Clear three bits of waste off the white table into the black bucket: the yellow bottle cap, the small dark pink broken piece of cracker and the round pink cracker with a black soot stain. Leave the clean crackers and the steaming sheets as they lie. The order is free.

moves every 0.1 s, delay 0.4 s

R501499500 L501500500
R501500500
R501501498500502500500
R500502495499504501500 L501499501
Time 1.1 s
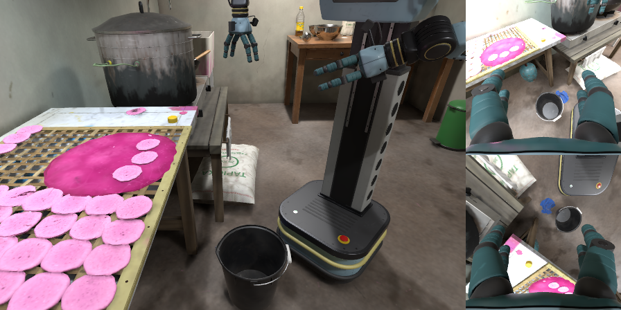C530 R505552523500600500569500428112t519434631i519566631m481566631r481434631e525442572 L558548424421544542553515584112t519566631i519434631m481434631r481566631e678524403

R499504490498507502500
R497505484497511502500e488515502
R496507478496515503500e484521503
R495508472495520503500e480527503
R494508467492524504500e480530503
R493507462489529504500
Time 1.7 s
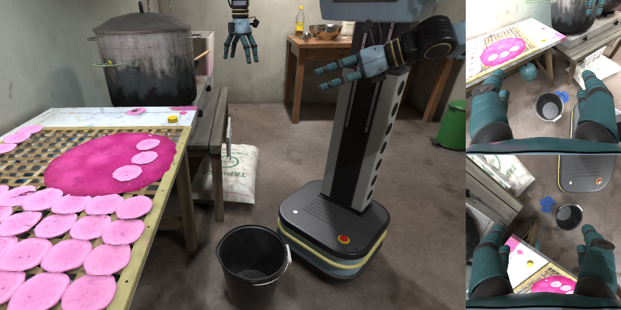C530 R504553520499600499563500423112t519434631i519566631m481566631r481434631e522444572 L558548424421545542553515584112t519566631i519434631m481434631r481566631e678524403

R492505457486534504500
R490502453483539504500e482544503
R487499450479544503500e485548504
R483495450475548501500e489549503
R479490452471553499500e494553504
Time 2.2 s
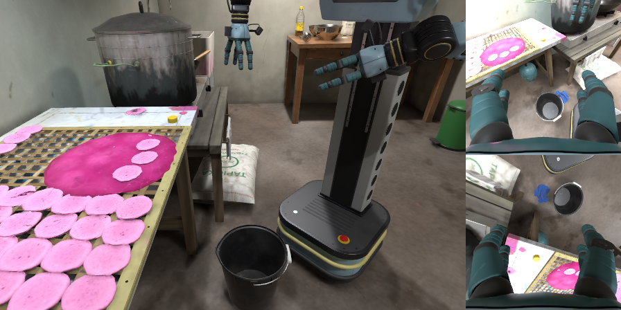C530 R501556507493599490536494407112t519434631i519566631m481566631r481434631e515455573 L558548424421545542553515584112t519566631i519434631m481434631r481566631e678524403

R475486456468557496500
R471483463464560494500e504554503
R466480471462562492500e508551504
R461479482461563490500e513550504
R458478493459563489500
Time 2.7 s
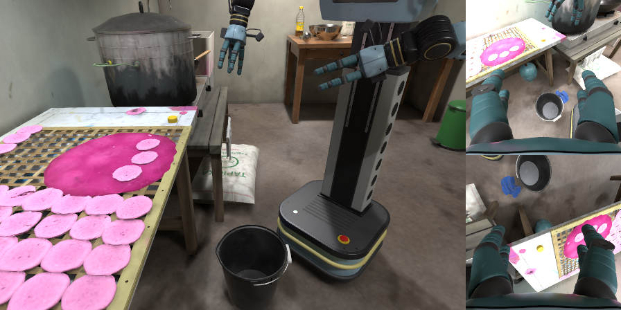C530 R494555486477592469470463412112t519434631i519566631m481566631r481434631e509476575 L558548424421545542553515584112t519566631i519434631m481434631r481566631e678524403

R457480504459561489500e522547505
R458483515460559490500e525544504
R460486524462555491500e526540504
R464489530464551492500e527535503
R469492533468546494500e525530502
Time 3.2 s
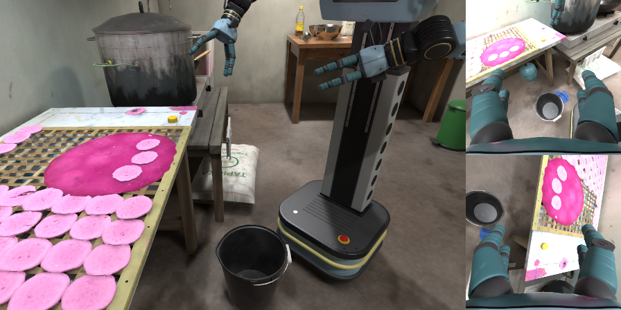C530 R476545476450573454415447508112t519434631i519566631m481566631r481434631e515502577 L558548424421545542553515584112t519566631i519434631m481434631r481566631e678524403

R474494534472540495500e523524501
R479496531477533497500e519519501
R485498527482526499500e516514501
R490498520487519500500e511510500
R495499512493511500500
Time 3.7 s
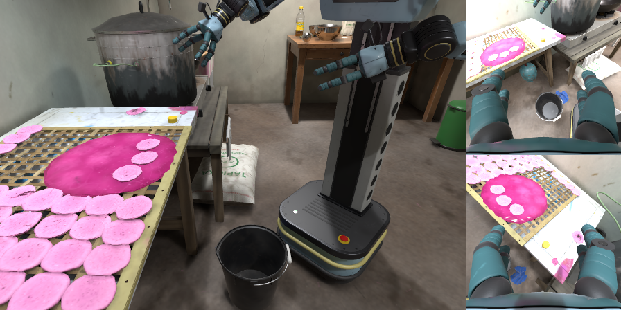C530 R461541486430561464441479578112t519434631i519566631m481566631r481434631e524514578 L558548425421545542553515584112t519566631i519434631m481434631r481566631e678524403

hold
R500499502
hold
hold
hold
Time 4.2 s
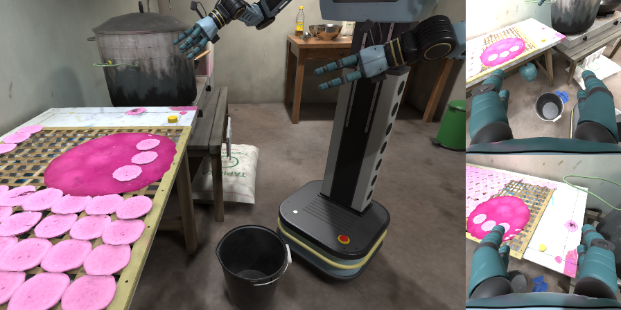C530 R455540496421556474469500595112t519434631i519566631m481566631r481434631e530520579 L558548425421545542553515584112t519566631i519434631m481434631r481566631e678524403

hold
hold
R502499500
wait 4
R501502501 L501502500
R501507501e501508500 L501507500e500508500
R501514501e500515500 L501514500e500515500
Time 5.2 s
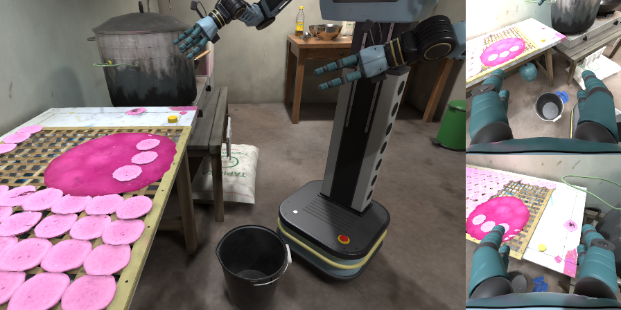C530 R455540496421556474469500595112t519434631i519566631m481566631r481434631e530520579 L558548425421545542553515584112t519566631i519434631m481434631r481566631e678524403

R501521500e500522500 L501522500e500522500
R501527500e501526500 L501528500e500526501
R501530500e502528500 L501531501e500528501
R501530501e502528500 L501530501e500528501
R501526501e501527500 L501527501e500527500
R501525501e500526500 L501525500e500526500
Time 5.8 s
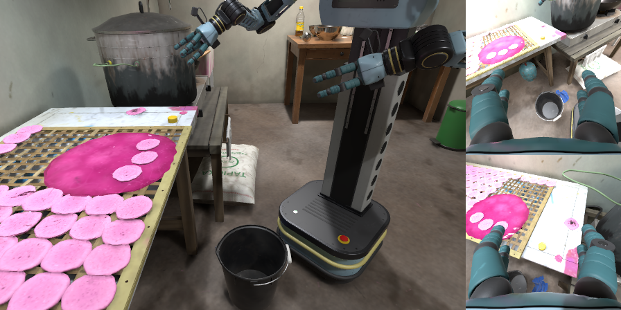C530 R455547496421556474469499595112t519434631i519566631m481566631r481434631e531526578 L558555424421544542553515584112t519566631i519434631m481434631r481566631e678530403

R501525500e500526500 L501525500e500526500
R501526500e500526500 L501526500e500526500
R501524500e499526500 L501525501e500526500
R501526501e500526500 L501526501e500526500
R501525501e500526500 L501526501e500526500
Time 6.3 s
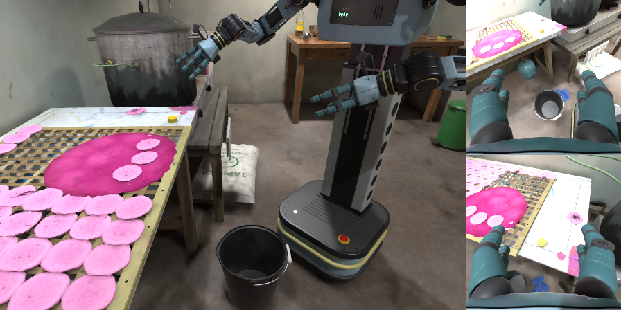C530 R455558496421556474469500595112t519434631i519566631m481566631r481434631e531536578 L558566424421544542553515584112t519566631i519434631m481434631r481566631e678540403

R501525500e500526500 L501525500e500526500
R501524500e499525500 L501525500e500526500
R501524500e499525500 L501525500e500526500
R500524500e500526500 L501525500e500526499
R500523501e499525500 L501523500e500525499
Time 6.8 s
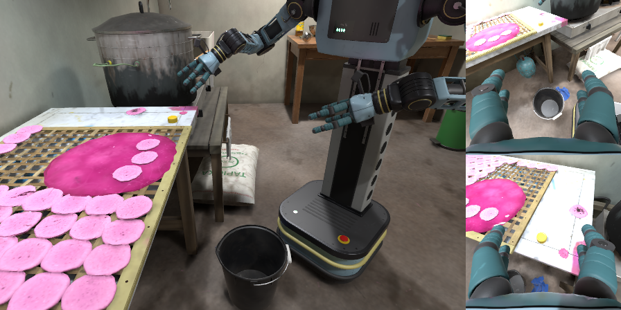C530 R456570496421556474469500595112t519434631i519566631m481566631r481434631e531549578 L558579425421544542553515584112t519566631i519434631m481434631r481566631e678553403

R501519501e498523501 L500518500e500524498
R501512500e498516501 L500511501e500517498
R501505500e499508500
Re500502500 L501501500
hold
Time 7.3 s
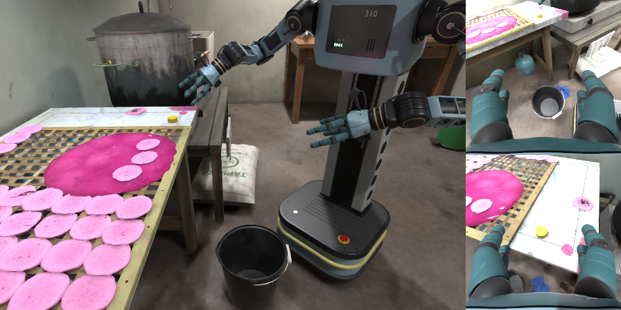C530 R455579496421556474469500595112t519434631i519566631m481566631r481434631e531558578 L558588424421544542553515584112t519566631i519434631m481434631r481566631e678562403

hold
hold
R500500500t500512500i500488500m500488500r500512500
R499501500
R497502499t500511500i500489500m500489500r500511500
R495503498t500511499i500490499m500490499r500510499
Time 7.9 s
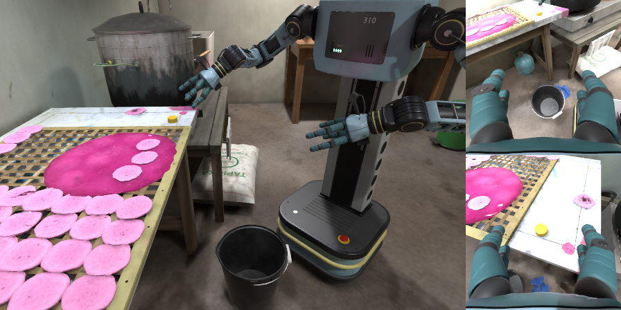C530 R455581496421556474469500595112t519434631i519566631m481566631r481434631e530562579 L558590424421545542553515584112t519566631i519434631m481434631r481566631e678566403

R493504497499500500500t500511500i500489500m500489500r500511500
R492504496t500511500i500489500m500489500r500511500
R492505496t500512500i500488500m500489500r500511500
R492505497t500505500i500489500m500489500r500511500 L501500501
R492505497t500505500i500496500m500496500r500504500e493499496
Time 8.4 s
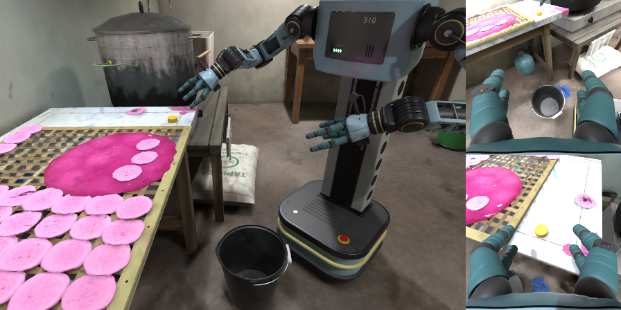C530 R454582495421556474469499595084t519451631i519551631m481551631r481449631e530562578 L558590424421545542553515584112t519566631i519434631m481434631r481566631e678566403

R491505497t500503500i500495500m500496500r500504500e492499496
R491505496t500504499i500495499m500495499r500505499e493500495
R491505496t500512498i500482497m500482497r500518497e494501494
R492505496t500504499i500494499m500494499r500506499e495502494
R492505496t500498500i500503500m500503500r500497500e495502494
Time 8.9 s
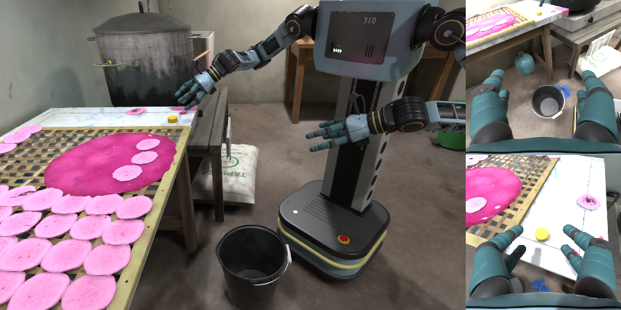C530 R450585493421556474469500595059t519463631i519537631m481538631r481462631e527563576 L558590425421545542553515584112t519566631i519434631m481434631r481566631e678566403

R492505496t500494501i500508501m500508501r500492501e495502494
R491505496e495502494
R492505497e496503494
R491505496e496503493
R491508496e496504493
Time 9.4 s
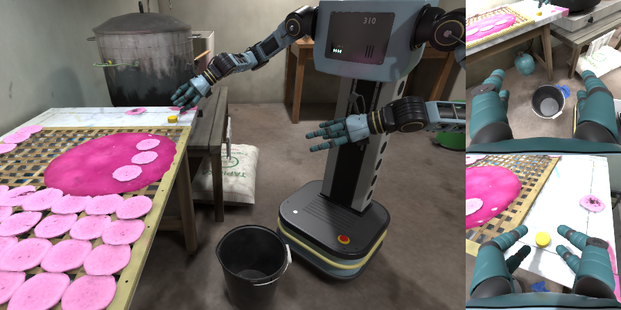C530 R446587491421556474469500595049t519467630i519532631m481532631r481468631e524563573 L558590425421545542553515584112t519566631i519434631m481434631r481566631e678566403

R490510496e497505492
R491514497e498506492
R491515497e499507492
R494513498e500506493
R496510498e500504495
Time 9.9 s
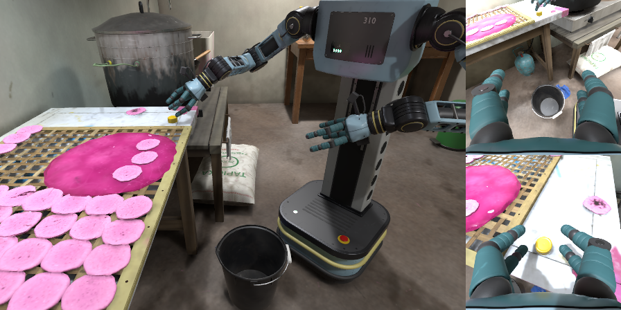C530 R442590490421556474469500595052t519466631i519534631m481535631r481465631e523564571 L558590425421545542553515584112t519566631i519434631m481434631r481566631e678566403

Re500502497
R499502500
hold
hold
hold
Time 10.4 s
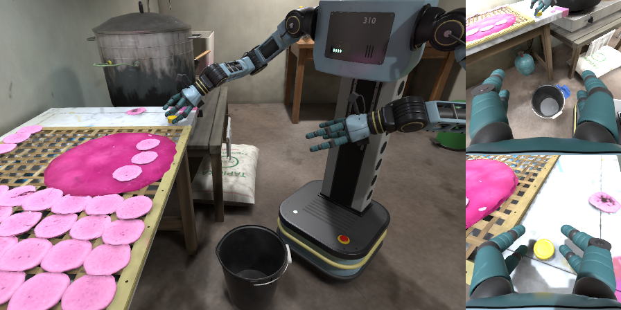C530 R438596488421556474469500595053t519466631i519534631m481535631r481465631e522567568 L558590425421545542553515584112t519566631i519434631m481434631r481566631e678566403

hold
R501500500
R502502501
R502503501
R501503501
R501499500
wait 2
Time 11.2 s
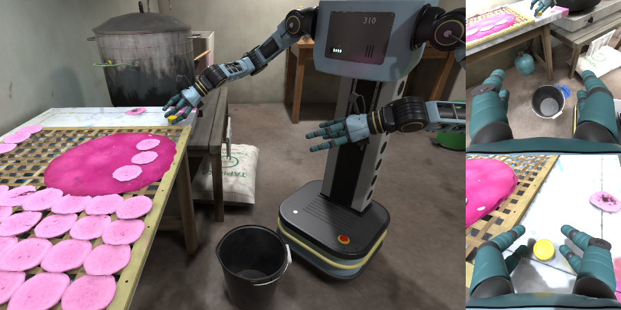C530 R438597488421556474469500595053t519466631i519534631m481535631r481465631e523567567 L558590425421545542553515584112t519566631i519434631m481434631r481566631e678566403

hold
hold
hold
Rt500501500i500499500m500499500r500501500
Rt500512500i500488500m500488500r500512500
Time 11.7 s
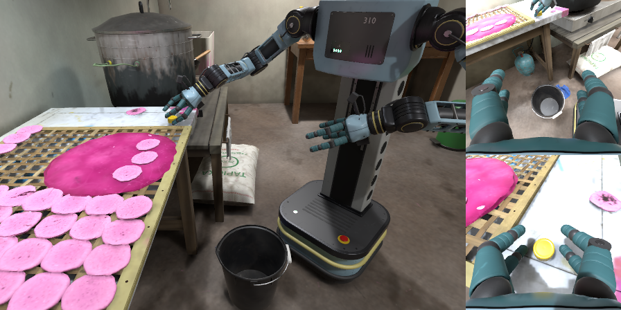C530 R438597488421556474469500595052t519466631i519534631m481535631r481465631e523567567 L558590425421545542553515584112t519566631i519434631m481434631r481566631e678566403

hold
Rt500512500i500488500m500488500r500512500
Rt500503499i500495499m500495499r500505499
Rt500509497i500485495m500484495r500516495
Rt500516493i500474488m500471488r500528488
Rt500520491i500469484m500465483r500535483
Rt500514494i500479489
Rt500506498i500491496m500468485r500532485
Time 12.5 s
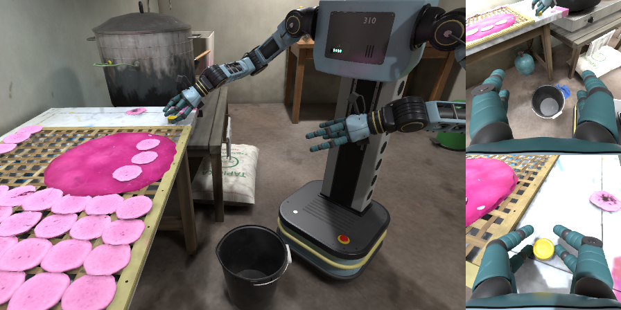C530 R438597488421556474469500595027t519479631i519522631m481525631r481476631e523567567 L558590425421545542553515584112t519566631i519434631m481434631r481566631e678566403

Rt500499501i500501501m500476491r500523491
Rt500493503i500510504m500486496r500513496
Rt500487504i500519506m500496499r500503499
Rm500497499r500502499
Rt500499500i500503501m500488496r500512496
Rt500511496i500485494m500476491r500524491
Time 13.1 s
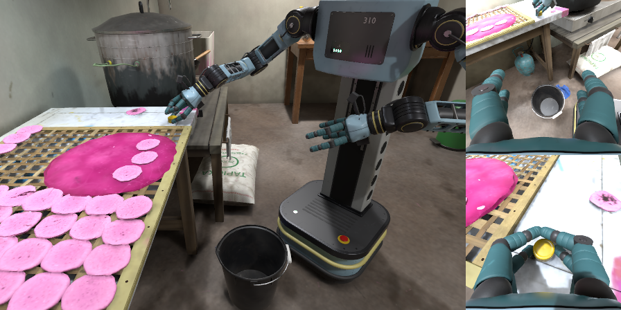C530 R438597488421556474469500595000t519490626i519503624m481524631r481478630e523567567 L558590425421545542553515584112t519566631i519434631m481434631r481566631e678566403

Rt500519492i500472486m500466484r500534484
Rt500516493m500466484r500534484
Rt500507497i500489494m500468485r500532485
R501497501t500501499i500498499m500473489r500526489
R502494501t500495502i500507503m500483494r500517494
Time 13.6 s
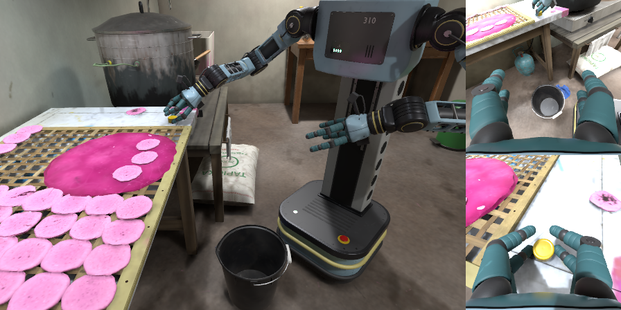C530 R438597488421556474469500595006t519487627i519509626m481523630r481477630e523567567 L558590425421545542553515584112t519566631i519434631m481434631r481566631e678566403

R505489500t500489504i500515506m500493498r500507498
R509484498t500488504i500517506m500496499r500503499
R516481493501498499500t500499501i500503501m500485496r500514496
R523481488502495498500t500512496i500485493m500473490r500526490
R532484481504491496500t500519492i500474487m500465484r500534484e494491503
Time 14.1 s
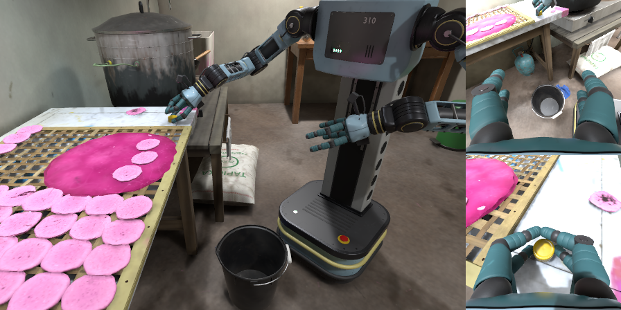C530 R438596489421556474469500595000t519490626i519504624m481523630r481477630e523567568 L558590425421545542553515584112t519566631i519434631m481434631r481566631e678566403

R541489475505488495500i500479489e492492501
R547493470506486494500t500505498i500492496m500469486r500531486e491494497
R550496467506485494500t500498501i500501501m500478492r500522492e491499492
R551497466507484493500t500492503i500510504m500487496r500513496
R551498466507484493500t500486505i500519507m500498500r500502500
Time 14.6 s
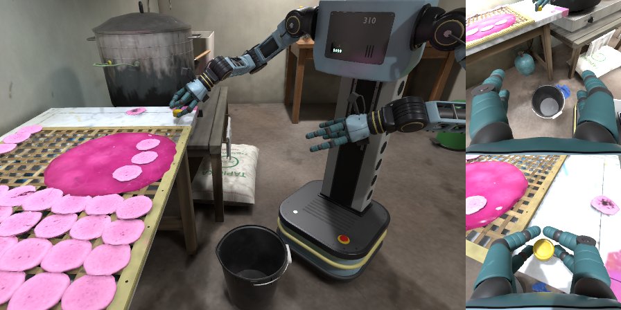C530 R447589484425559471463498593000t519492626i519503623m481523630r481477630e521564569 L558590425421544542553515584112t519566631i519434631m481434631r481566631e678566403

R547498469506485493500t500489503i500516505m500497499r500503499
R542498472505486494500t500500499i500502500m500487496r500513496
R532498478504489495500t500513495i500483492m500475490r500525490
R522498485502493497500t500520491i500472485m500465483r500535483
R513499492501496498500t500515493i500478488e497500493
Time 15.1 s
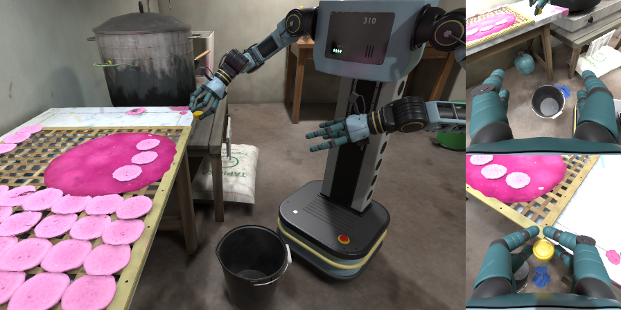C530 R466588471436567463445494583010t519484629i519510627m481524631r481477630e518565565 L558590425421545542553515584112t519566631i519434631m481434631r481566631e678566403

Rt500506497i500490495m500467484r500532484
Rt500499501i500500501m500476491r500523491
Rt500493504i500509505m500485496r500514496
Rt500487505i500518507m500496500r500504500
Rr500503500
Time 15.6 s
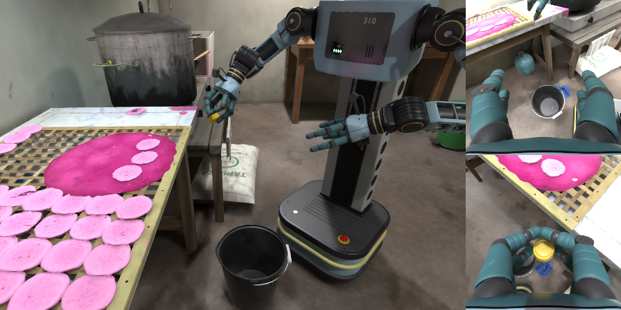C530 R480587463446573459434493575000t519492625i519502622m481523630r481478630e517568559 L558590424421545542553515584112t519566631i519434631m481434631r481566631e678566403

Rt500500499i500501500m500485495r500514495
Rt500512494i500483492m500473489r500526489
Rt500519491i500473485m500465483r500534483
R502499499500499500500t500514494i500479488r500534483
R505499494499498499500t500506498i500490495m500467484r500533484e497500496
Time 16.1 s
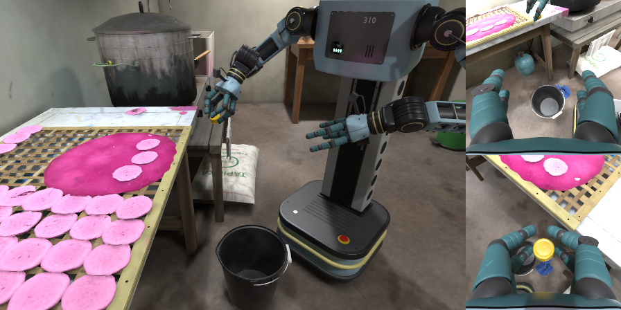C530 R480587462447574458433494574022t519480630i519517629m481525631r481476631e516567559 L558590424421544542553515584112t519566631i519434631m481434631r481566631e678566403

R512500484498495498500t500500501i500499500m500474490r500525490e493499491
R521501472497491496500t500494503i500508504m500484495r500516495e489497486
R532501461497486494500t500488504i500517506m500494498r500505499e484494479
R541501454497483493500t500488504i500518506m500497499r500502500e480490474
R549502451497480492500t500497501i500504502m500488497r500512497e477486470
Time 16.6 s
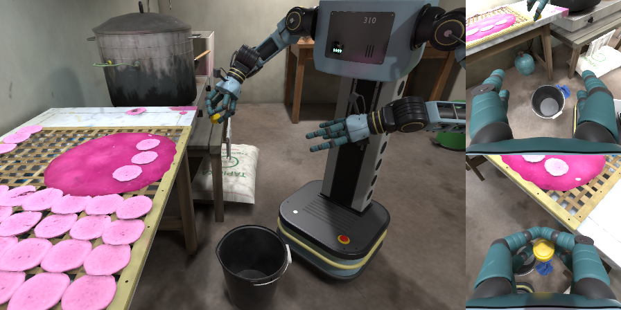C530 R481587461448574457432494573000t519491625i519503623m481523631r481478630e515567557 L558590425421544542553515584112t519566631i519434631m481434631r481566631e678566403

R555504452498478492500t500510496i500486494m500475491r500524491e474479468
R556507458501478492500t500519491i500473485m500465483r500535483e473473467
R553511468504479493500t500516493i500477487e473467467
R545516479507481494500t500508497i500488494m500467484r500533484e475461469
R534519489509484495500t500500501i500499501m500475490r500525490e477457473
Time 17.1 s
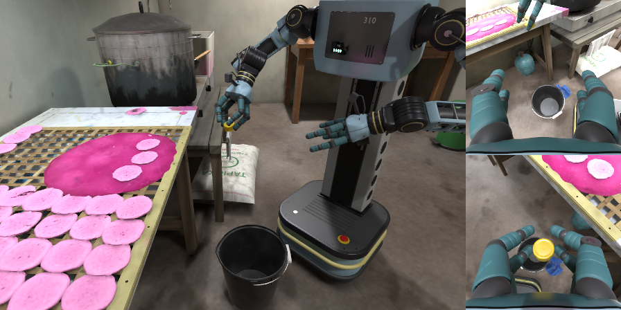C530 R494588445462575446420502560022t519480630i519518629m481524631r481476631e509565549 L558590424421545542553515584112t519566631i519434631m481434631r481566631e678566403

R521521499511488497500t500494503i500508504m500484495r500516495e480454477
R508521507512492498500t500488504i500517506m500495498r500505498e484455481
R497519512512496500500t500488504i500518506m500498499r500503499e488458485
R490516514511499500500t500497501i500505502m500489497r500511497e492463488
R487512514509501501500t500510497i500487495m500477492r500523492e494468493
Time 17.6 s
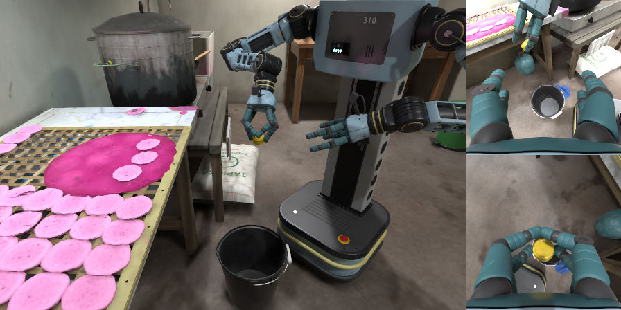C530 R517595432486582445406506533000t519490626i519503624m481523631r481477631e497548533 L558590424421544542553515584112t519566631i519434631m481434631r481566631e678566403

R487508512506501501500t500519492i500473486m500465484r500534484e497477495
R491504508504501501500m500466483r500534483e498484497
Rt500508496i500488493m500467484r500532484
R499500502t500499500i500500501m500476490r500524490
Rt500493503i500509505m500486496r500514496
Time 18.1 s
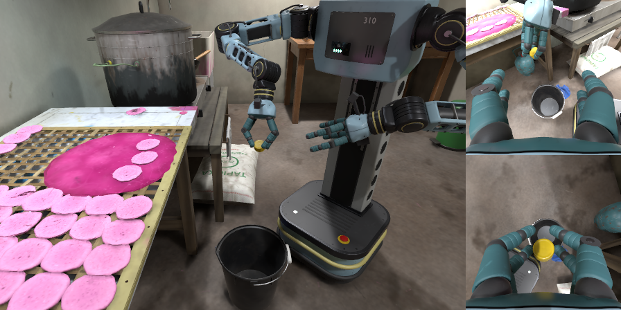C530 R515602436488589457405502530015t519483629i519514628m481524631r481477631e494535529 L558590424421544542553515584112t519566631i519434631m481434631r481566631e678566403

Rt500487504i500518506m500496499r500504499
Rt500488504i500518506m500498500r500502500
Rt500498501i500504501m500488497r500512497
R500500501t500511496i500485494m500476491r500524491 L501500501
R500503501t500520491i500472485m500466483r500534483e500503500 L501503501e499504500
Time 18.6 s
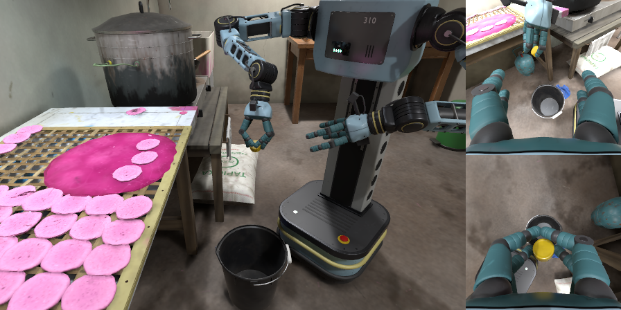C530 R513603438487591460405500531003t519487627i519506626m481523631r481477631e493531528 L558590424421544542553515584112t519566631i519434631m481434631r481566631e678566403

R500507501i500476487m500466483r500534483e500507500 L500506501e499508500
R501511500t500507497i500489494m500468484r500532484e500512499 L500511500e499512500
R501514500t500499501i500500501m500477491r500523491e500516499 L500514500e499516500
R501518501t500493504i500509505m500486496r500514496e500520500 L501519501e500520500
R500522501t500487504i500518506m500497499r500503499e500523500 L501522501e500524500
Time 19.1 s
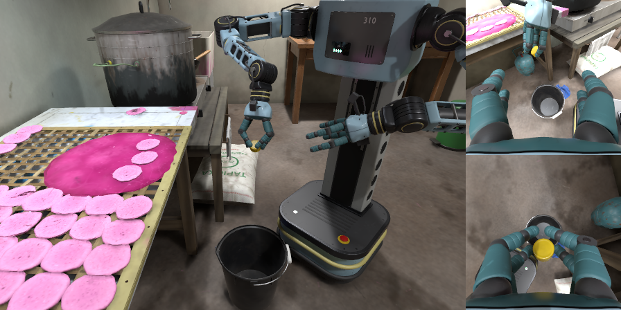C530 R513603438487591460405500530000t519490626i519504624m481523631r481477631e493531528 L558591425421544542553515584112t519566631i519434631m481434631r481566631e678566403

R500526501i500517505m500497499r500502499e500526500 L501526501e500526500
R500530500t500499500i500503500m500488496r500512496e500528499 L500530500e499528501
R501532500t500511496i500486494m500476491r500524491e500529498 L500532500e499528501
R501529501t500519492i500473486m500466484r500534484e500528499 L500529501e499527501
R500526501i500477489m500466484r500534484e500526500 L501526501e500526500
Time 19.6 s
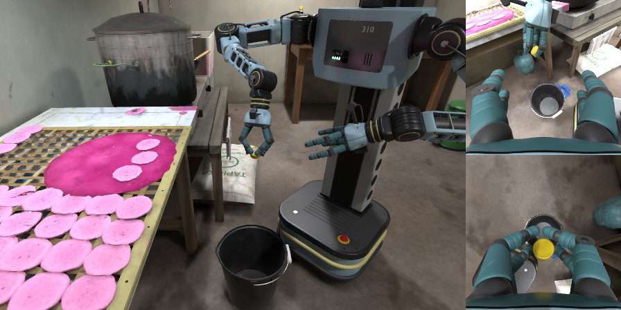C530 R513610438487591460405500531008t519485629i519509627m481524631r481477631e493538528 L558597425421544542553515584112t519566631i519434631m481434631r481566631e678573403

R500525501t500508497i500488494e500526500 L501526501e500526500
R500524501t500501500i500498499m500474489r500526489e500526500 L501525501e500526500
R500525500t500495502i500506503m500483494r500517494e500526500 L500525500e499526500
R500524500t500489504i500515506m500493498r500507498e500525499 L500524500e499525500
R501524500t500487504i500518506m500498499r500502499e500524499 L501524500e499525500
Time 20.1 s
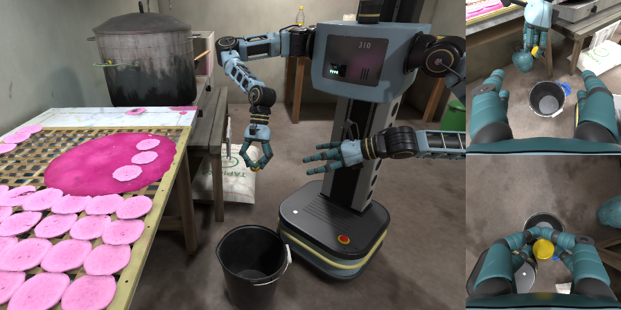C530 R513624438487591460405500531000t519492625i519502623m481523630r481477630e493552528 L558611425421544542553515584112t519566631i519434631m481434631r481566631e678586403

R501525501t500497501i500505502m500487497r500513497e500525500 L501525501e500526500
R501526501t500510496i500487494m500476491r500524491e500527500 L501526501e500527500
R500526501t500518492i500475487m500467485r500533485e500527500 L500526501e499527500
R500525500t500515493i500478488m500466484r500533484e500526500 L500525501e499526500
R500524500t500507497i500489494m500467484e500525500 L500525501e499525500
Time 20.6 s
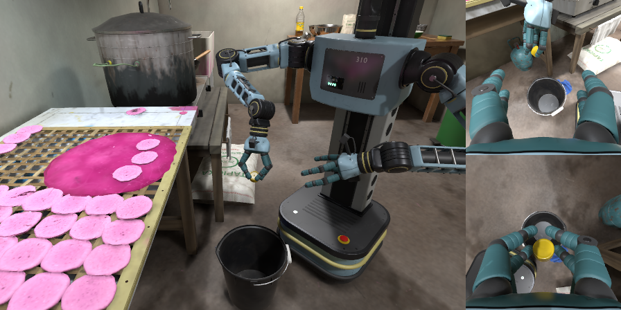C530 R513635438487591460405500531020t519480630i519516629m481524630r481476630e493563528 L558622424421544542553515584112t519566631i519434631m481434631r481566631e678597403

R500523501t500502500i500497499m500472488r500528488e500524500 L501523500e500524499
R500525501t500496502i500505503m500482494r500518494e500525500 L501525500e500526500
R501525501t500490504i500514506m500492498r500508498e500526500 L501525500e500527500
R501527500t500487504i500518506m500498499r500502499e500528499 L500527501e499528500
R501526500t500495502i500508503m500489497r500511497e500527499 L500526501e499527500
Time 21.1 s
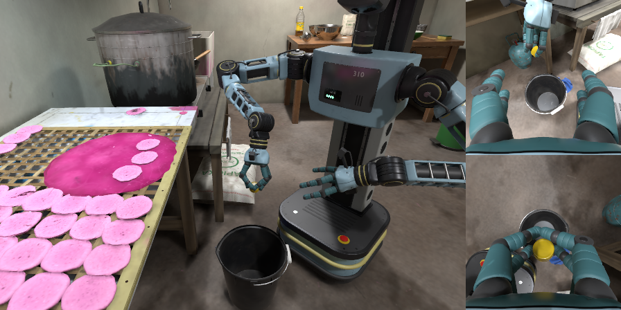C530 R513646438487591460405500531000t519491625i519502623m481523630r481477630e493574528 L558633425421544542553515584112t519566631i519434631m481434631r481566631e678608403

R500526500t500508497i500490495m500478492r500522492e500526499 L500526501e499526500
R500525501t500518492i500476487m500467485r500533485e500525500 L500525500e500525500
R500524501i500478488m500467484r500533484e500525500 L500525500e500525500
R500524501t500509496i500487493m500467484r500533484e500525500 L501524500e500525500
R500524500t500501500i500497499m500473489r500527488e500525500 L501524501e500526500
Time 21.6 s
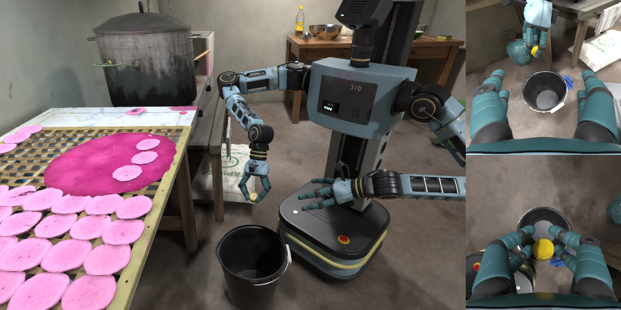C530 R513657438487591460405500531019t519481630i519516629m481524630r481477631e493585528 L558644425421544542553515584112t519566631i519434631m481434631r481566631e678619403

R500525500t500495502i500506503m500482494r500518494e500526499 L501525501e500526500
R501525500t500489504i500514506m500492498r500508498e500526500 L500525501e499526500
R501524501t500487505i500518507m500498500r500502500e500525500 L500524500e499525500
R501523501t500497502i500506503m500488497r500512497e500524500 L500523500e499525499
R500525501t500510496i500487494m500475490r500525490e500525500 L500525500e500526500
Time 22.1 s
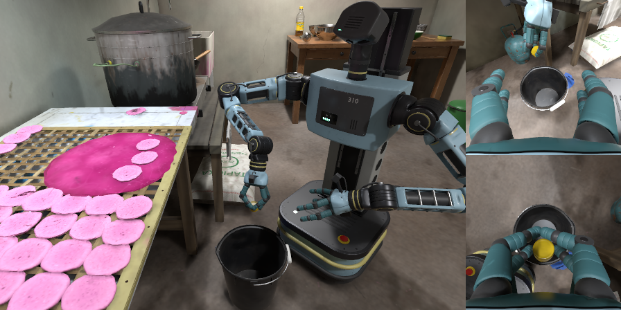C530 R513667438487591460405500531000t519491625i519503623m481523630r481477630e493593528 L558654424421544542553515584112t519566631i519434631m481434631r481566631e678628403

R500526500t500519491i500474486m500465483r500534483e500526499 L500526501e500526500
R500525500r500534483e500526499 L500525501e500526500
R500525500t500507497i500489494m500468484r500532484e500526500 L501525501e500526500
R500525501t500500501i500499500m500475490r500524490e500526500 L501525500e500526500
R500525501t500493503i500508504m500485495r500515495e500526500 L501525500e500526500
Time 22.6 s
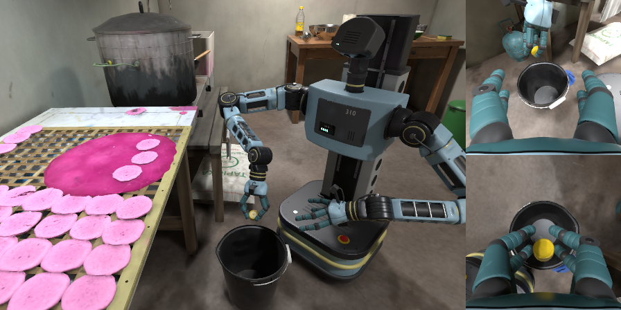C530 R513678438487591460405500531005t519487627i519509626m481523631r481477631e493606528 L558666424421544542553515584112t519566631i519434631m481434631r481566631e678641403

R500525500t500488504i500517506m500495499r500505499e500526500 L500525500e499526500
R500524500t500488504i500518506m500498500r500502500e500526499 L500525500e499526500
R501525500t500498501i500504502m500488497r500512497e500526499 L500525500e499526500
R501524501t500511496i500485494m500475491r500525491e500525500 L500524501e500526499
R501522501t500520491i500472486m500465483r500535483e500524500 L500521501e500525498
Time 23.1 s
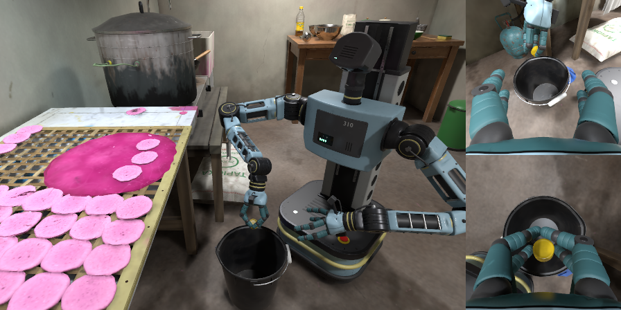C530 R513689438487591460405500531002t519488627i519506625m481523630r481477631e493617528 L558677424421544542553515584112t519566631i519434631m481434631r481566631e678652403

R500518500i500477487e500521501 L500518501e500523498
R500514500t500506497i500490495m500468485r500531485e500517500 L500514500e500518499
R500510500t500499501i500501500m500477491r500523490e500512500 L500510500e500512500
Rt500493503i500509504m500486496r500514495 Le500506500
Rt500487505i500518506m500497499r500503499
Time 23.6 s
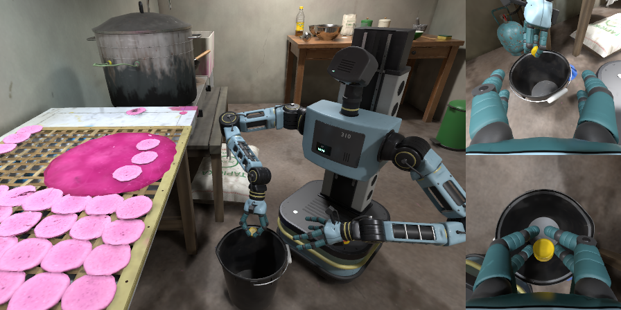C530 R513699438487591460405500531000t519491626i519504624m481523631r481477631e493626528 L558686425421544542553515584112t519566631i519434631m481434631r481566631e678661403

hold
Rt500499500i500503501m500487496r500513496
Rt500511496i500485494m500475491r500524491
Rt500519491i500473486m500465483r500535483
Rt500516493i500477488
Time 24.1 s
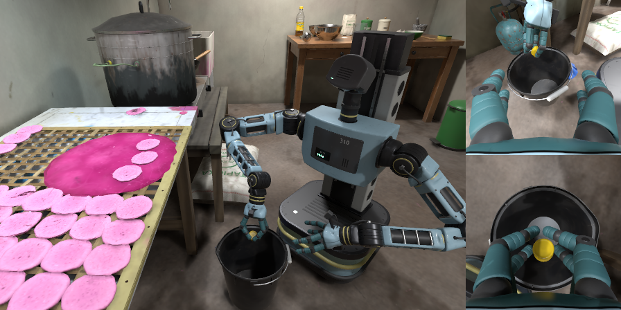C530 R513703438487591460405500531009t519485628i519510626m481524631r481476631e493631528 L558690425421544542553515584112t519566631i519434631m481434631r481566631e678666403

R500501500t500507497i500489495m500468485r500532485
R500504500502500499500t500499501i500501501m500477491r500523491
R500510500505500498500t500493503i500510504m500487496r500513496
R499519499509500497500t500487504i500519506m500497499r500503499
R499528498513500496500i500516505
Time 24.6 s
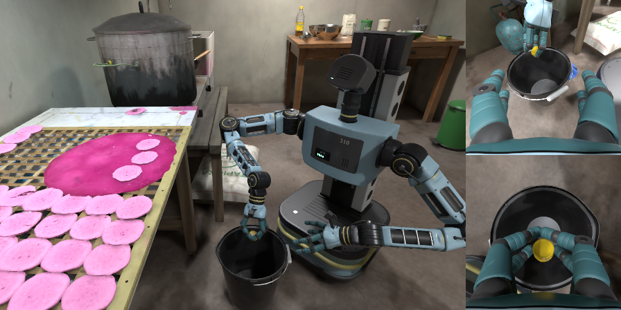C530 R513703438487591460405500531000t519492625i519502623m481523630r481477631e493631528 L558690425421544542553515584112t519566631i519434631m481434631r481566631e678666403

R498538498515501495500t500499500i500502501m500487496r500513496
R499546498515501495500t500512495i500484493m500475490r500525490e508517466
R499553498512500496500t500519492i500472486m500466484r500535484e510521469
R500557499508500498500i500477488m500466484r500534484e512526473
R500560500505500499500t500507497i500489494m500467484r500533484e513529479
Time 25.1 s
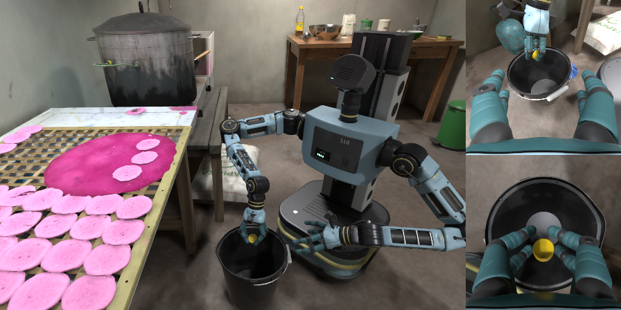C530 R513709438490594468405500530020t519480629i519516628m481524631r481476631e494632523 L558690425421545542553515584112t519566631i519434631m481434631r481566631e678666403

R500562500t500500501i500499500m500476490r500524490e515532482
R500564500501500500500t500494503i500509504m500485496r500515496e518533483
R500564501501500500500t500488504i500518506m500495499r500504499e521535483
R500564501t500489504i500517506m500496500r500503500e525536482
R500563501500500500500t500499501i500502501m500486496r500514496e529537483
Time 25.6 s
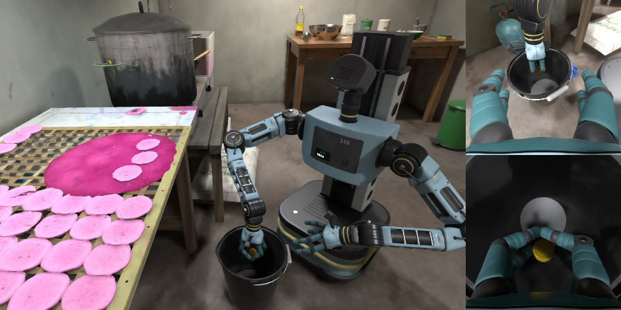C530 R512732437495599485405500531000t519491625i519502623m481523630r481478630e498642511 L558690425421545542553515584112t519566631i519434631m481434631r481566631e678666403

R500559501500500500500t500512496i500484493m500474490r500526490e532536483
R500552500t500519491i500473486m500465483r500535483
R500542500t500514493i500479489m500467484r500533484
R500532500t500504498i500493496m500470486r500530486
R500521500t500497501i500503501m500479492r500521492
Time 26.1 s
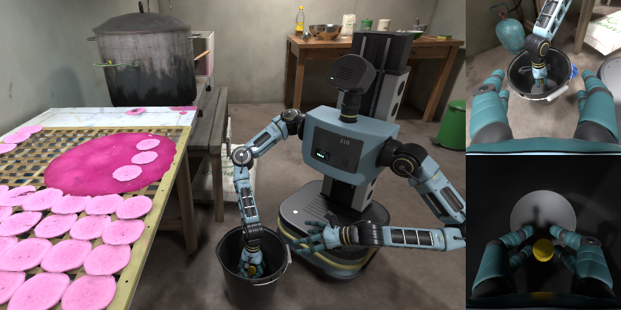C530 R512762437497599489405501531017t519482630i519515629m481524631r481477631e511660501 L558690424421545542553515584112t519566631i519434631m481434631r481566631e678665403

R500512500t500491504i500512505m500489497r500511497
Rt500486505i500519507m500498500r500502500
R499502500t500492503i500511505m500492498r500508498
Rt500504498i500495498m500482493r500519493
Rt500516493i500479490m500470487r500530487
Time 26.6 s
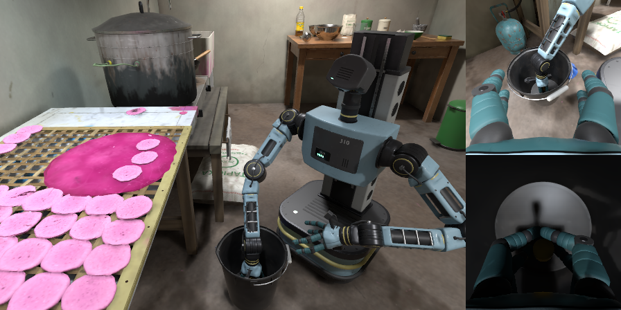C530 R512777437497599489405501531000t519490626i519504624m481523631r481477631e521669497 L558690424421544542553515584112t519566631i519434631m481434631r481566631e678666403

Rt500518492i500475486m500466483r500535483
Rt500511495i500483491m500467484r500533484
Rt500502499i500496498m500472488r500528487
Rt500496502i500505503m500482494r500519493
Rt500489504i500514506m500492498r500509498
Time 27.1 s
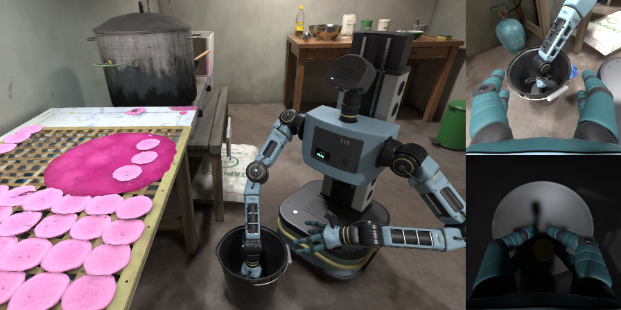C530 R512778437496599488405500531000t519490626i519504624m481523630r481477631e522669497 L558690424421544542553515584112t519566631i519434631m481434631r481566631e678666403

Rt500487504i500519506m500498499r500502499
R499499500t500494502i500509503m500491497r500509497
Rt500507498i500492496m500479493r500520493
Rt500517493i500476488m500468486r500532486
Rt500517492i500475486m500465483r500534483
Rt500511495i500483491
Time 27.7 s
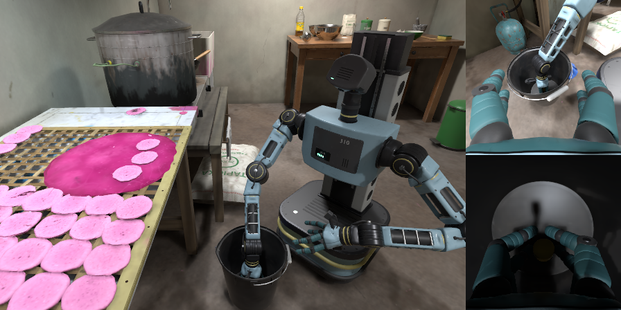C530 R512778437496599488405500531015t519482629i519513628m481524631r481477631e522669497 L558690424421544542553515584112t519566631i519434631m481434631r481566631e678666403

Rt500503499i500495497m500472487r500528487
Rt500489504i500512505m500489496r500511496
Rt500477505i500529508m500506500r500494500
Rt500475505i500531508m500511501r500489501
Rt500484503m500511501r500488501
hold
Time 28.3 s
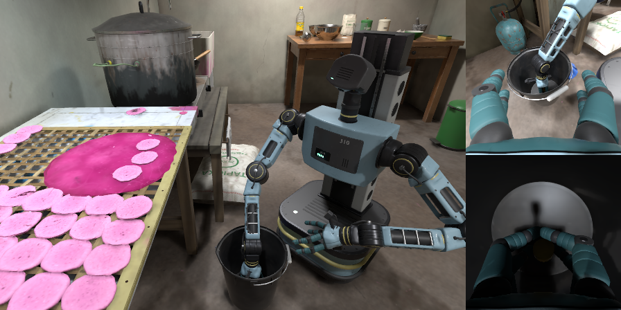C530 R512778437496599488405500531000t519491625i519502623m481523630r481478630e522669497 L558690424421544542553515584112t519566631i519434631m481434631r481566631e678666403

R500500501t500499500m500503500r500497500
hold
Ri500499500m500499500
Ri500499500
hold
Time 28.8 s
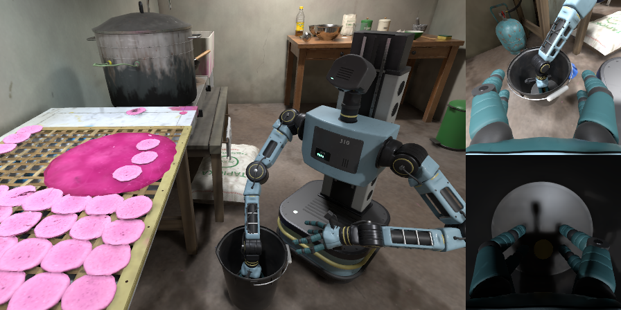C530 R512778437496599488405500531052t519466632i519533631m481534631r481466631e522669497 L558690424421544542553515584112t519566631i519434631m481434631r481566631e678666403

hold
R500493500t500505500i500495500m500495500r500505500
R500485500
R500471500t500505500i500495500m500495500r500505500
R500457500t500505500i500495500m500495500r500505500e465471513
R501444500t500505500i500495500m500495500r500505500e462463516
R501435501499500500500t500505500i500495500m500495500r500505500e463459518
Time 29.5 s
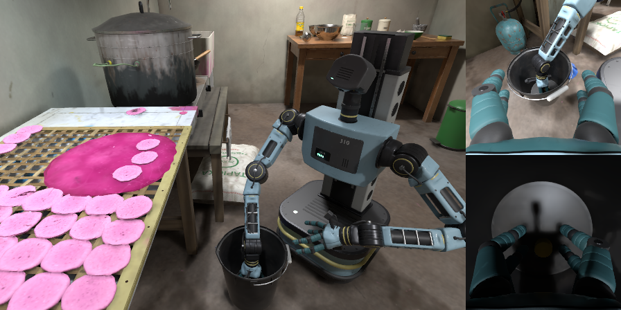C530 R512777437496599488405500531047t519468631i519532631m481532631r481468631e522669497 L558690424421544542553515584112t519566631i519434631m481434631r481566631e678666403

R501430501t500505500i500495500m500495500r500505500e468459519
R500429501t500505500i500495500m500495500r500505500e473460519
R500428500t500505500i500495500m500495500r500505500e478462517
R500428500500500500500t500505500i500495500m500495500r500505500e482464516
R501428500498501501500t500505500i500495500m500495500r500505500e485465516
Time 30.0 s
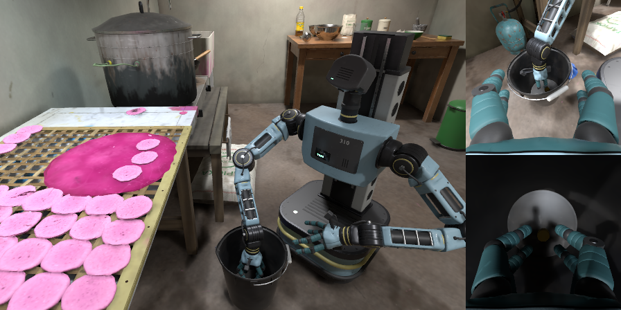C530 R512754437495599487405500531031t519477631i519524631m481524631r481475631e505653505 L558690424421544542553515584112t519566631i519434631m481434631r481566631e678666403

R501429500497503503500t500505500i500495500m500495500r500505500e487465517
R501430501495506505500t500505500i500495500m500495500r500505500e490468516
R500431501493509508500t500505500i500495500m500495500r500505500e492469516
R498432504491511510500t500505500i500495500m500495500r500505500e493471520
R495433508490513511500t500505500i500495500m500495500r500505500e494471522
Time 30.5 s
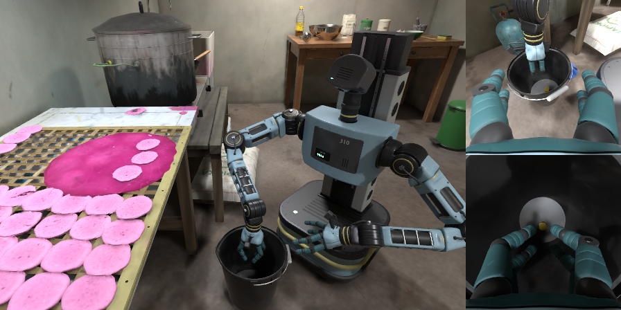C530 R512723437493598484405499532016t519484631i519517631m481517631r481482631e496637513 L558690425421544542553515584112t519566631i519434631m481434631r481566631e678666403

R490434514491512511500t500505500i500495500m500495500r500505500e496473525
R486436518492511510500t500505500i500495500m500495500r500505500e497474530
R482437522493510509500i500495500m500495500r500505500e499476533
R479438524493510509500t500501499i500498499m500499499r500501499e501479535
R478437526493510508500t500508496i500489495m500490495r500510495e504479535
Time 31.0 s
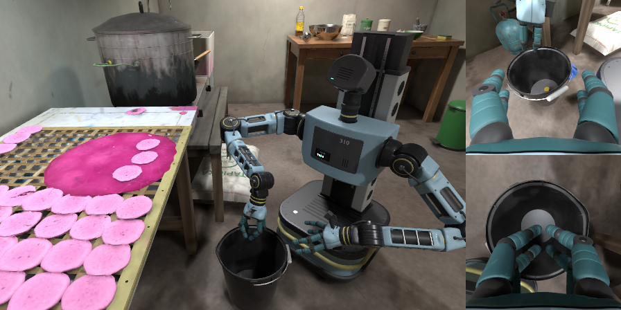C530 R511697439479594474411492546003t519491631i519511631m481511631r481489631e494627520 L558690425421544542553515584112t519566631i519434631m481434631r481566631e678666403

R478437526494510508500t500505498i500493497m500494498r500506498
R478438526494509508500i500494498
R478438526494509509500
R477438527494510509500
R478437527494510508500
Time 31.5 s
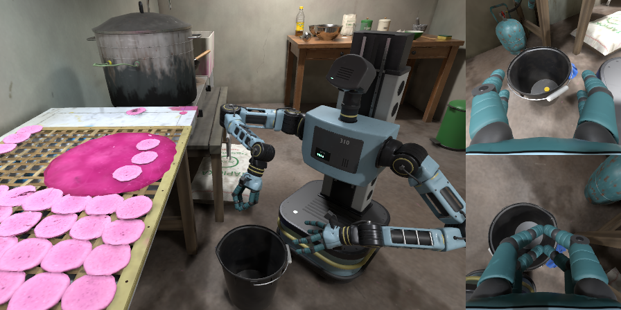C530 R501668449461586468421487561000t519495631i519507631m481506630r481494630e494615538 L558690425421544542553515584112t519566631i519434631m481434631r481566631e678666403

R478437526494510508500m500496498r500504498e510487524
R478437526494509508500i500495498
R478437526493509509500t500503499
R478437526493509509500
R478437526493510509500t500503498i500495497m500496498
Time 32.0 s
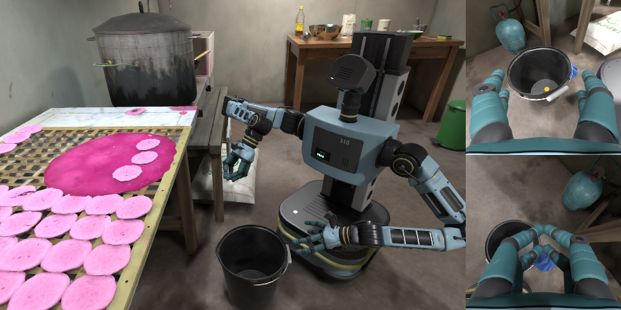C530 R492644459449579466431485571000t519495631i519507632m481506631r481493631e496612549 L558690425421544542553515584112t519566631i519434631m481434631r481566631e678666403

R478438526494510509500
R476439527493510509500
R475443529493510509500
R470452533492511509500t500502499e508498514
R466462537492512510500i500496498
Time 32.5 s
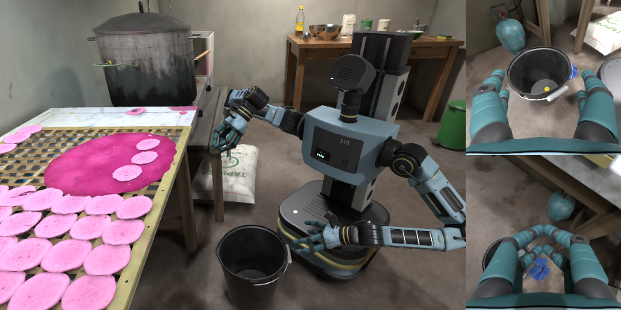C530 R481615471434567466444486582000t519495631i519507631m481506631r481493631e501608558 L558690425421544542553515584112t519566631i519434631m481434631r481566631e678666403

R460473542491512511500
R456482546491513512500
R453488548491513513500
R452490548491514513500r500503498
R455492546491513512500m500497498
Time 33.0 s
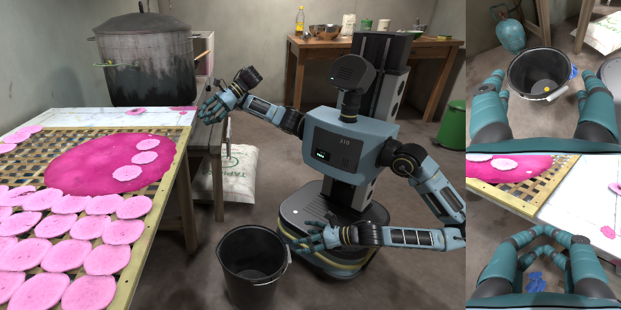C530 R469597483422555470457489590000t519495631i519507631m481506631r481493631e503607562 L558690425421544542553515584112t519566631i519434631m481434631r481566631e678666403

R460492541492511510500
R470494531494509508500
R480496521496506506500
R490498511
Rt500502499
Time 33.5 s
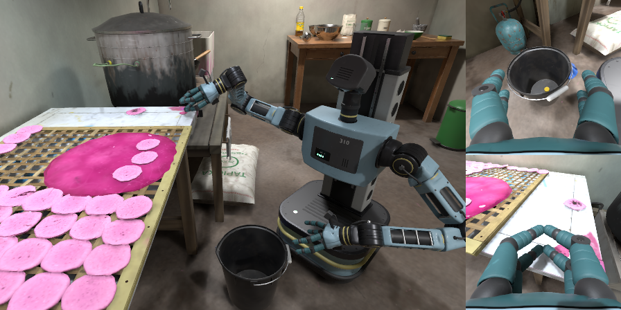C530 R447591504409537480478497597000t519495631i519508631m481506631r481493631e509618574 L558690425421545542553515584112t519566631i519434631m481434631r481566631e678666403

hold
hold
hold
hold
hold
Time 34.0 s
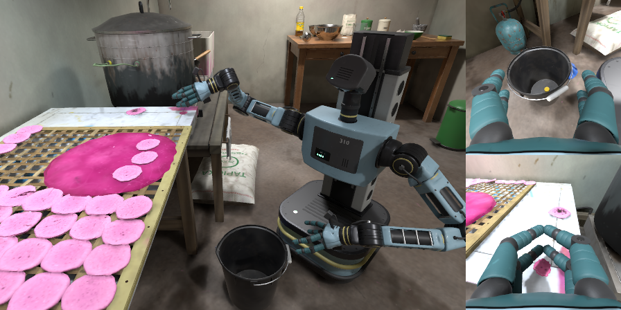C530 R442590510406531484483500599000t519495631i519507631m481506630r481493630e511620576 L558690425421545542553515584112t519566631i519434631m481434631r481566631e678666403

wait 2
R505504500
R508509501
R511514502
R510516502i500497499
R508513501
hold
R502503500t500501499i500497498
hold
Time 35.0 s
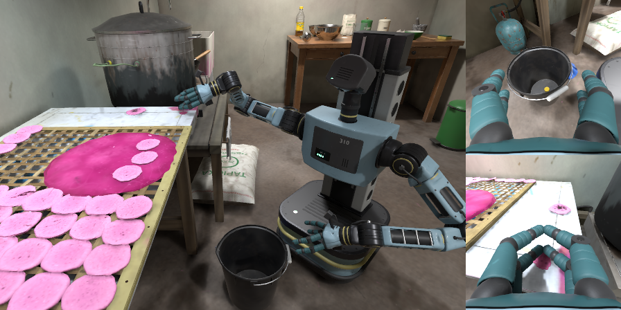C530 R444593510406531484483500599000t519495631i519507631m481506630r481493630e512621578 L558690425421545542553515584112t519566631i519434631m481434631r481566631e678666403

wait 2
Ri500497499
hold
R501500500
R503500500
R505501498500499500500
R510501496500496500500t500502500i500496499
R514501494500494500500
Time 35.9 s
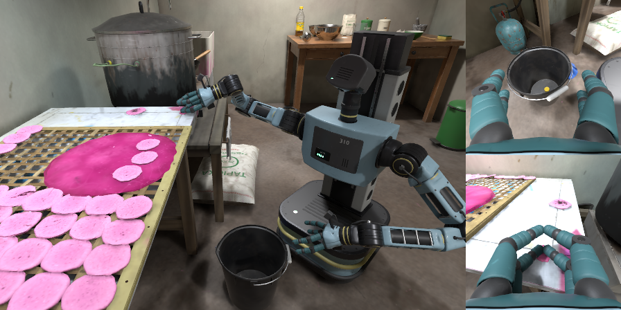C530 R446596510406531484483500598000t519494630i519508630m481506630r481493630e514623580 L558690425421545542553515584112t519566631i519434631m481434631r481566631e678666403

R518500494500493500500
R519500494500493500500t500502499
R519500496500493500500
R517500497500494500500
R513501498
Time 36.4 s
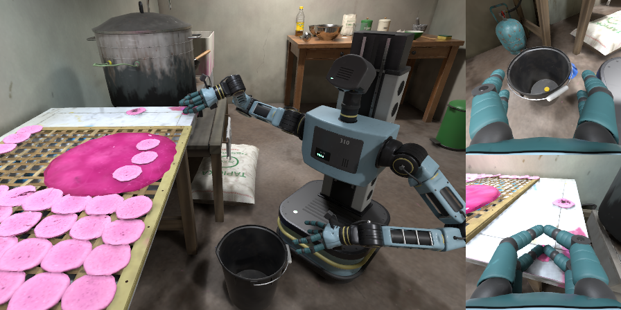C530 R449596509407531480478500598000t519494631i519507631m481507630r481493630e515623580 L558690425421544542553515584112t519566631i519434631m481434631r481566631e678666403

R508500499500497499500
hold
R502500500
hold
hold
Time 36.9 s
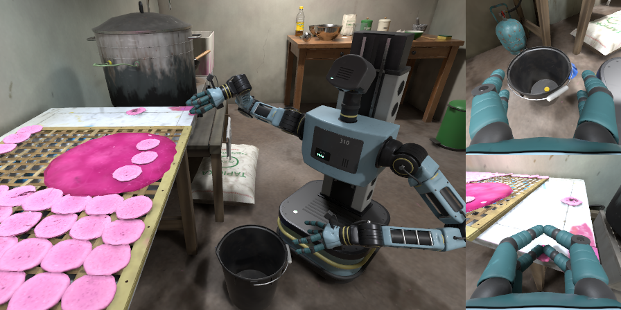C530 R456596507409531472470500595000t519494631i519507631m481507630r481493630e517625583 L558690425421544542553515584112t519566631i519434631m481434631r481566631e678666403

R501497500t500501499i500498499m500498499r500502499
R501495500t500495500i500504500m500504500r500496500
R503490500501500501500t500488501i500510501m500510501r500490501
R505487500503499501500t500487501i500512501m500511501r500489501
R510486499507497502500t500491500i500509500
R515488498511495502500t500497500i500504500
R520492497516494503500
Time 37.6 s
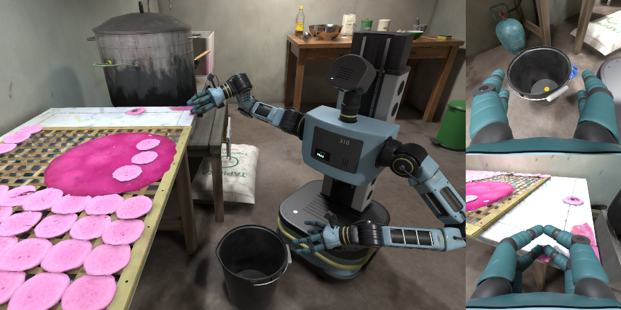C530 R456596507410531471469500595001t519492630i519509631m481508630r481492630e517624582 L558690425421545542553515584112t519566631i519434631m481434631r481566631e678666403

R524497496519493503500
R526500495521492503500t500501500i500499500
R527501495522491503500r500501500
R527501495522491503500
R526501495522491503500t500501500i500499500m500499500
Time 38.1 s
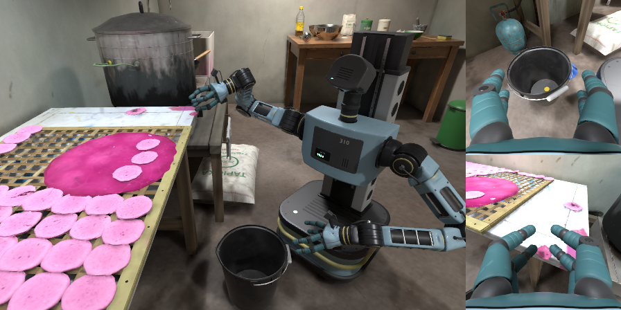C530 R461591506410533470465488593022t519481631i519519631m481518631r481482631e515622581 L558690425421545542553515584112t519566631i519434631m481434631r481566631e678666403

R524502495522492503500
R521503496522492503500
R515504497522492503500
R510506498522491502500
R503508499522491502500
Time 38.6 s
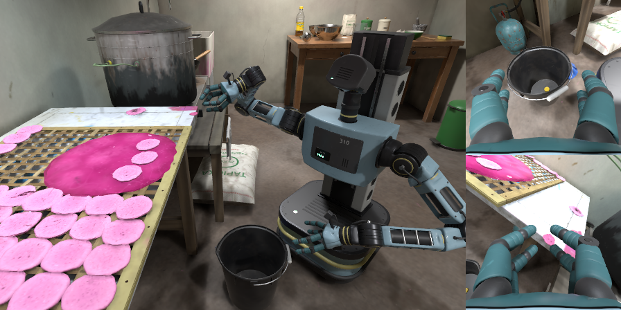C530 R472592504412537470456458579020t519482631i519518631m481518631r481483631e513620579 L558690425421545542553515584112t519566631i519434631m481434631r481566631e678666403

R499509500522491503500
R497509501522491503500
R497509501522491503500
R496510500522492503500
R496510500522492503500
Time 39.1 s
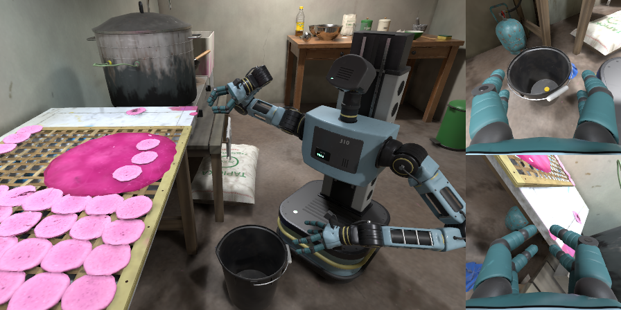C530 R478595503414543473449432552019t519483631i519517631m481517631r481483631e511618576 L558690425421545542553515584112t519566631i519434631m481434631r481566631e678666403

R494509500522492503500
R492508501521491503500
R489508501520492503500
R488507501518493503500
R489505500513495502500
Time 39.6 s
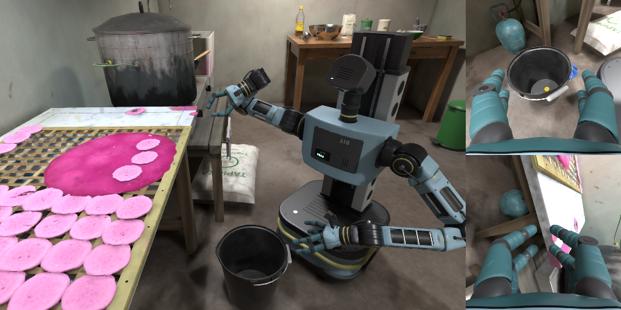C530 R476599503415547477448418524019t519483631i519517631m481517631r481483631e511618576 L558690425421545542553515584112t519566631i519434631m481434631r481566631e678666403

R491503500509496501500
hold
hold
hold
hold
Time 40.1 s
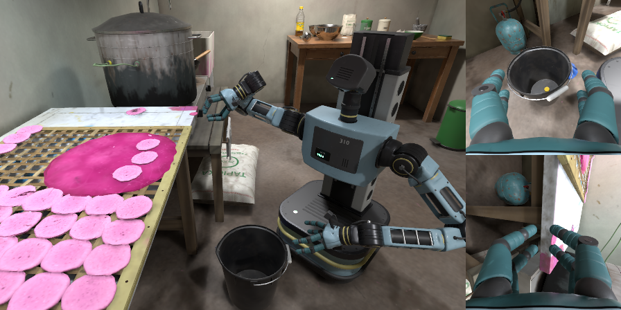C530 R471602503415550481451413494019t519483631i519517631m481517631r481483631e511618576 L558690425421545542553515584112t519566631i519434631m481434631r481566631e678666403

R498499501
R495499501
R489499501
R485499501
R484500501
R486500501
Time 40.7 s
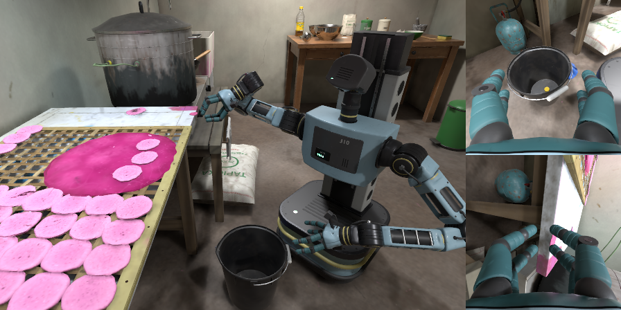C530 R469603503416550481451413489019t519483631i519517631m481517631r481483631e511619576 L558690425421545542553515584112t519566631i519434631m481434631r481566631e678666403

R489499501500500501500
R494499501
R497499501
hold
hold
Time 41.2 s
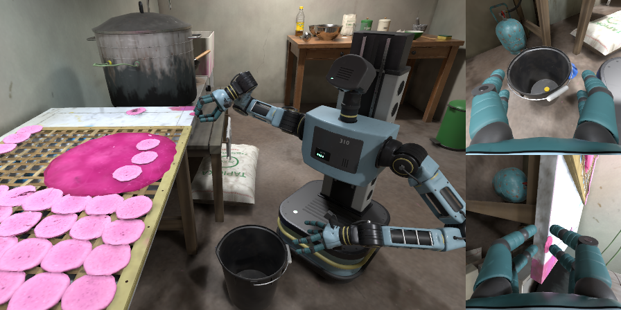C530 R463603504416550481451414490019t519483631i519517631m481517631r481483631e511619576 L558690425421545542553515584112t519566631i519434631m481434631r481566631e678666403

hold
Rt500505500i500495500m500494500r500505500
hold
Rt500505500i500495500m500494500r500506500
Rt500505500i500495500m500494500r500506500
Rt500505500i500495500m500494500r500506500
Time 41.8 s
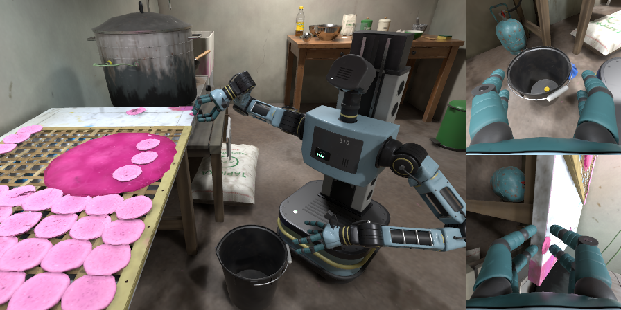C530 R462603504415550481451413489018t519483631i519517631m481517631r481483631e511619576 L558690425421545542553515584112t519566631i519434631m481434631r481566631e678666403

Rt500505500i500495500m500494500r500506500
Rt500505500i500495500m500499500r500501500
Rt500501500i500499500m500496499r500503499
Rt500503498i500495497m500491496r500508496
Ri500494497m500490496r500509496
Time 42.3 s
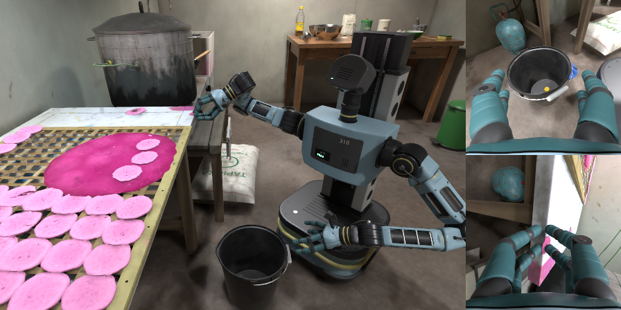C530 R462602504415550481451413489001t519492631i519509631m481509632r481491632e511619576 L558690425421545542553515584112t519566631i519434631m481434631r481566631e678666403

R501500500t500503498
Rt500502500i500497499m500493497r500506498
Rt500502500
Rt500502499r500506497
hold
R502498500
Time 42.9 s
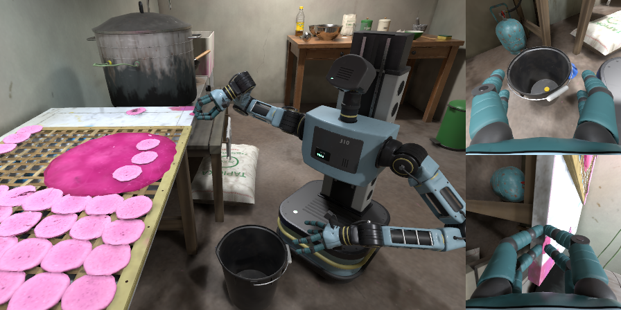C530 R462603504415550481452413489000t519494630i519507630m481509632r481491632e511619576 L558690425421545542553515584112t519566631i519434631m481434631r481566631e678666403

R505497499
R511494495501499499500
R518494490502498498500
R525497481503495497500r500506498
R529503472505491495500
R528513465507488493500e489485482
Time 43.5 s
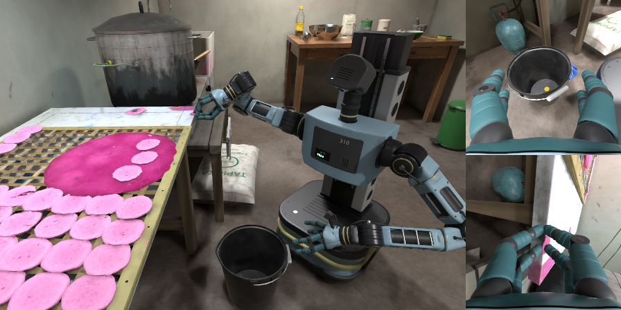C530 R464602503415550481451413489000t519494630i519507631m481509632r481492631e510619576 L558690425421545542553515584112t519566631i519434631m481434631r481566631e678666403

R525522460510485491500
R521529459511483491500
R519535458511482490500
R519540460510483490500
R520545463509484490500
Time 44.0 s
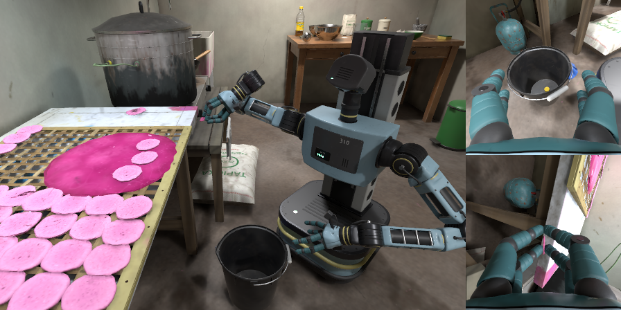C530 R473604493421557476448418478000t519494630i519507631m481508632r481493631e506615570 L558690425421545542553515584112t519566631i519434631m481434631r481566631e678666403

R521550466509485491500
R522554469508486492500
R522556470508486492500e492504484
R523558471508486492500
R523558471508486492500
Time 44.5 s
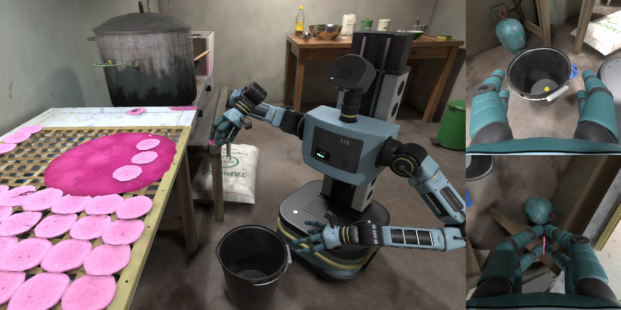C530 R483623474438572469446432451000t519494630i519507631m481508632r481493631e501612560 L558690425421545542553515584112t519566631i519434631m481434631r481566631e678666403

R523558471507487492500
R522558471507487492500
R522557470507487492500
R523558470508486492500e491511466
R523558470508486492500e492512465
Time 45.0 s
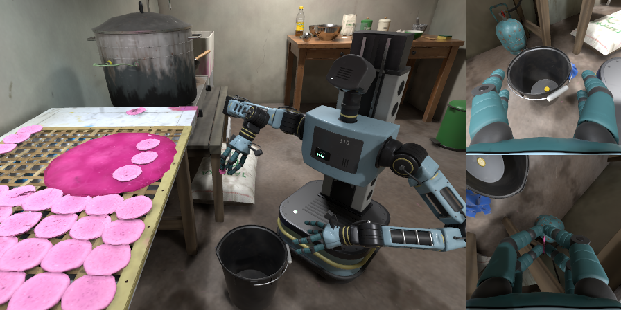C530 R493647462453582468450445433000t519494630i519507631m481508632r481493631e497614551 L558690425421545542553515584112t519566631i519434631m481434631r481566631e678666403

R522558471507486492500e495513463
R522558471507487492500e496519462
R522558471507487492500e498520461
R521558473507486492500
R517561477508486492500
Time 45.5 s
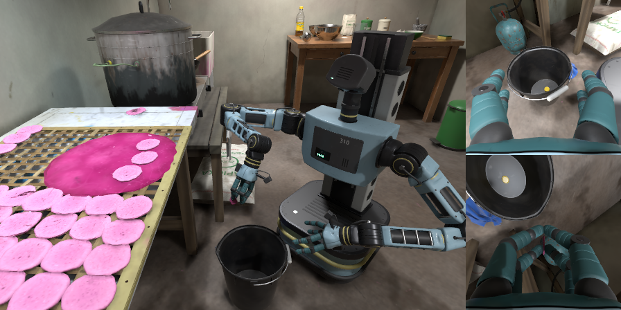C530 R503672449468590471459459418000t519494630i519507631m481508632r481493631e493619536 L558690425421545542553515584112t519566631i519434631m481434631r481566631e678665403

R512563482508486492500
R507565489508486492500
R503566494507486492500e507527479
R501567498506488493500
R500568499504490495500
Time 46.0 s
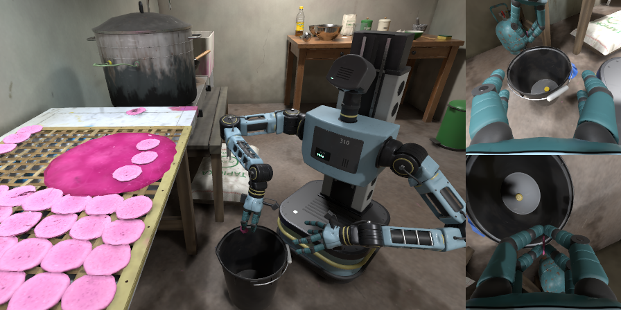C530 R510695439483596477471473408000t519494630i519507631m481508632r481493631e493626523 L558690425421545542553515584112t519566631i519434631m481434631r481566631e678666403

R499568501503494497500
R499567501501496499500
R499567501500498499500e515532485
R499567501
R499567501500499500500
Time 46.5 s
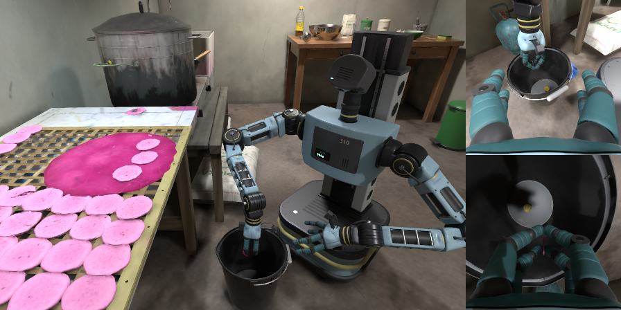C530 R512723436496599486485486402000t519494630i519507631m481508632r481493631e497638513 L558690424421545542553515584112t519566631i519434631m481434631r481566631e678666403

R499565501
R499562501500498500500
R499557501
R499547501
R499537501
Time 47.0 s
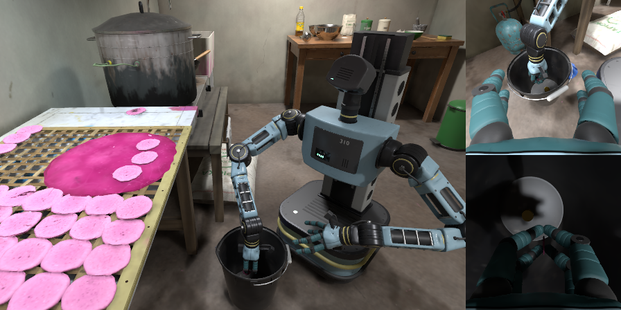C530 R512752436499599488488488401000t519494630i519507631m481508632r481493631e504653506 L558690424421545542553515584112t519566631i519434631m481434631r481566631e678666403

R499525501
R499516501
R499508501
hold
hold
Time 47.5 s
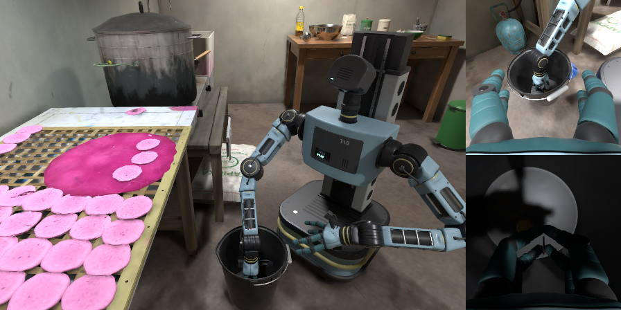C530 R512773436500599488489488401000t519494630i519507631m481508632r481493631e516666500 L558690424421545542553515584112t519566631i519434631m481434631r481566631e678666403

R500500501
hold
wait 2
Rt500498500i500500499m500497498r500501499
Rt500493501i500506500m500504499r500494500
Rt500489500i500510500m500509499r500490500
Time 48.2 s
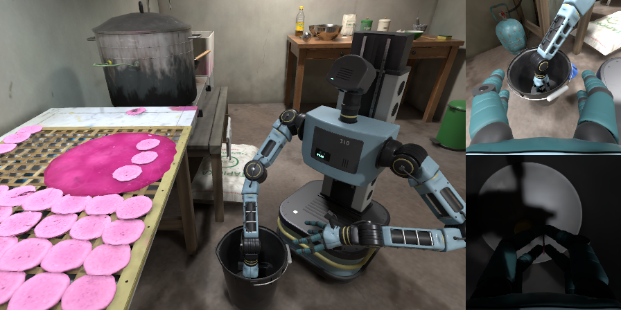C530 R512776437499599488489488401000t519494630i519507631m481508632r481493631e520669498 L558690424421544542553515584112t519566631i519434631m481434631r481566631e678666403

Ri500510501m500510500r500490501
Rt500495500m500507500r500493500
Rr500497500
hold
hold
hold
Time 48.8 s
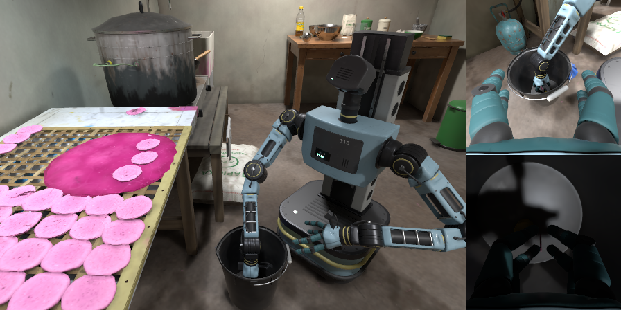C530 R512776437499599488489488401014t519484631i519515631m481515631r481485631e520669498 L558690424421544542553515584112t519566631i519434631m481434631r481566631e678666403

R500498500
R500493500
R500485500e486488504
R500470500e475479509
R501457501e469472514
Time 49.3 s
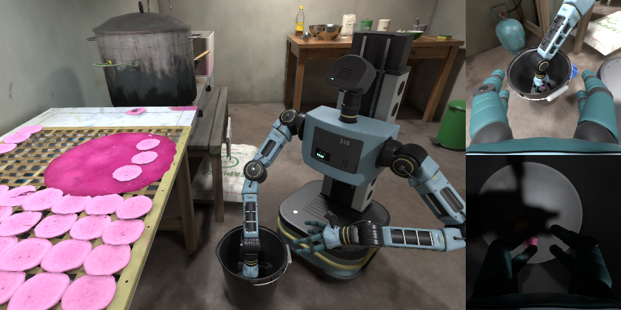C530 R512776437499599488489488401019t519482631i519518631m481518631r481482631e520669498 L558690424421544542553515584112t519566631i519434631m481434631r481566631e678666403

R501446502499501500500e466467518
R501440502
R501438502
R501437501
R501436501
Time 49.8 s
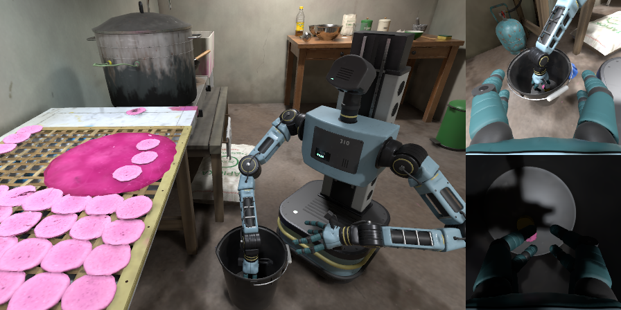C530 R512768436498599488489487401019t519483631i519518631m481518631r481482631e513663501 L558690424421544542553515584112t519566631i519434631m481434631r481566631e678666403

R500436501500501500500e483467513
R500439501
R501444501
R501455501
R501468501
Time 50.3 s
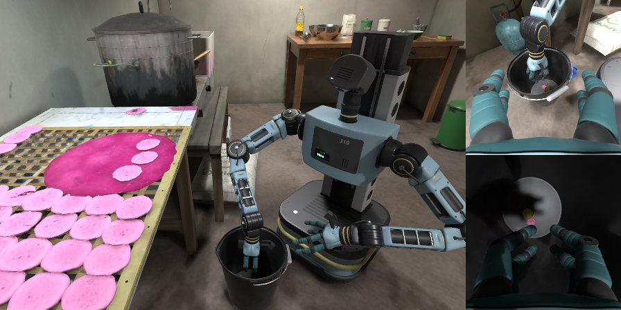C530 R512742437498599486489486402019t519483631i519518631m481518631r481482631e501649509 L558690425421544542553515584112t519566631i519434631m481434631r481566631e678666403

R500482500
hold
hold
hold
hold
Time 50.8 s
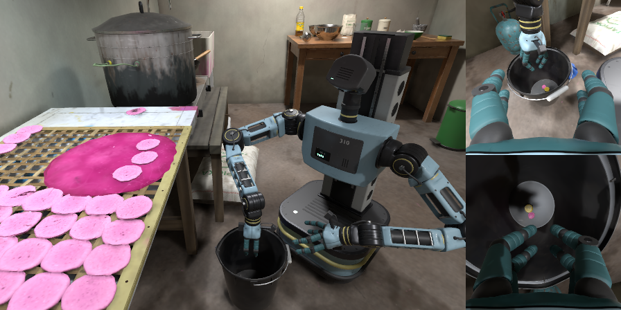C530 R512719437497599486488486402019t519483631i519518631m481518631r481482631e496637514 L558690425421544542553515584112t519566631i519434631m481434631r481566631e678666403

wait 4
R500496501499502500500t500505500i500494500m500495500r500505500
R500492501497504500500
R499484501494507499500t500505500r500505500
R500477501492511498500t500505500i500494500m500495500r500505500
R500470501489515497500t500505500i500494500m500495500r500505500
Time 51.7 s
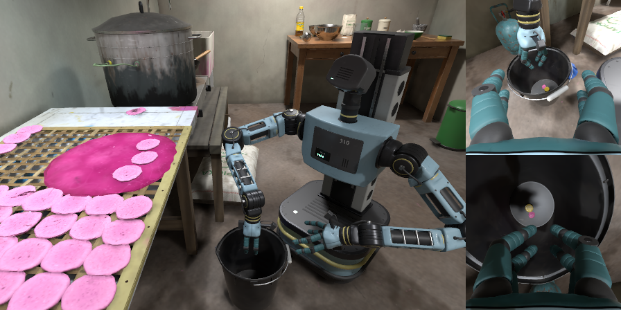C530 R512718437497599486487486402017t519483631i519517631m481517631r481483631e496637515 L558690424421544542553515584112t519566631i519434631m481434631r481566631e678666403

R500465502487517497500t500505500i500494500m500495500r500505500e495488526
R499461503486518497500t500505500i500494500m500495500r500505500e496488528
R498458506486519497500t500504500m500495500r500505500e497487531
R494455510486519497500t500502500i500498499m500497500r500502500e499488535
R490451515486518497500t500505498i500492497m500495498r500506498e501487541
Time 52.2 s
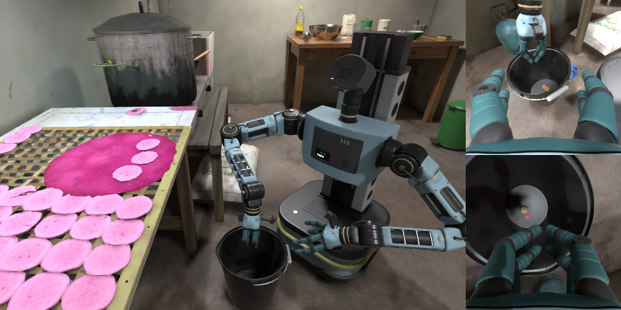C530 R512708438497597474471474408000t519492631i519508631m481510631r481490631e494634523 L558690425421544542553515584112t519566631i519434631m481434631r481566631e678666403

R485447521486518496500m500495498e504485548
R482444525486518496500
R480442527486518496500m500495498
R479441528486518496500
R479441529486519496500t500504498i500493497
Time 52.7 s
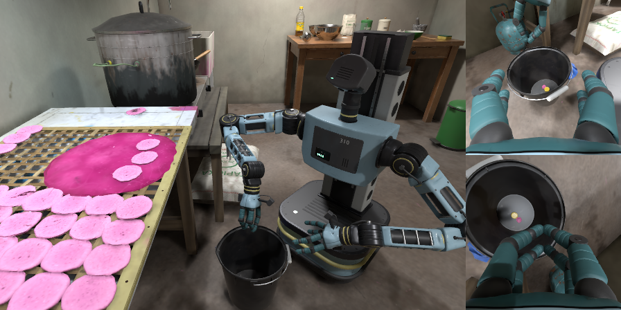C530 R509691441492590458448460424000t519494631i519506632m481507631r481494631e493630535 L558690425421544542553515584112t519566631i519434631m481434631r481566631e678665403

R478441529486519497500i500494497
R478441529486519497500
R478441528486518497500
R479441528486518497500t500503499
R479441528486518496500
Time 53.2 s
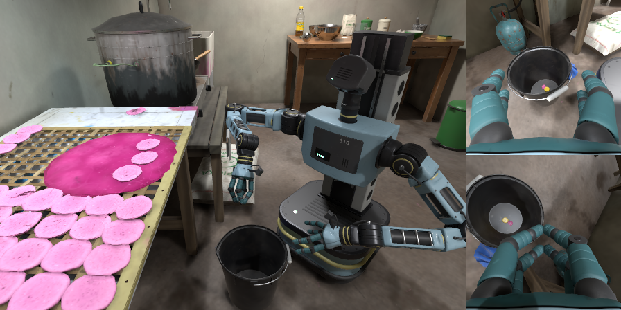C530 R500663453482579442427450454000t519494631i519506632m481507631r481494631e500623561 L558690425421544542553515584112t519566631i519434631m481434631r481566631e678666403

R479440528486518496500t500503498
R479440528486519496500t500503498i500495497m500496498
R479440528486519497500
R479440528486519497500t500503499
R479440528486518497500r500504498
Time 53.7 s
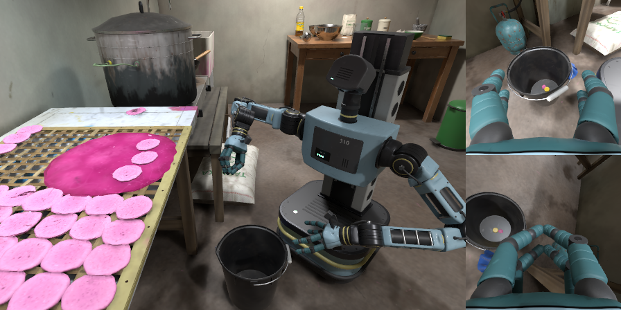C530 R491640464470569433416448483000t519494631i519506632m481507631r481494631e508622573 L558690425421544542553515584112t519566631i519434631m481434631r481566631e678666403

R479441528486518497500t500502499
R477445529486518497500
R474449529486518497500
R467459531486518497500i500496498r500504498
R460468532487518497500
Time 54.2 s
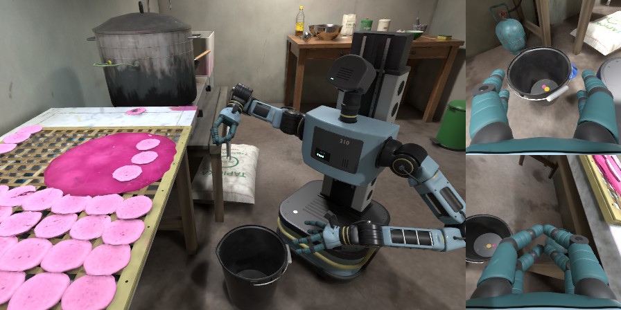C530 R480612477454555431414453520000t519493631i519506631m481507631r481494631e514621580 L558690425421544542553515584112t519566631i519434631m481434631r481566631e678666403

R452478534487517497500
R447485535488517498500
R444489537488517498500e503504504
R443491537488517498500e501503502
R443491537488517498500t500502499e498502499
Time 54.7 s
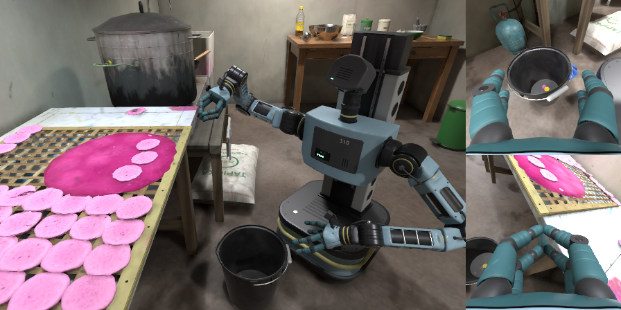C530 R467596488440546434420464547000t519493631i519506631m481507631r481494631e514621580 L558690425421544542553515584112t519566631i519434631m481434631r481566631e678666403

R443491536488517498500
R443491536488517498500m500497498
R443491536488517498500 L501500500
R443492535488517498500
R443492531489516498500r500503498
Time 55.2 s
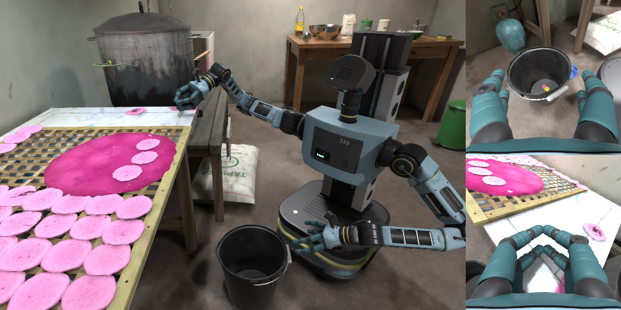C530 R443591504428538442433478570000t519493631i519506631m481507631r481494631e515622581 L558690425421545542553515584112t519566631i519434631m481434631r481566631e678666403

R442495522490514499500
R443499512493511499500
R446504500496508500500e480488471
R452506491498505501500
R464505489
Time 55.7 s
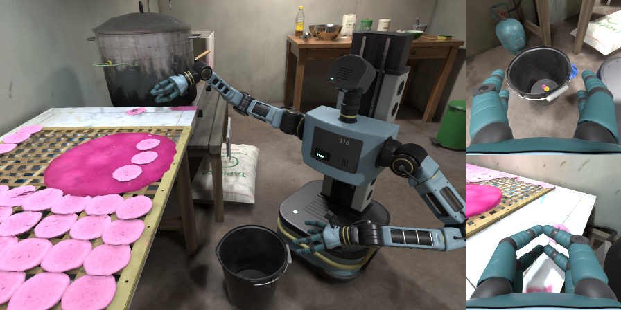C530 R415587519417532455452496587000t519493631i519506631m481507630r481494630e509619575 L558690425421545542553515584112t519566631i519434631m481434631r481566631e678666403

R476504490
R487502493
Rt500501499i500497498
R499500498
hold
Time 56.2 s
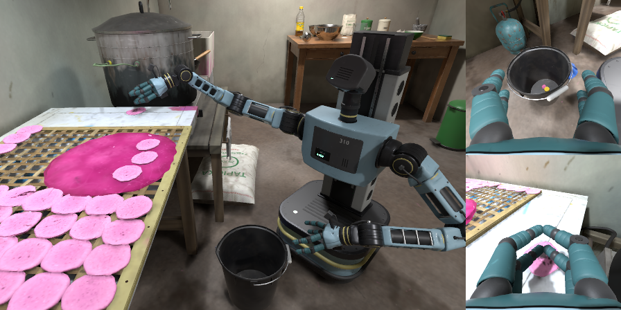C530 R396589517414531460458501591000t519493631i519506631m481507630r481494630e502615563 L558690425421545542553515584112t519566631i519434631m481434631r481566631e678666403

hold
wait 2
R502498500
R502497499
hold
Ri500496499
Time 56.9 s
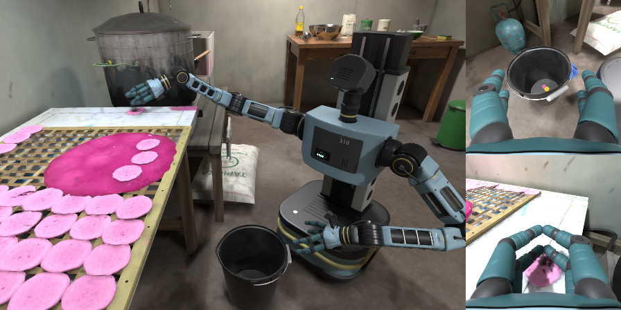C530 R394590516414531460458500591000t519493630i519506630m481507630r481494630e501614562 L558690425421545542553515584112t519566631i519434631m481434631r481566631e678666403

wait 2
R502504501t500502500
R503509502t500502499
R504514503
R504515503
R504512502500499499500
hold
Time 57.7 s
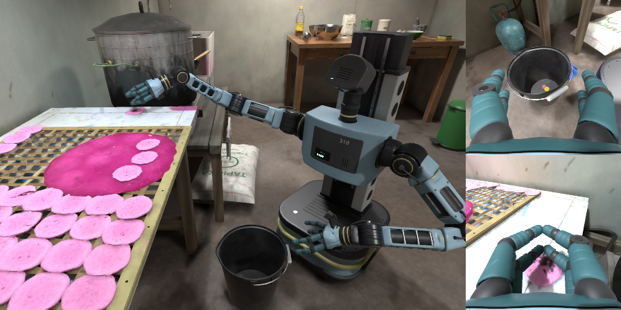C530 R395590516414531460458500591000t519492631i519506631m481507630r481494630e502615563 L558690425421545542553515584112t519566631i519434631m481434631r481566631e678666403

R502502500
R501500500500500500500
hold
hold
hold
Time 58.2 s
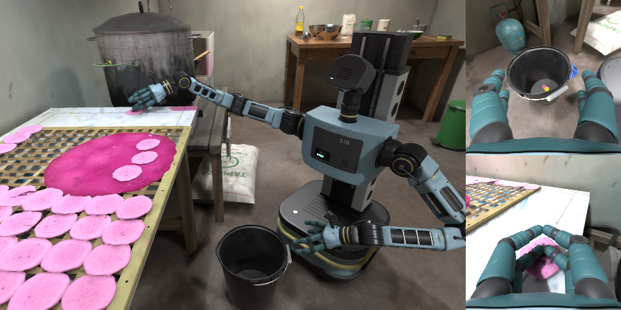C530 R396595517414531460458500591000t519493630i519506631m481507630r481494630e503617566 L558690425421545542553515584112t519566631i519434631m481434631r481566631e678666403

hold
R501499500
R503500499
R507501498
R515501497
R525501495
R536501493
R545500491
R551500489
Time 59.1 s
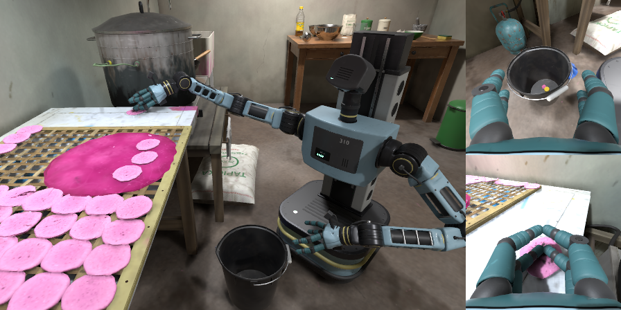C530 R396596517414531460458500591000t519493630i519506631m481507630r481494630e504617566 L558690425421545542553515584112t519566631i519434631m481434631r481566631e678666403

R554500488
R556500488
R556501488
R556501488
R554501489
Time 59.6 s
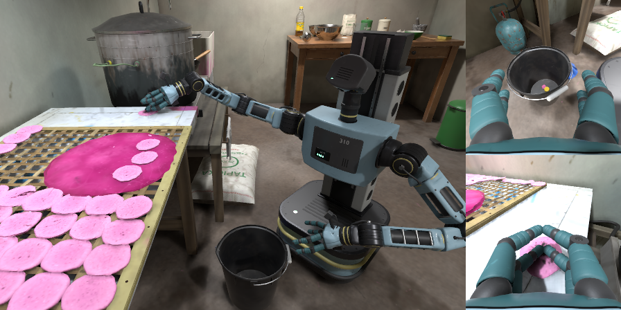C530 R414596513413530460458500591000t519493630i519506631m481507630r481494630e512621577 L558690425421544542553515584112t519566631i519434631m481434631r481566631e678666403

R551500491
R547500493
R542500495
R535501497
R526500498
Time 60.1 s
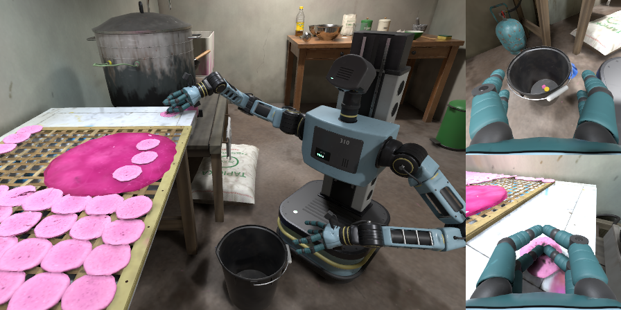C530 R437596509413530460458500591000t519493630i519506631m481507630r481494630e519623584 L558690425421544542553515584112t519566631i519434631m481434631r481566631e678666403

R517500499
R510500500
R506501500
hold
hold
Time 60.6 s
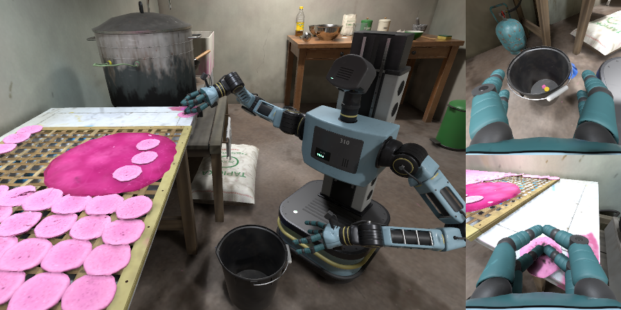C530 R452596507414530460458500591000t519493630i519506631m481507630r481494630e522624587 L558690425421544542553515584112t519566631i519434631m481434631r481566631e678666403

hold
R500497500m500497499
R501495500t500498500i500502499m500501499r500498499
R503490500501499500500t500490501i500511501m500509501r500490501
R506486499503499501500t500485501i500517501m500514501r500485501
R511486498507498502500m500513501
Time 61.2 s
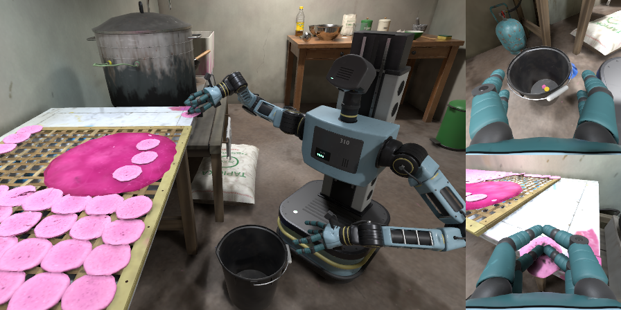C530 R454596507414531460458500591000t519493630i519506631m481507630r481494630e523624587 L558690425421544542553515584112t519566631i519434631m481434631r481566631e678666403

R517488497511496503500i500508500m500508500
R523493496515495503500t500499500m500503500r500497500
R528497495519494504500
R531500494521493504500
R532501494522493505500t500501500i500499500
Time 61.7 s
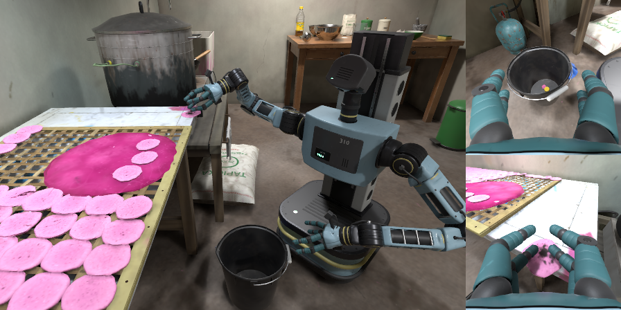C530 R456592507414532460457497590024t519479631i519519632m481518631r481482631e521623585 L558690425421545542553515584112t519566631i519434631m481434631r481566631e678666403

R533502494522493504500
R532502494522493504500
R530502495522493504500t500501500i500499500m500499500r500501500
R526503495522492504500
R519505496522492504500
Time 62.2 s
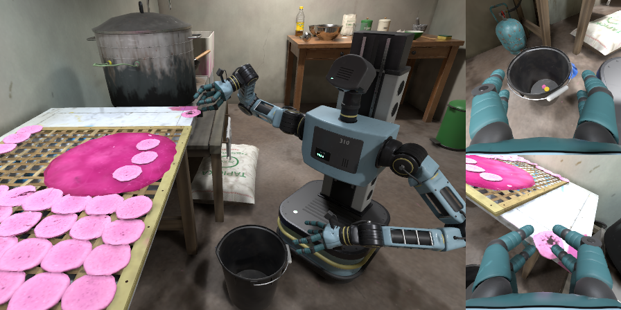C530 R468591505416538462449468580027t519479631i519521631m481521631r481479631e517621582 L558690425421545542553515584112t519566631i519434631m481434631r481566631e678666403

R512506497522493504500
R505507498522493504500
R500508499522493504500
R497508500522493505500
R496509501522493505500
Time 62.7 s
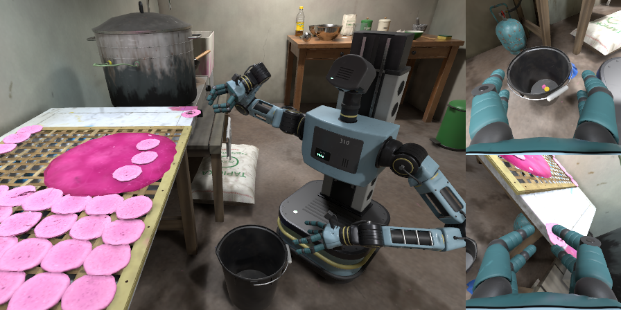C530 R479593503417543465445444562025t519480631i519520631m481520631r481480631e513619579 L558690425421545542553515584112t519566631i519434631m481434631r481566631e678666403

R497509500522493505500
R496509500522493504500
R494508500521493504500
R492508500521493504500
R489507501519493504500
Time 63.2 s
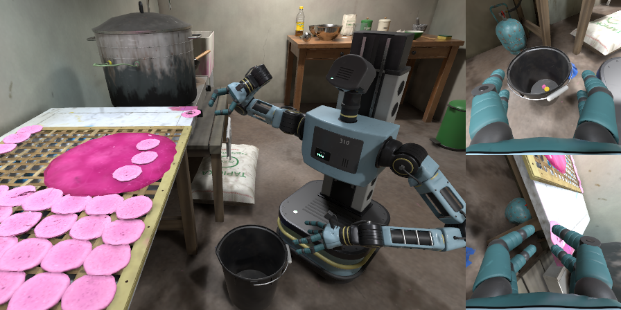C530 R479597502417548472445422531025t519480631i519520631m481520631r481480631e510618576 L558690425421545542553515584112t519566631i519434631m481434631r481566631e678666403

R488507501517494504500
R489505501513496503500
R492503500509497502500
hold
hold
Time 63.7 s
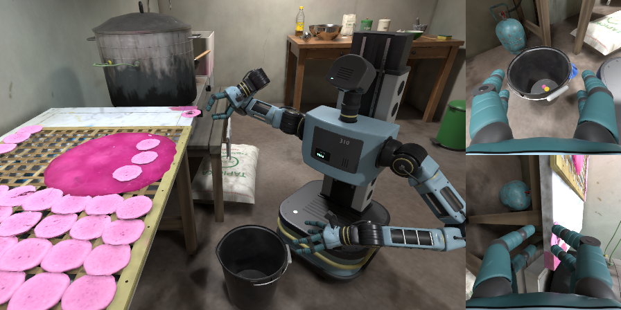C530 R475601502416550479449414500025t519480631i519520631m481520631r481480631e510618575 L558690425421545542553515584112t519566631i519434631m481434631r481566631e678666403

hold
hold
hold
hold
R500500501
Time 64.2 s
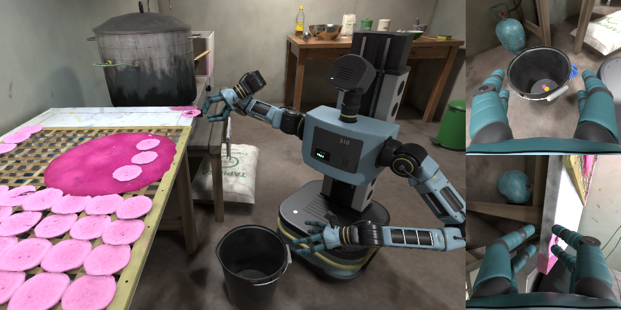C530 R472602502416550481451414489025t519480631i519520631m481520631r481480631e509618574 L558690425421545542553515584112t519566631i519434631m481434631r481566631e678666403

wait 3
R498499502500499500500
R495499504500496500500
R489500507500493500500
R485500509500490500500
R484500509500491500500
R485499508500492501500
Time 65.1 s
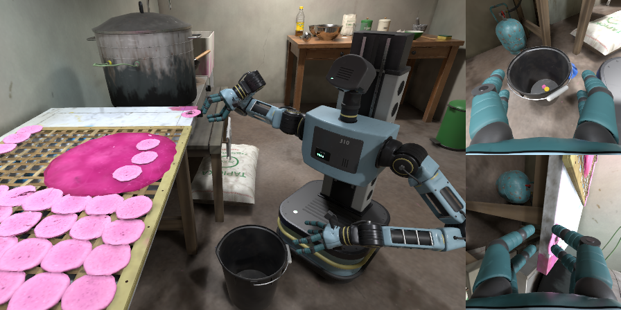C530 R472602503416550480451414489025t519480631i519520631m481520631r481480631e510618575 L558690425421544542553515584112t519566631i519434631m481434631r481566631e678666403

R489499505
R493499503
hold
hold
hold
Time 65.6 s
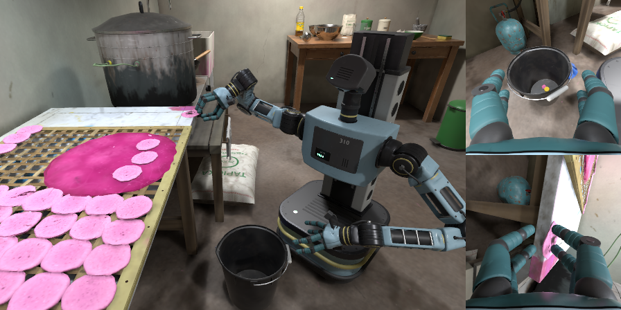C530 R465602506419550470453414482025t519480631i519520631m481520631r481480631e517620582 L558690425421545542553515584112t519566631i519434631m481434631r481566631e678666403

Rt500505500i500495500m500495500r500505500
hold
Rt500505500i500495500m500495500r500505500
Rt500505500i500495500m500495500r500505500
Rt500505500i500495500m500495500r500505500
Rt500505500i500495500m500495500r500505500
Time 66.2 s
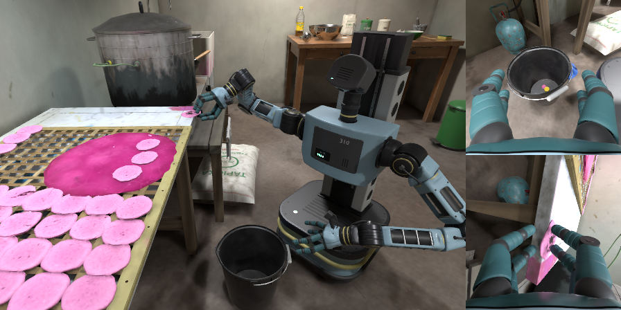C530 R464602506419550470453413482018t519483631i519517631m481517631r481483631e517621583 L558690425421545542553515584112t519566631i519434631m481434631r481566631e678666403

Rt500505500i500495500m500495500r500505500
Rt500505500i500495500m500499500r500505500
Rt500505500i500495500m500500499r500500499
Rt500501500i500499500m500497499r500502499
Rt500503498i500495497m500491497r500507497
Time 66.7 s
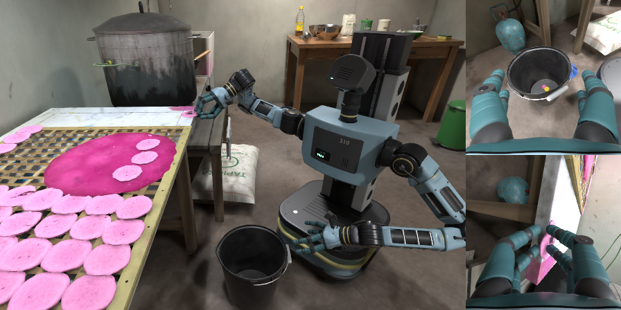C530 R464602506419550470453413482006t519490631i519511631m481512631r481489631e517621583 L558690425421545542553515584112t519566631i519434631m481434631r481566631e678666403

Ri500494497m500491497r500509497
Ri500494497
Rt500501499i500496498m500494498r500506498
hold
hold
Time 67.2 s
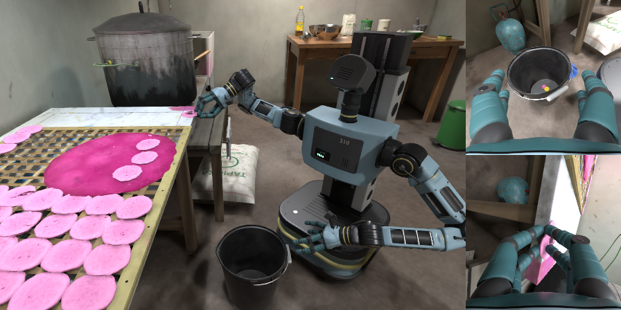C530 R464602506419550470453413482000t519494630i519507631m481510631r481490631e517621583 L558690425421545542553515584112t519566631i519434631m481434631r481566631e678666403

R502498500
R505496499
R513492495500500499500i500497499
R522490490501499499500
R532491482502498498500
R537495475503496496500
R536505470505494493500
R531516468508492491500e479489472
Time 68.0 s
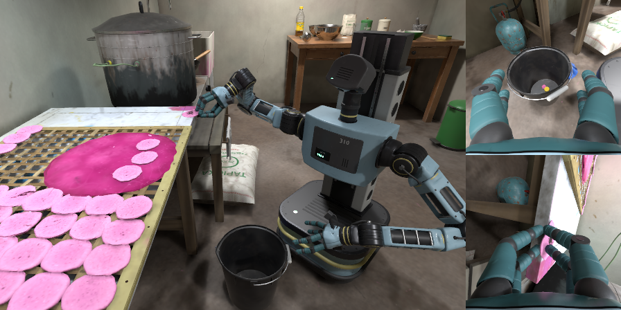C530 R466601505419550470453414482000t519494630i519507630m481510631r481490631e515620581 L558690425421545542553515584112t519566631i519434631m481434631r481566631e678666403

R523528467510489489500
R517536467512487487500
R514543467511487486500
R513548468511488487500
R515552468509490488500
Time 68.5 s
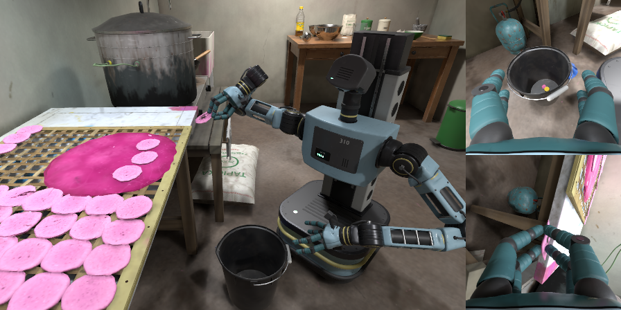C530 R480602494426559467448419472000t519494630i519507630m481510631r481491631e506616570 L558690425421545542553515584112t519566631i519434631m481434631r481566631e678666403

R517555469508491490500
R519557469507492491500
R520558469506492492500
R520558469506492492500
R520559469506492492500
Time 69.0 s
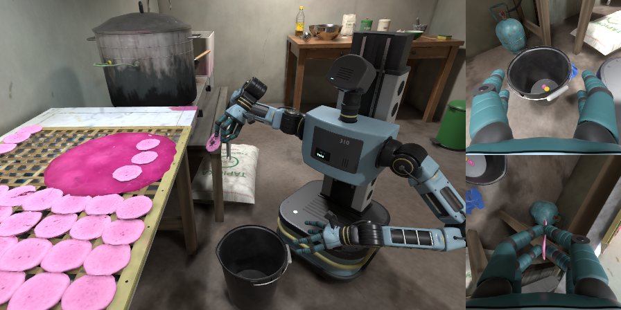C530 R486620481442575467441434453000t519494630i519507630m481510631r481491631e502616563 L558690425421545542553515584112t519566631i519434631m481434631r481566631e678666403

R520559469506493493500e490513471
R520559469505493493500
R520559469505493493500
R520559468505493492500
R520559468506493492500
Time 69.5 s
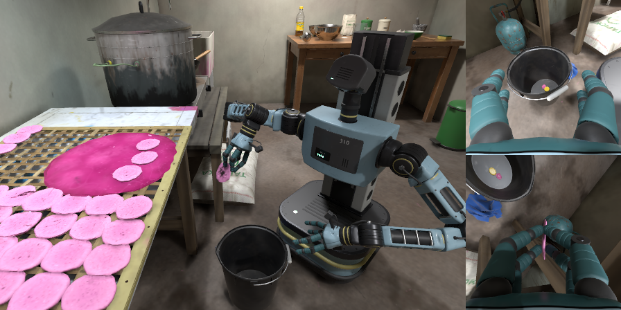C530 R495648466457585471440449438000t519494630i519507630m481510631r481491631e496623551 L558690425421545542553515584112t519566631i519434631m481434631r481566631e678666403

R520559469506493493500
R519560470505492493500
R518560471505492493500e503523466
R515562475506492492500e504523472
R511563481506492492500e506523475
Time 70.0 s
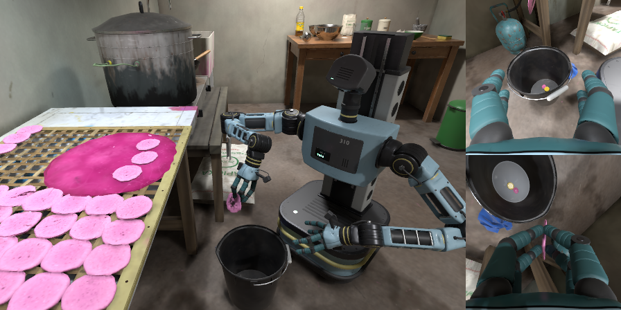C530 R504674453470592475442462428000t519494630i519507630m481510631r481491631e493631536 L558690424421545542553515584112t519566631i519434631m481434631r481566631e678666403

R506566488506492492500e507524482
R503567494506492492500
R500568498505493493500
R499568500504494494500
R499568500
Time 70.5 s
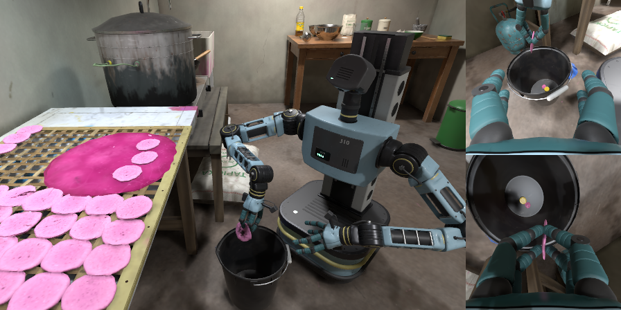C530 R511698443482597482446475420000t519494630i519507630m481510631r481491631e495640525 L558690424421545542553515584112t519566631i519434631m481434631r481566631e678666403

R499568500
R499568501500499500500e516526488
R499567501500499500500e518525486
R499563501e519525485
R499558500499499500500e520524485
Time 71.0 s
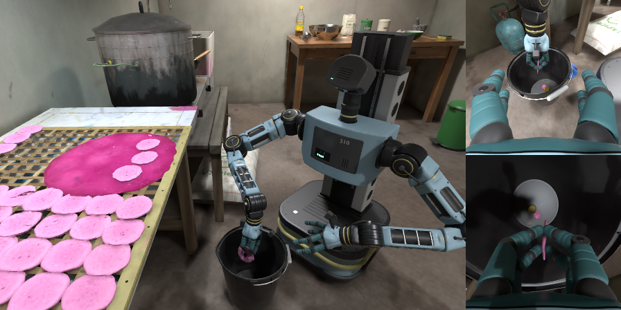C530 R512727441493599489452487413000t519494630i519507630m481510631r481491631e499651519 L558690424421545542553515584112t519566631i519434631m481434631r481566631e678666403

R499548501
R499537500
R498525500
R498516500
hold
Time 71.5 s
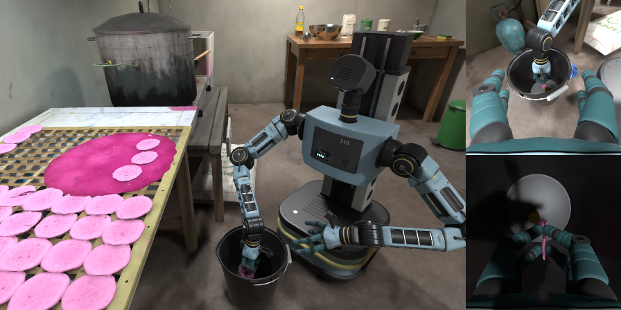C530 R512755441495599490453489412000t519494630i519507630m481510631r481491631e507662512 L558690424421545542553515584112t519566631i519434631m481434631r481566631e678666403

hold
R500500500500500500500
hold
hold
hold
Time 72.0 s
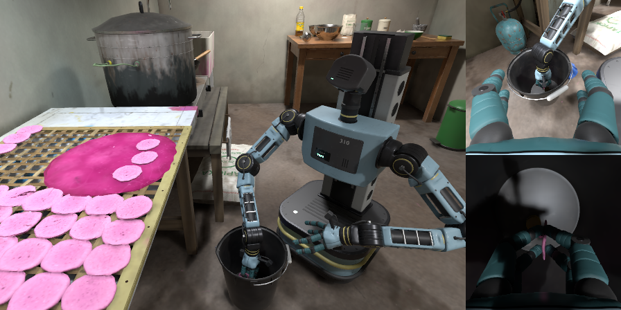C530 R512766441495599489453488412000t519494630i519507630m481510631r481491631e512667509 L558690424421544542553515584112t519566631i519434631m481434631r481566631e678666403

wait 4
Rt500499500i500499499m500497498r500502498
Rt500489501i500510501m500508500r500492500
Rt500482501i500521501m500519500r500481500
Rt500477501i500524501m500522501r500478501
Rm500516500r500483500
hold
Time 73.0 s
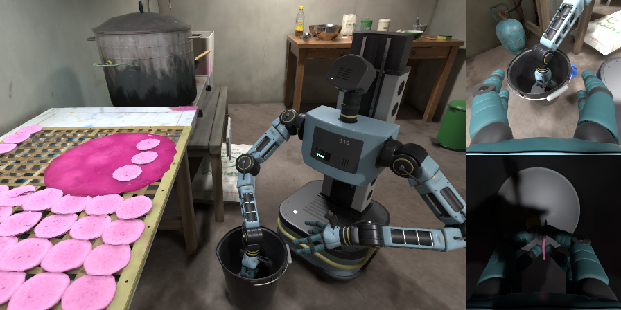C530 R512767441495599489453488412000t519493630i519507630m481510631r481491631e512667509 L558690424421544542553515584112t519566631i519434631m481434631r481566631e678666403

hold
hold
Rm500501500
hold
R499496500
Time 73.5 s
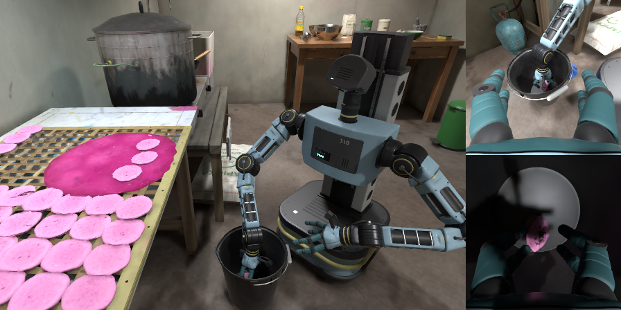C530 R512767441495599489453488412046t519469631i519531632m481531631r481469631e512667509 L558690424421544542553515584112t519566631i519434631m481434631r481566631e678666403

R499491500
R499479500
R499466501
R499452500
R499441500499501500500e478474516
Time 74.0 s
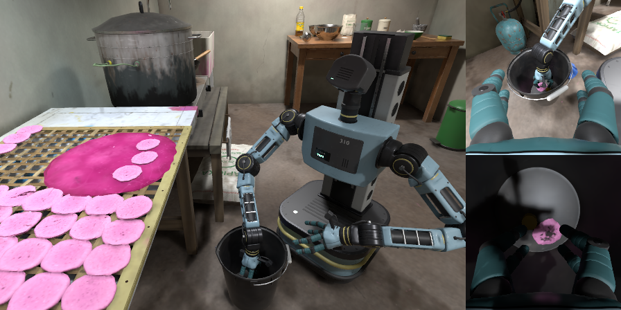C530 R512766441495599489453488412048t519468631i519532631m481532631r481468631e512667509 L558690424421544542553515584112t519566631i519434631m481434631r481566631e678666403

R499434500e478470515
R499431501500501501500
R499431501500500501500
R499431501498500502500
R499433501495500503500
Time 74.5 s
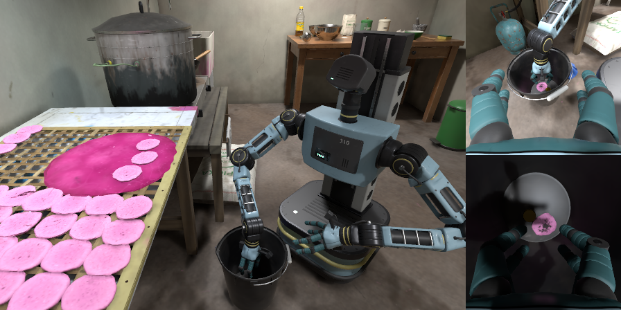C530 R511748441494599488453487413048t519468631i519532631m481532631r481468631e504658516 L558690424421544542553515584112t519566631i519434631m481434631r481566631e678665403

R500435501491500505500
R500438501486500507500e490476525
R501440502483500509500
R501442502481500511500
R501442502479499511500
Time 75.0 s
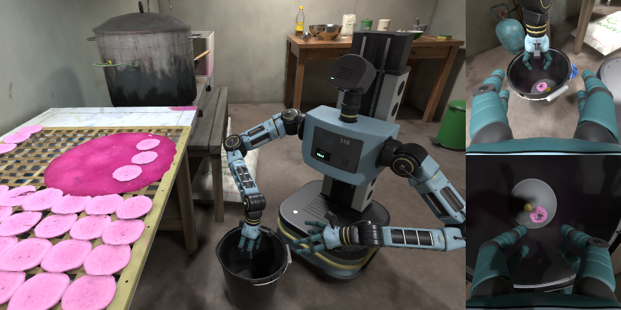C530 R511722441492599485453483413048t519468631i519532631m481532631r481468631e498649521 L558690425421544542553515584112t519566631i519434631m481434631r481566631e678665403

R501445502480499511500
R501450502481500510500
R501460501485500508500
R501471501489500506500
R500482500
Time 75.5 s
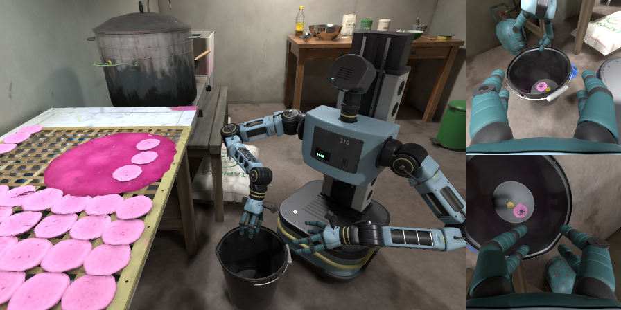C530 R511696441479590462457456421048t519468631i519532631m481532631r481468631e495640533 L558690424421544542553515584112t519566631i519434631m481434631r481566631e678665403

R500491500497500502500
hold
hold
hold
hold
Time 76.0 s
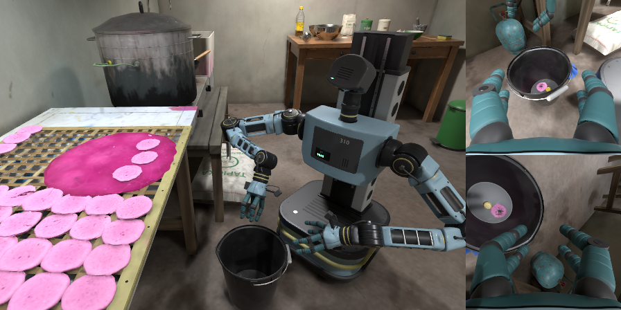C530 R511680441470577444464436432048t519468631i519532631m481532631r481468631e495637541 L558690425421544542553515584112t519566631i519434631m481434631r481566631e678665403

hold
hold
hold
hold
hold
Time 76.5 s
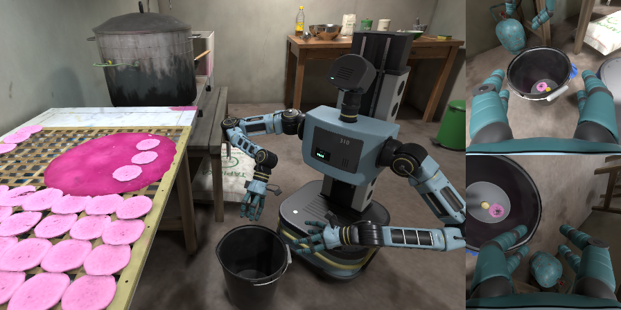C530 R511679441470577443464436432048t519468631i519532631m481532631r481468631e495637542 L558690425421544542553515584112t519566631i519434631m481434631r481566631e678665403

hold
hold
hold
hold
hold
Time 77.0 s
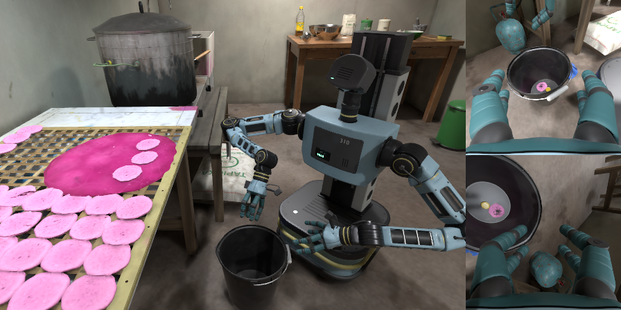C530 R511679441470577443464436432048t519468631i519532631m481532631r481468631e495637542 L558690425421544542553515584112t519566631i519434631m481434631r481566631e678665403

done
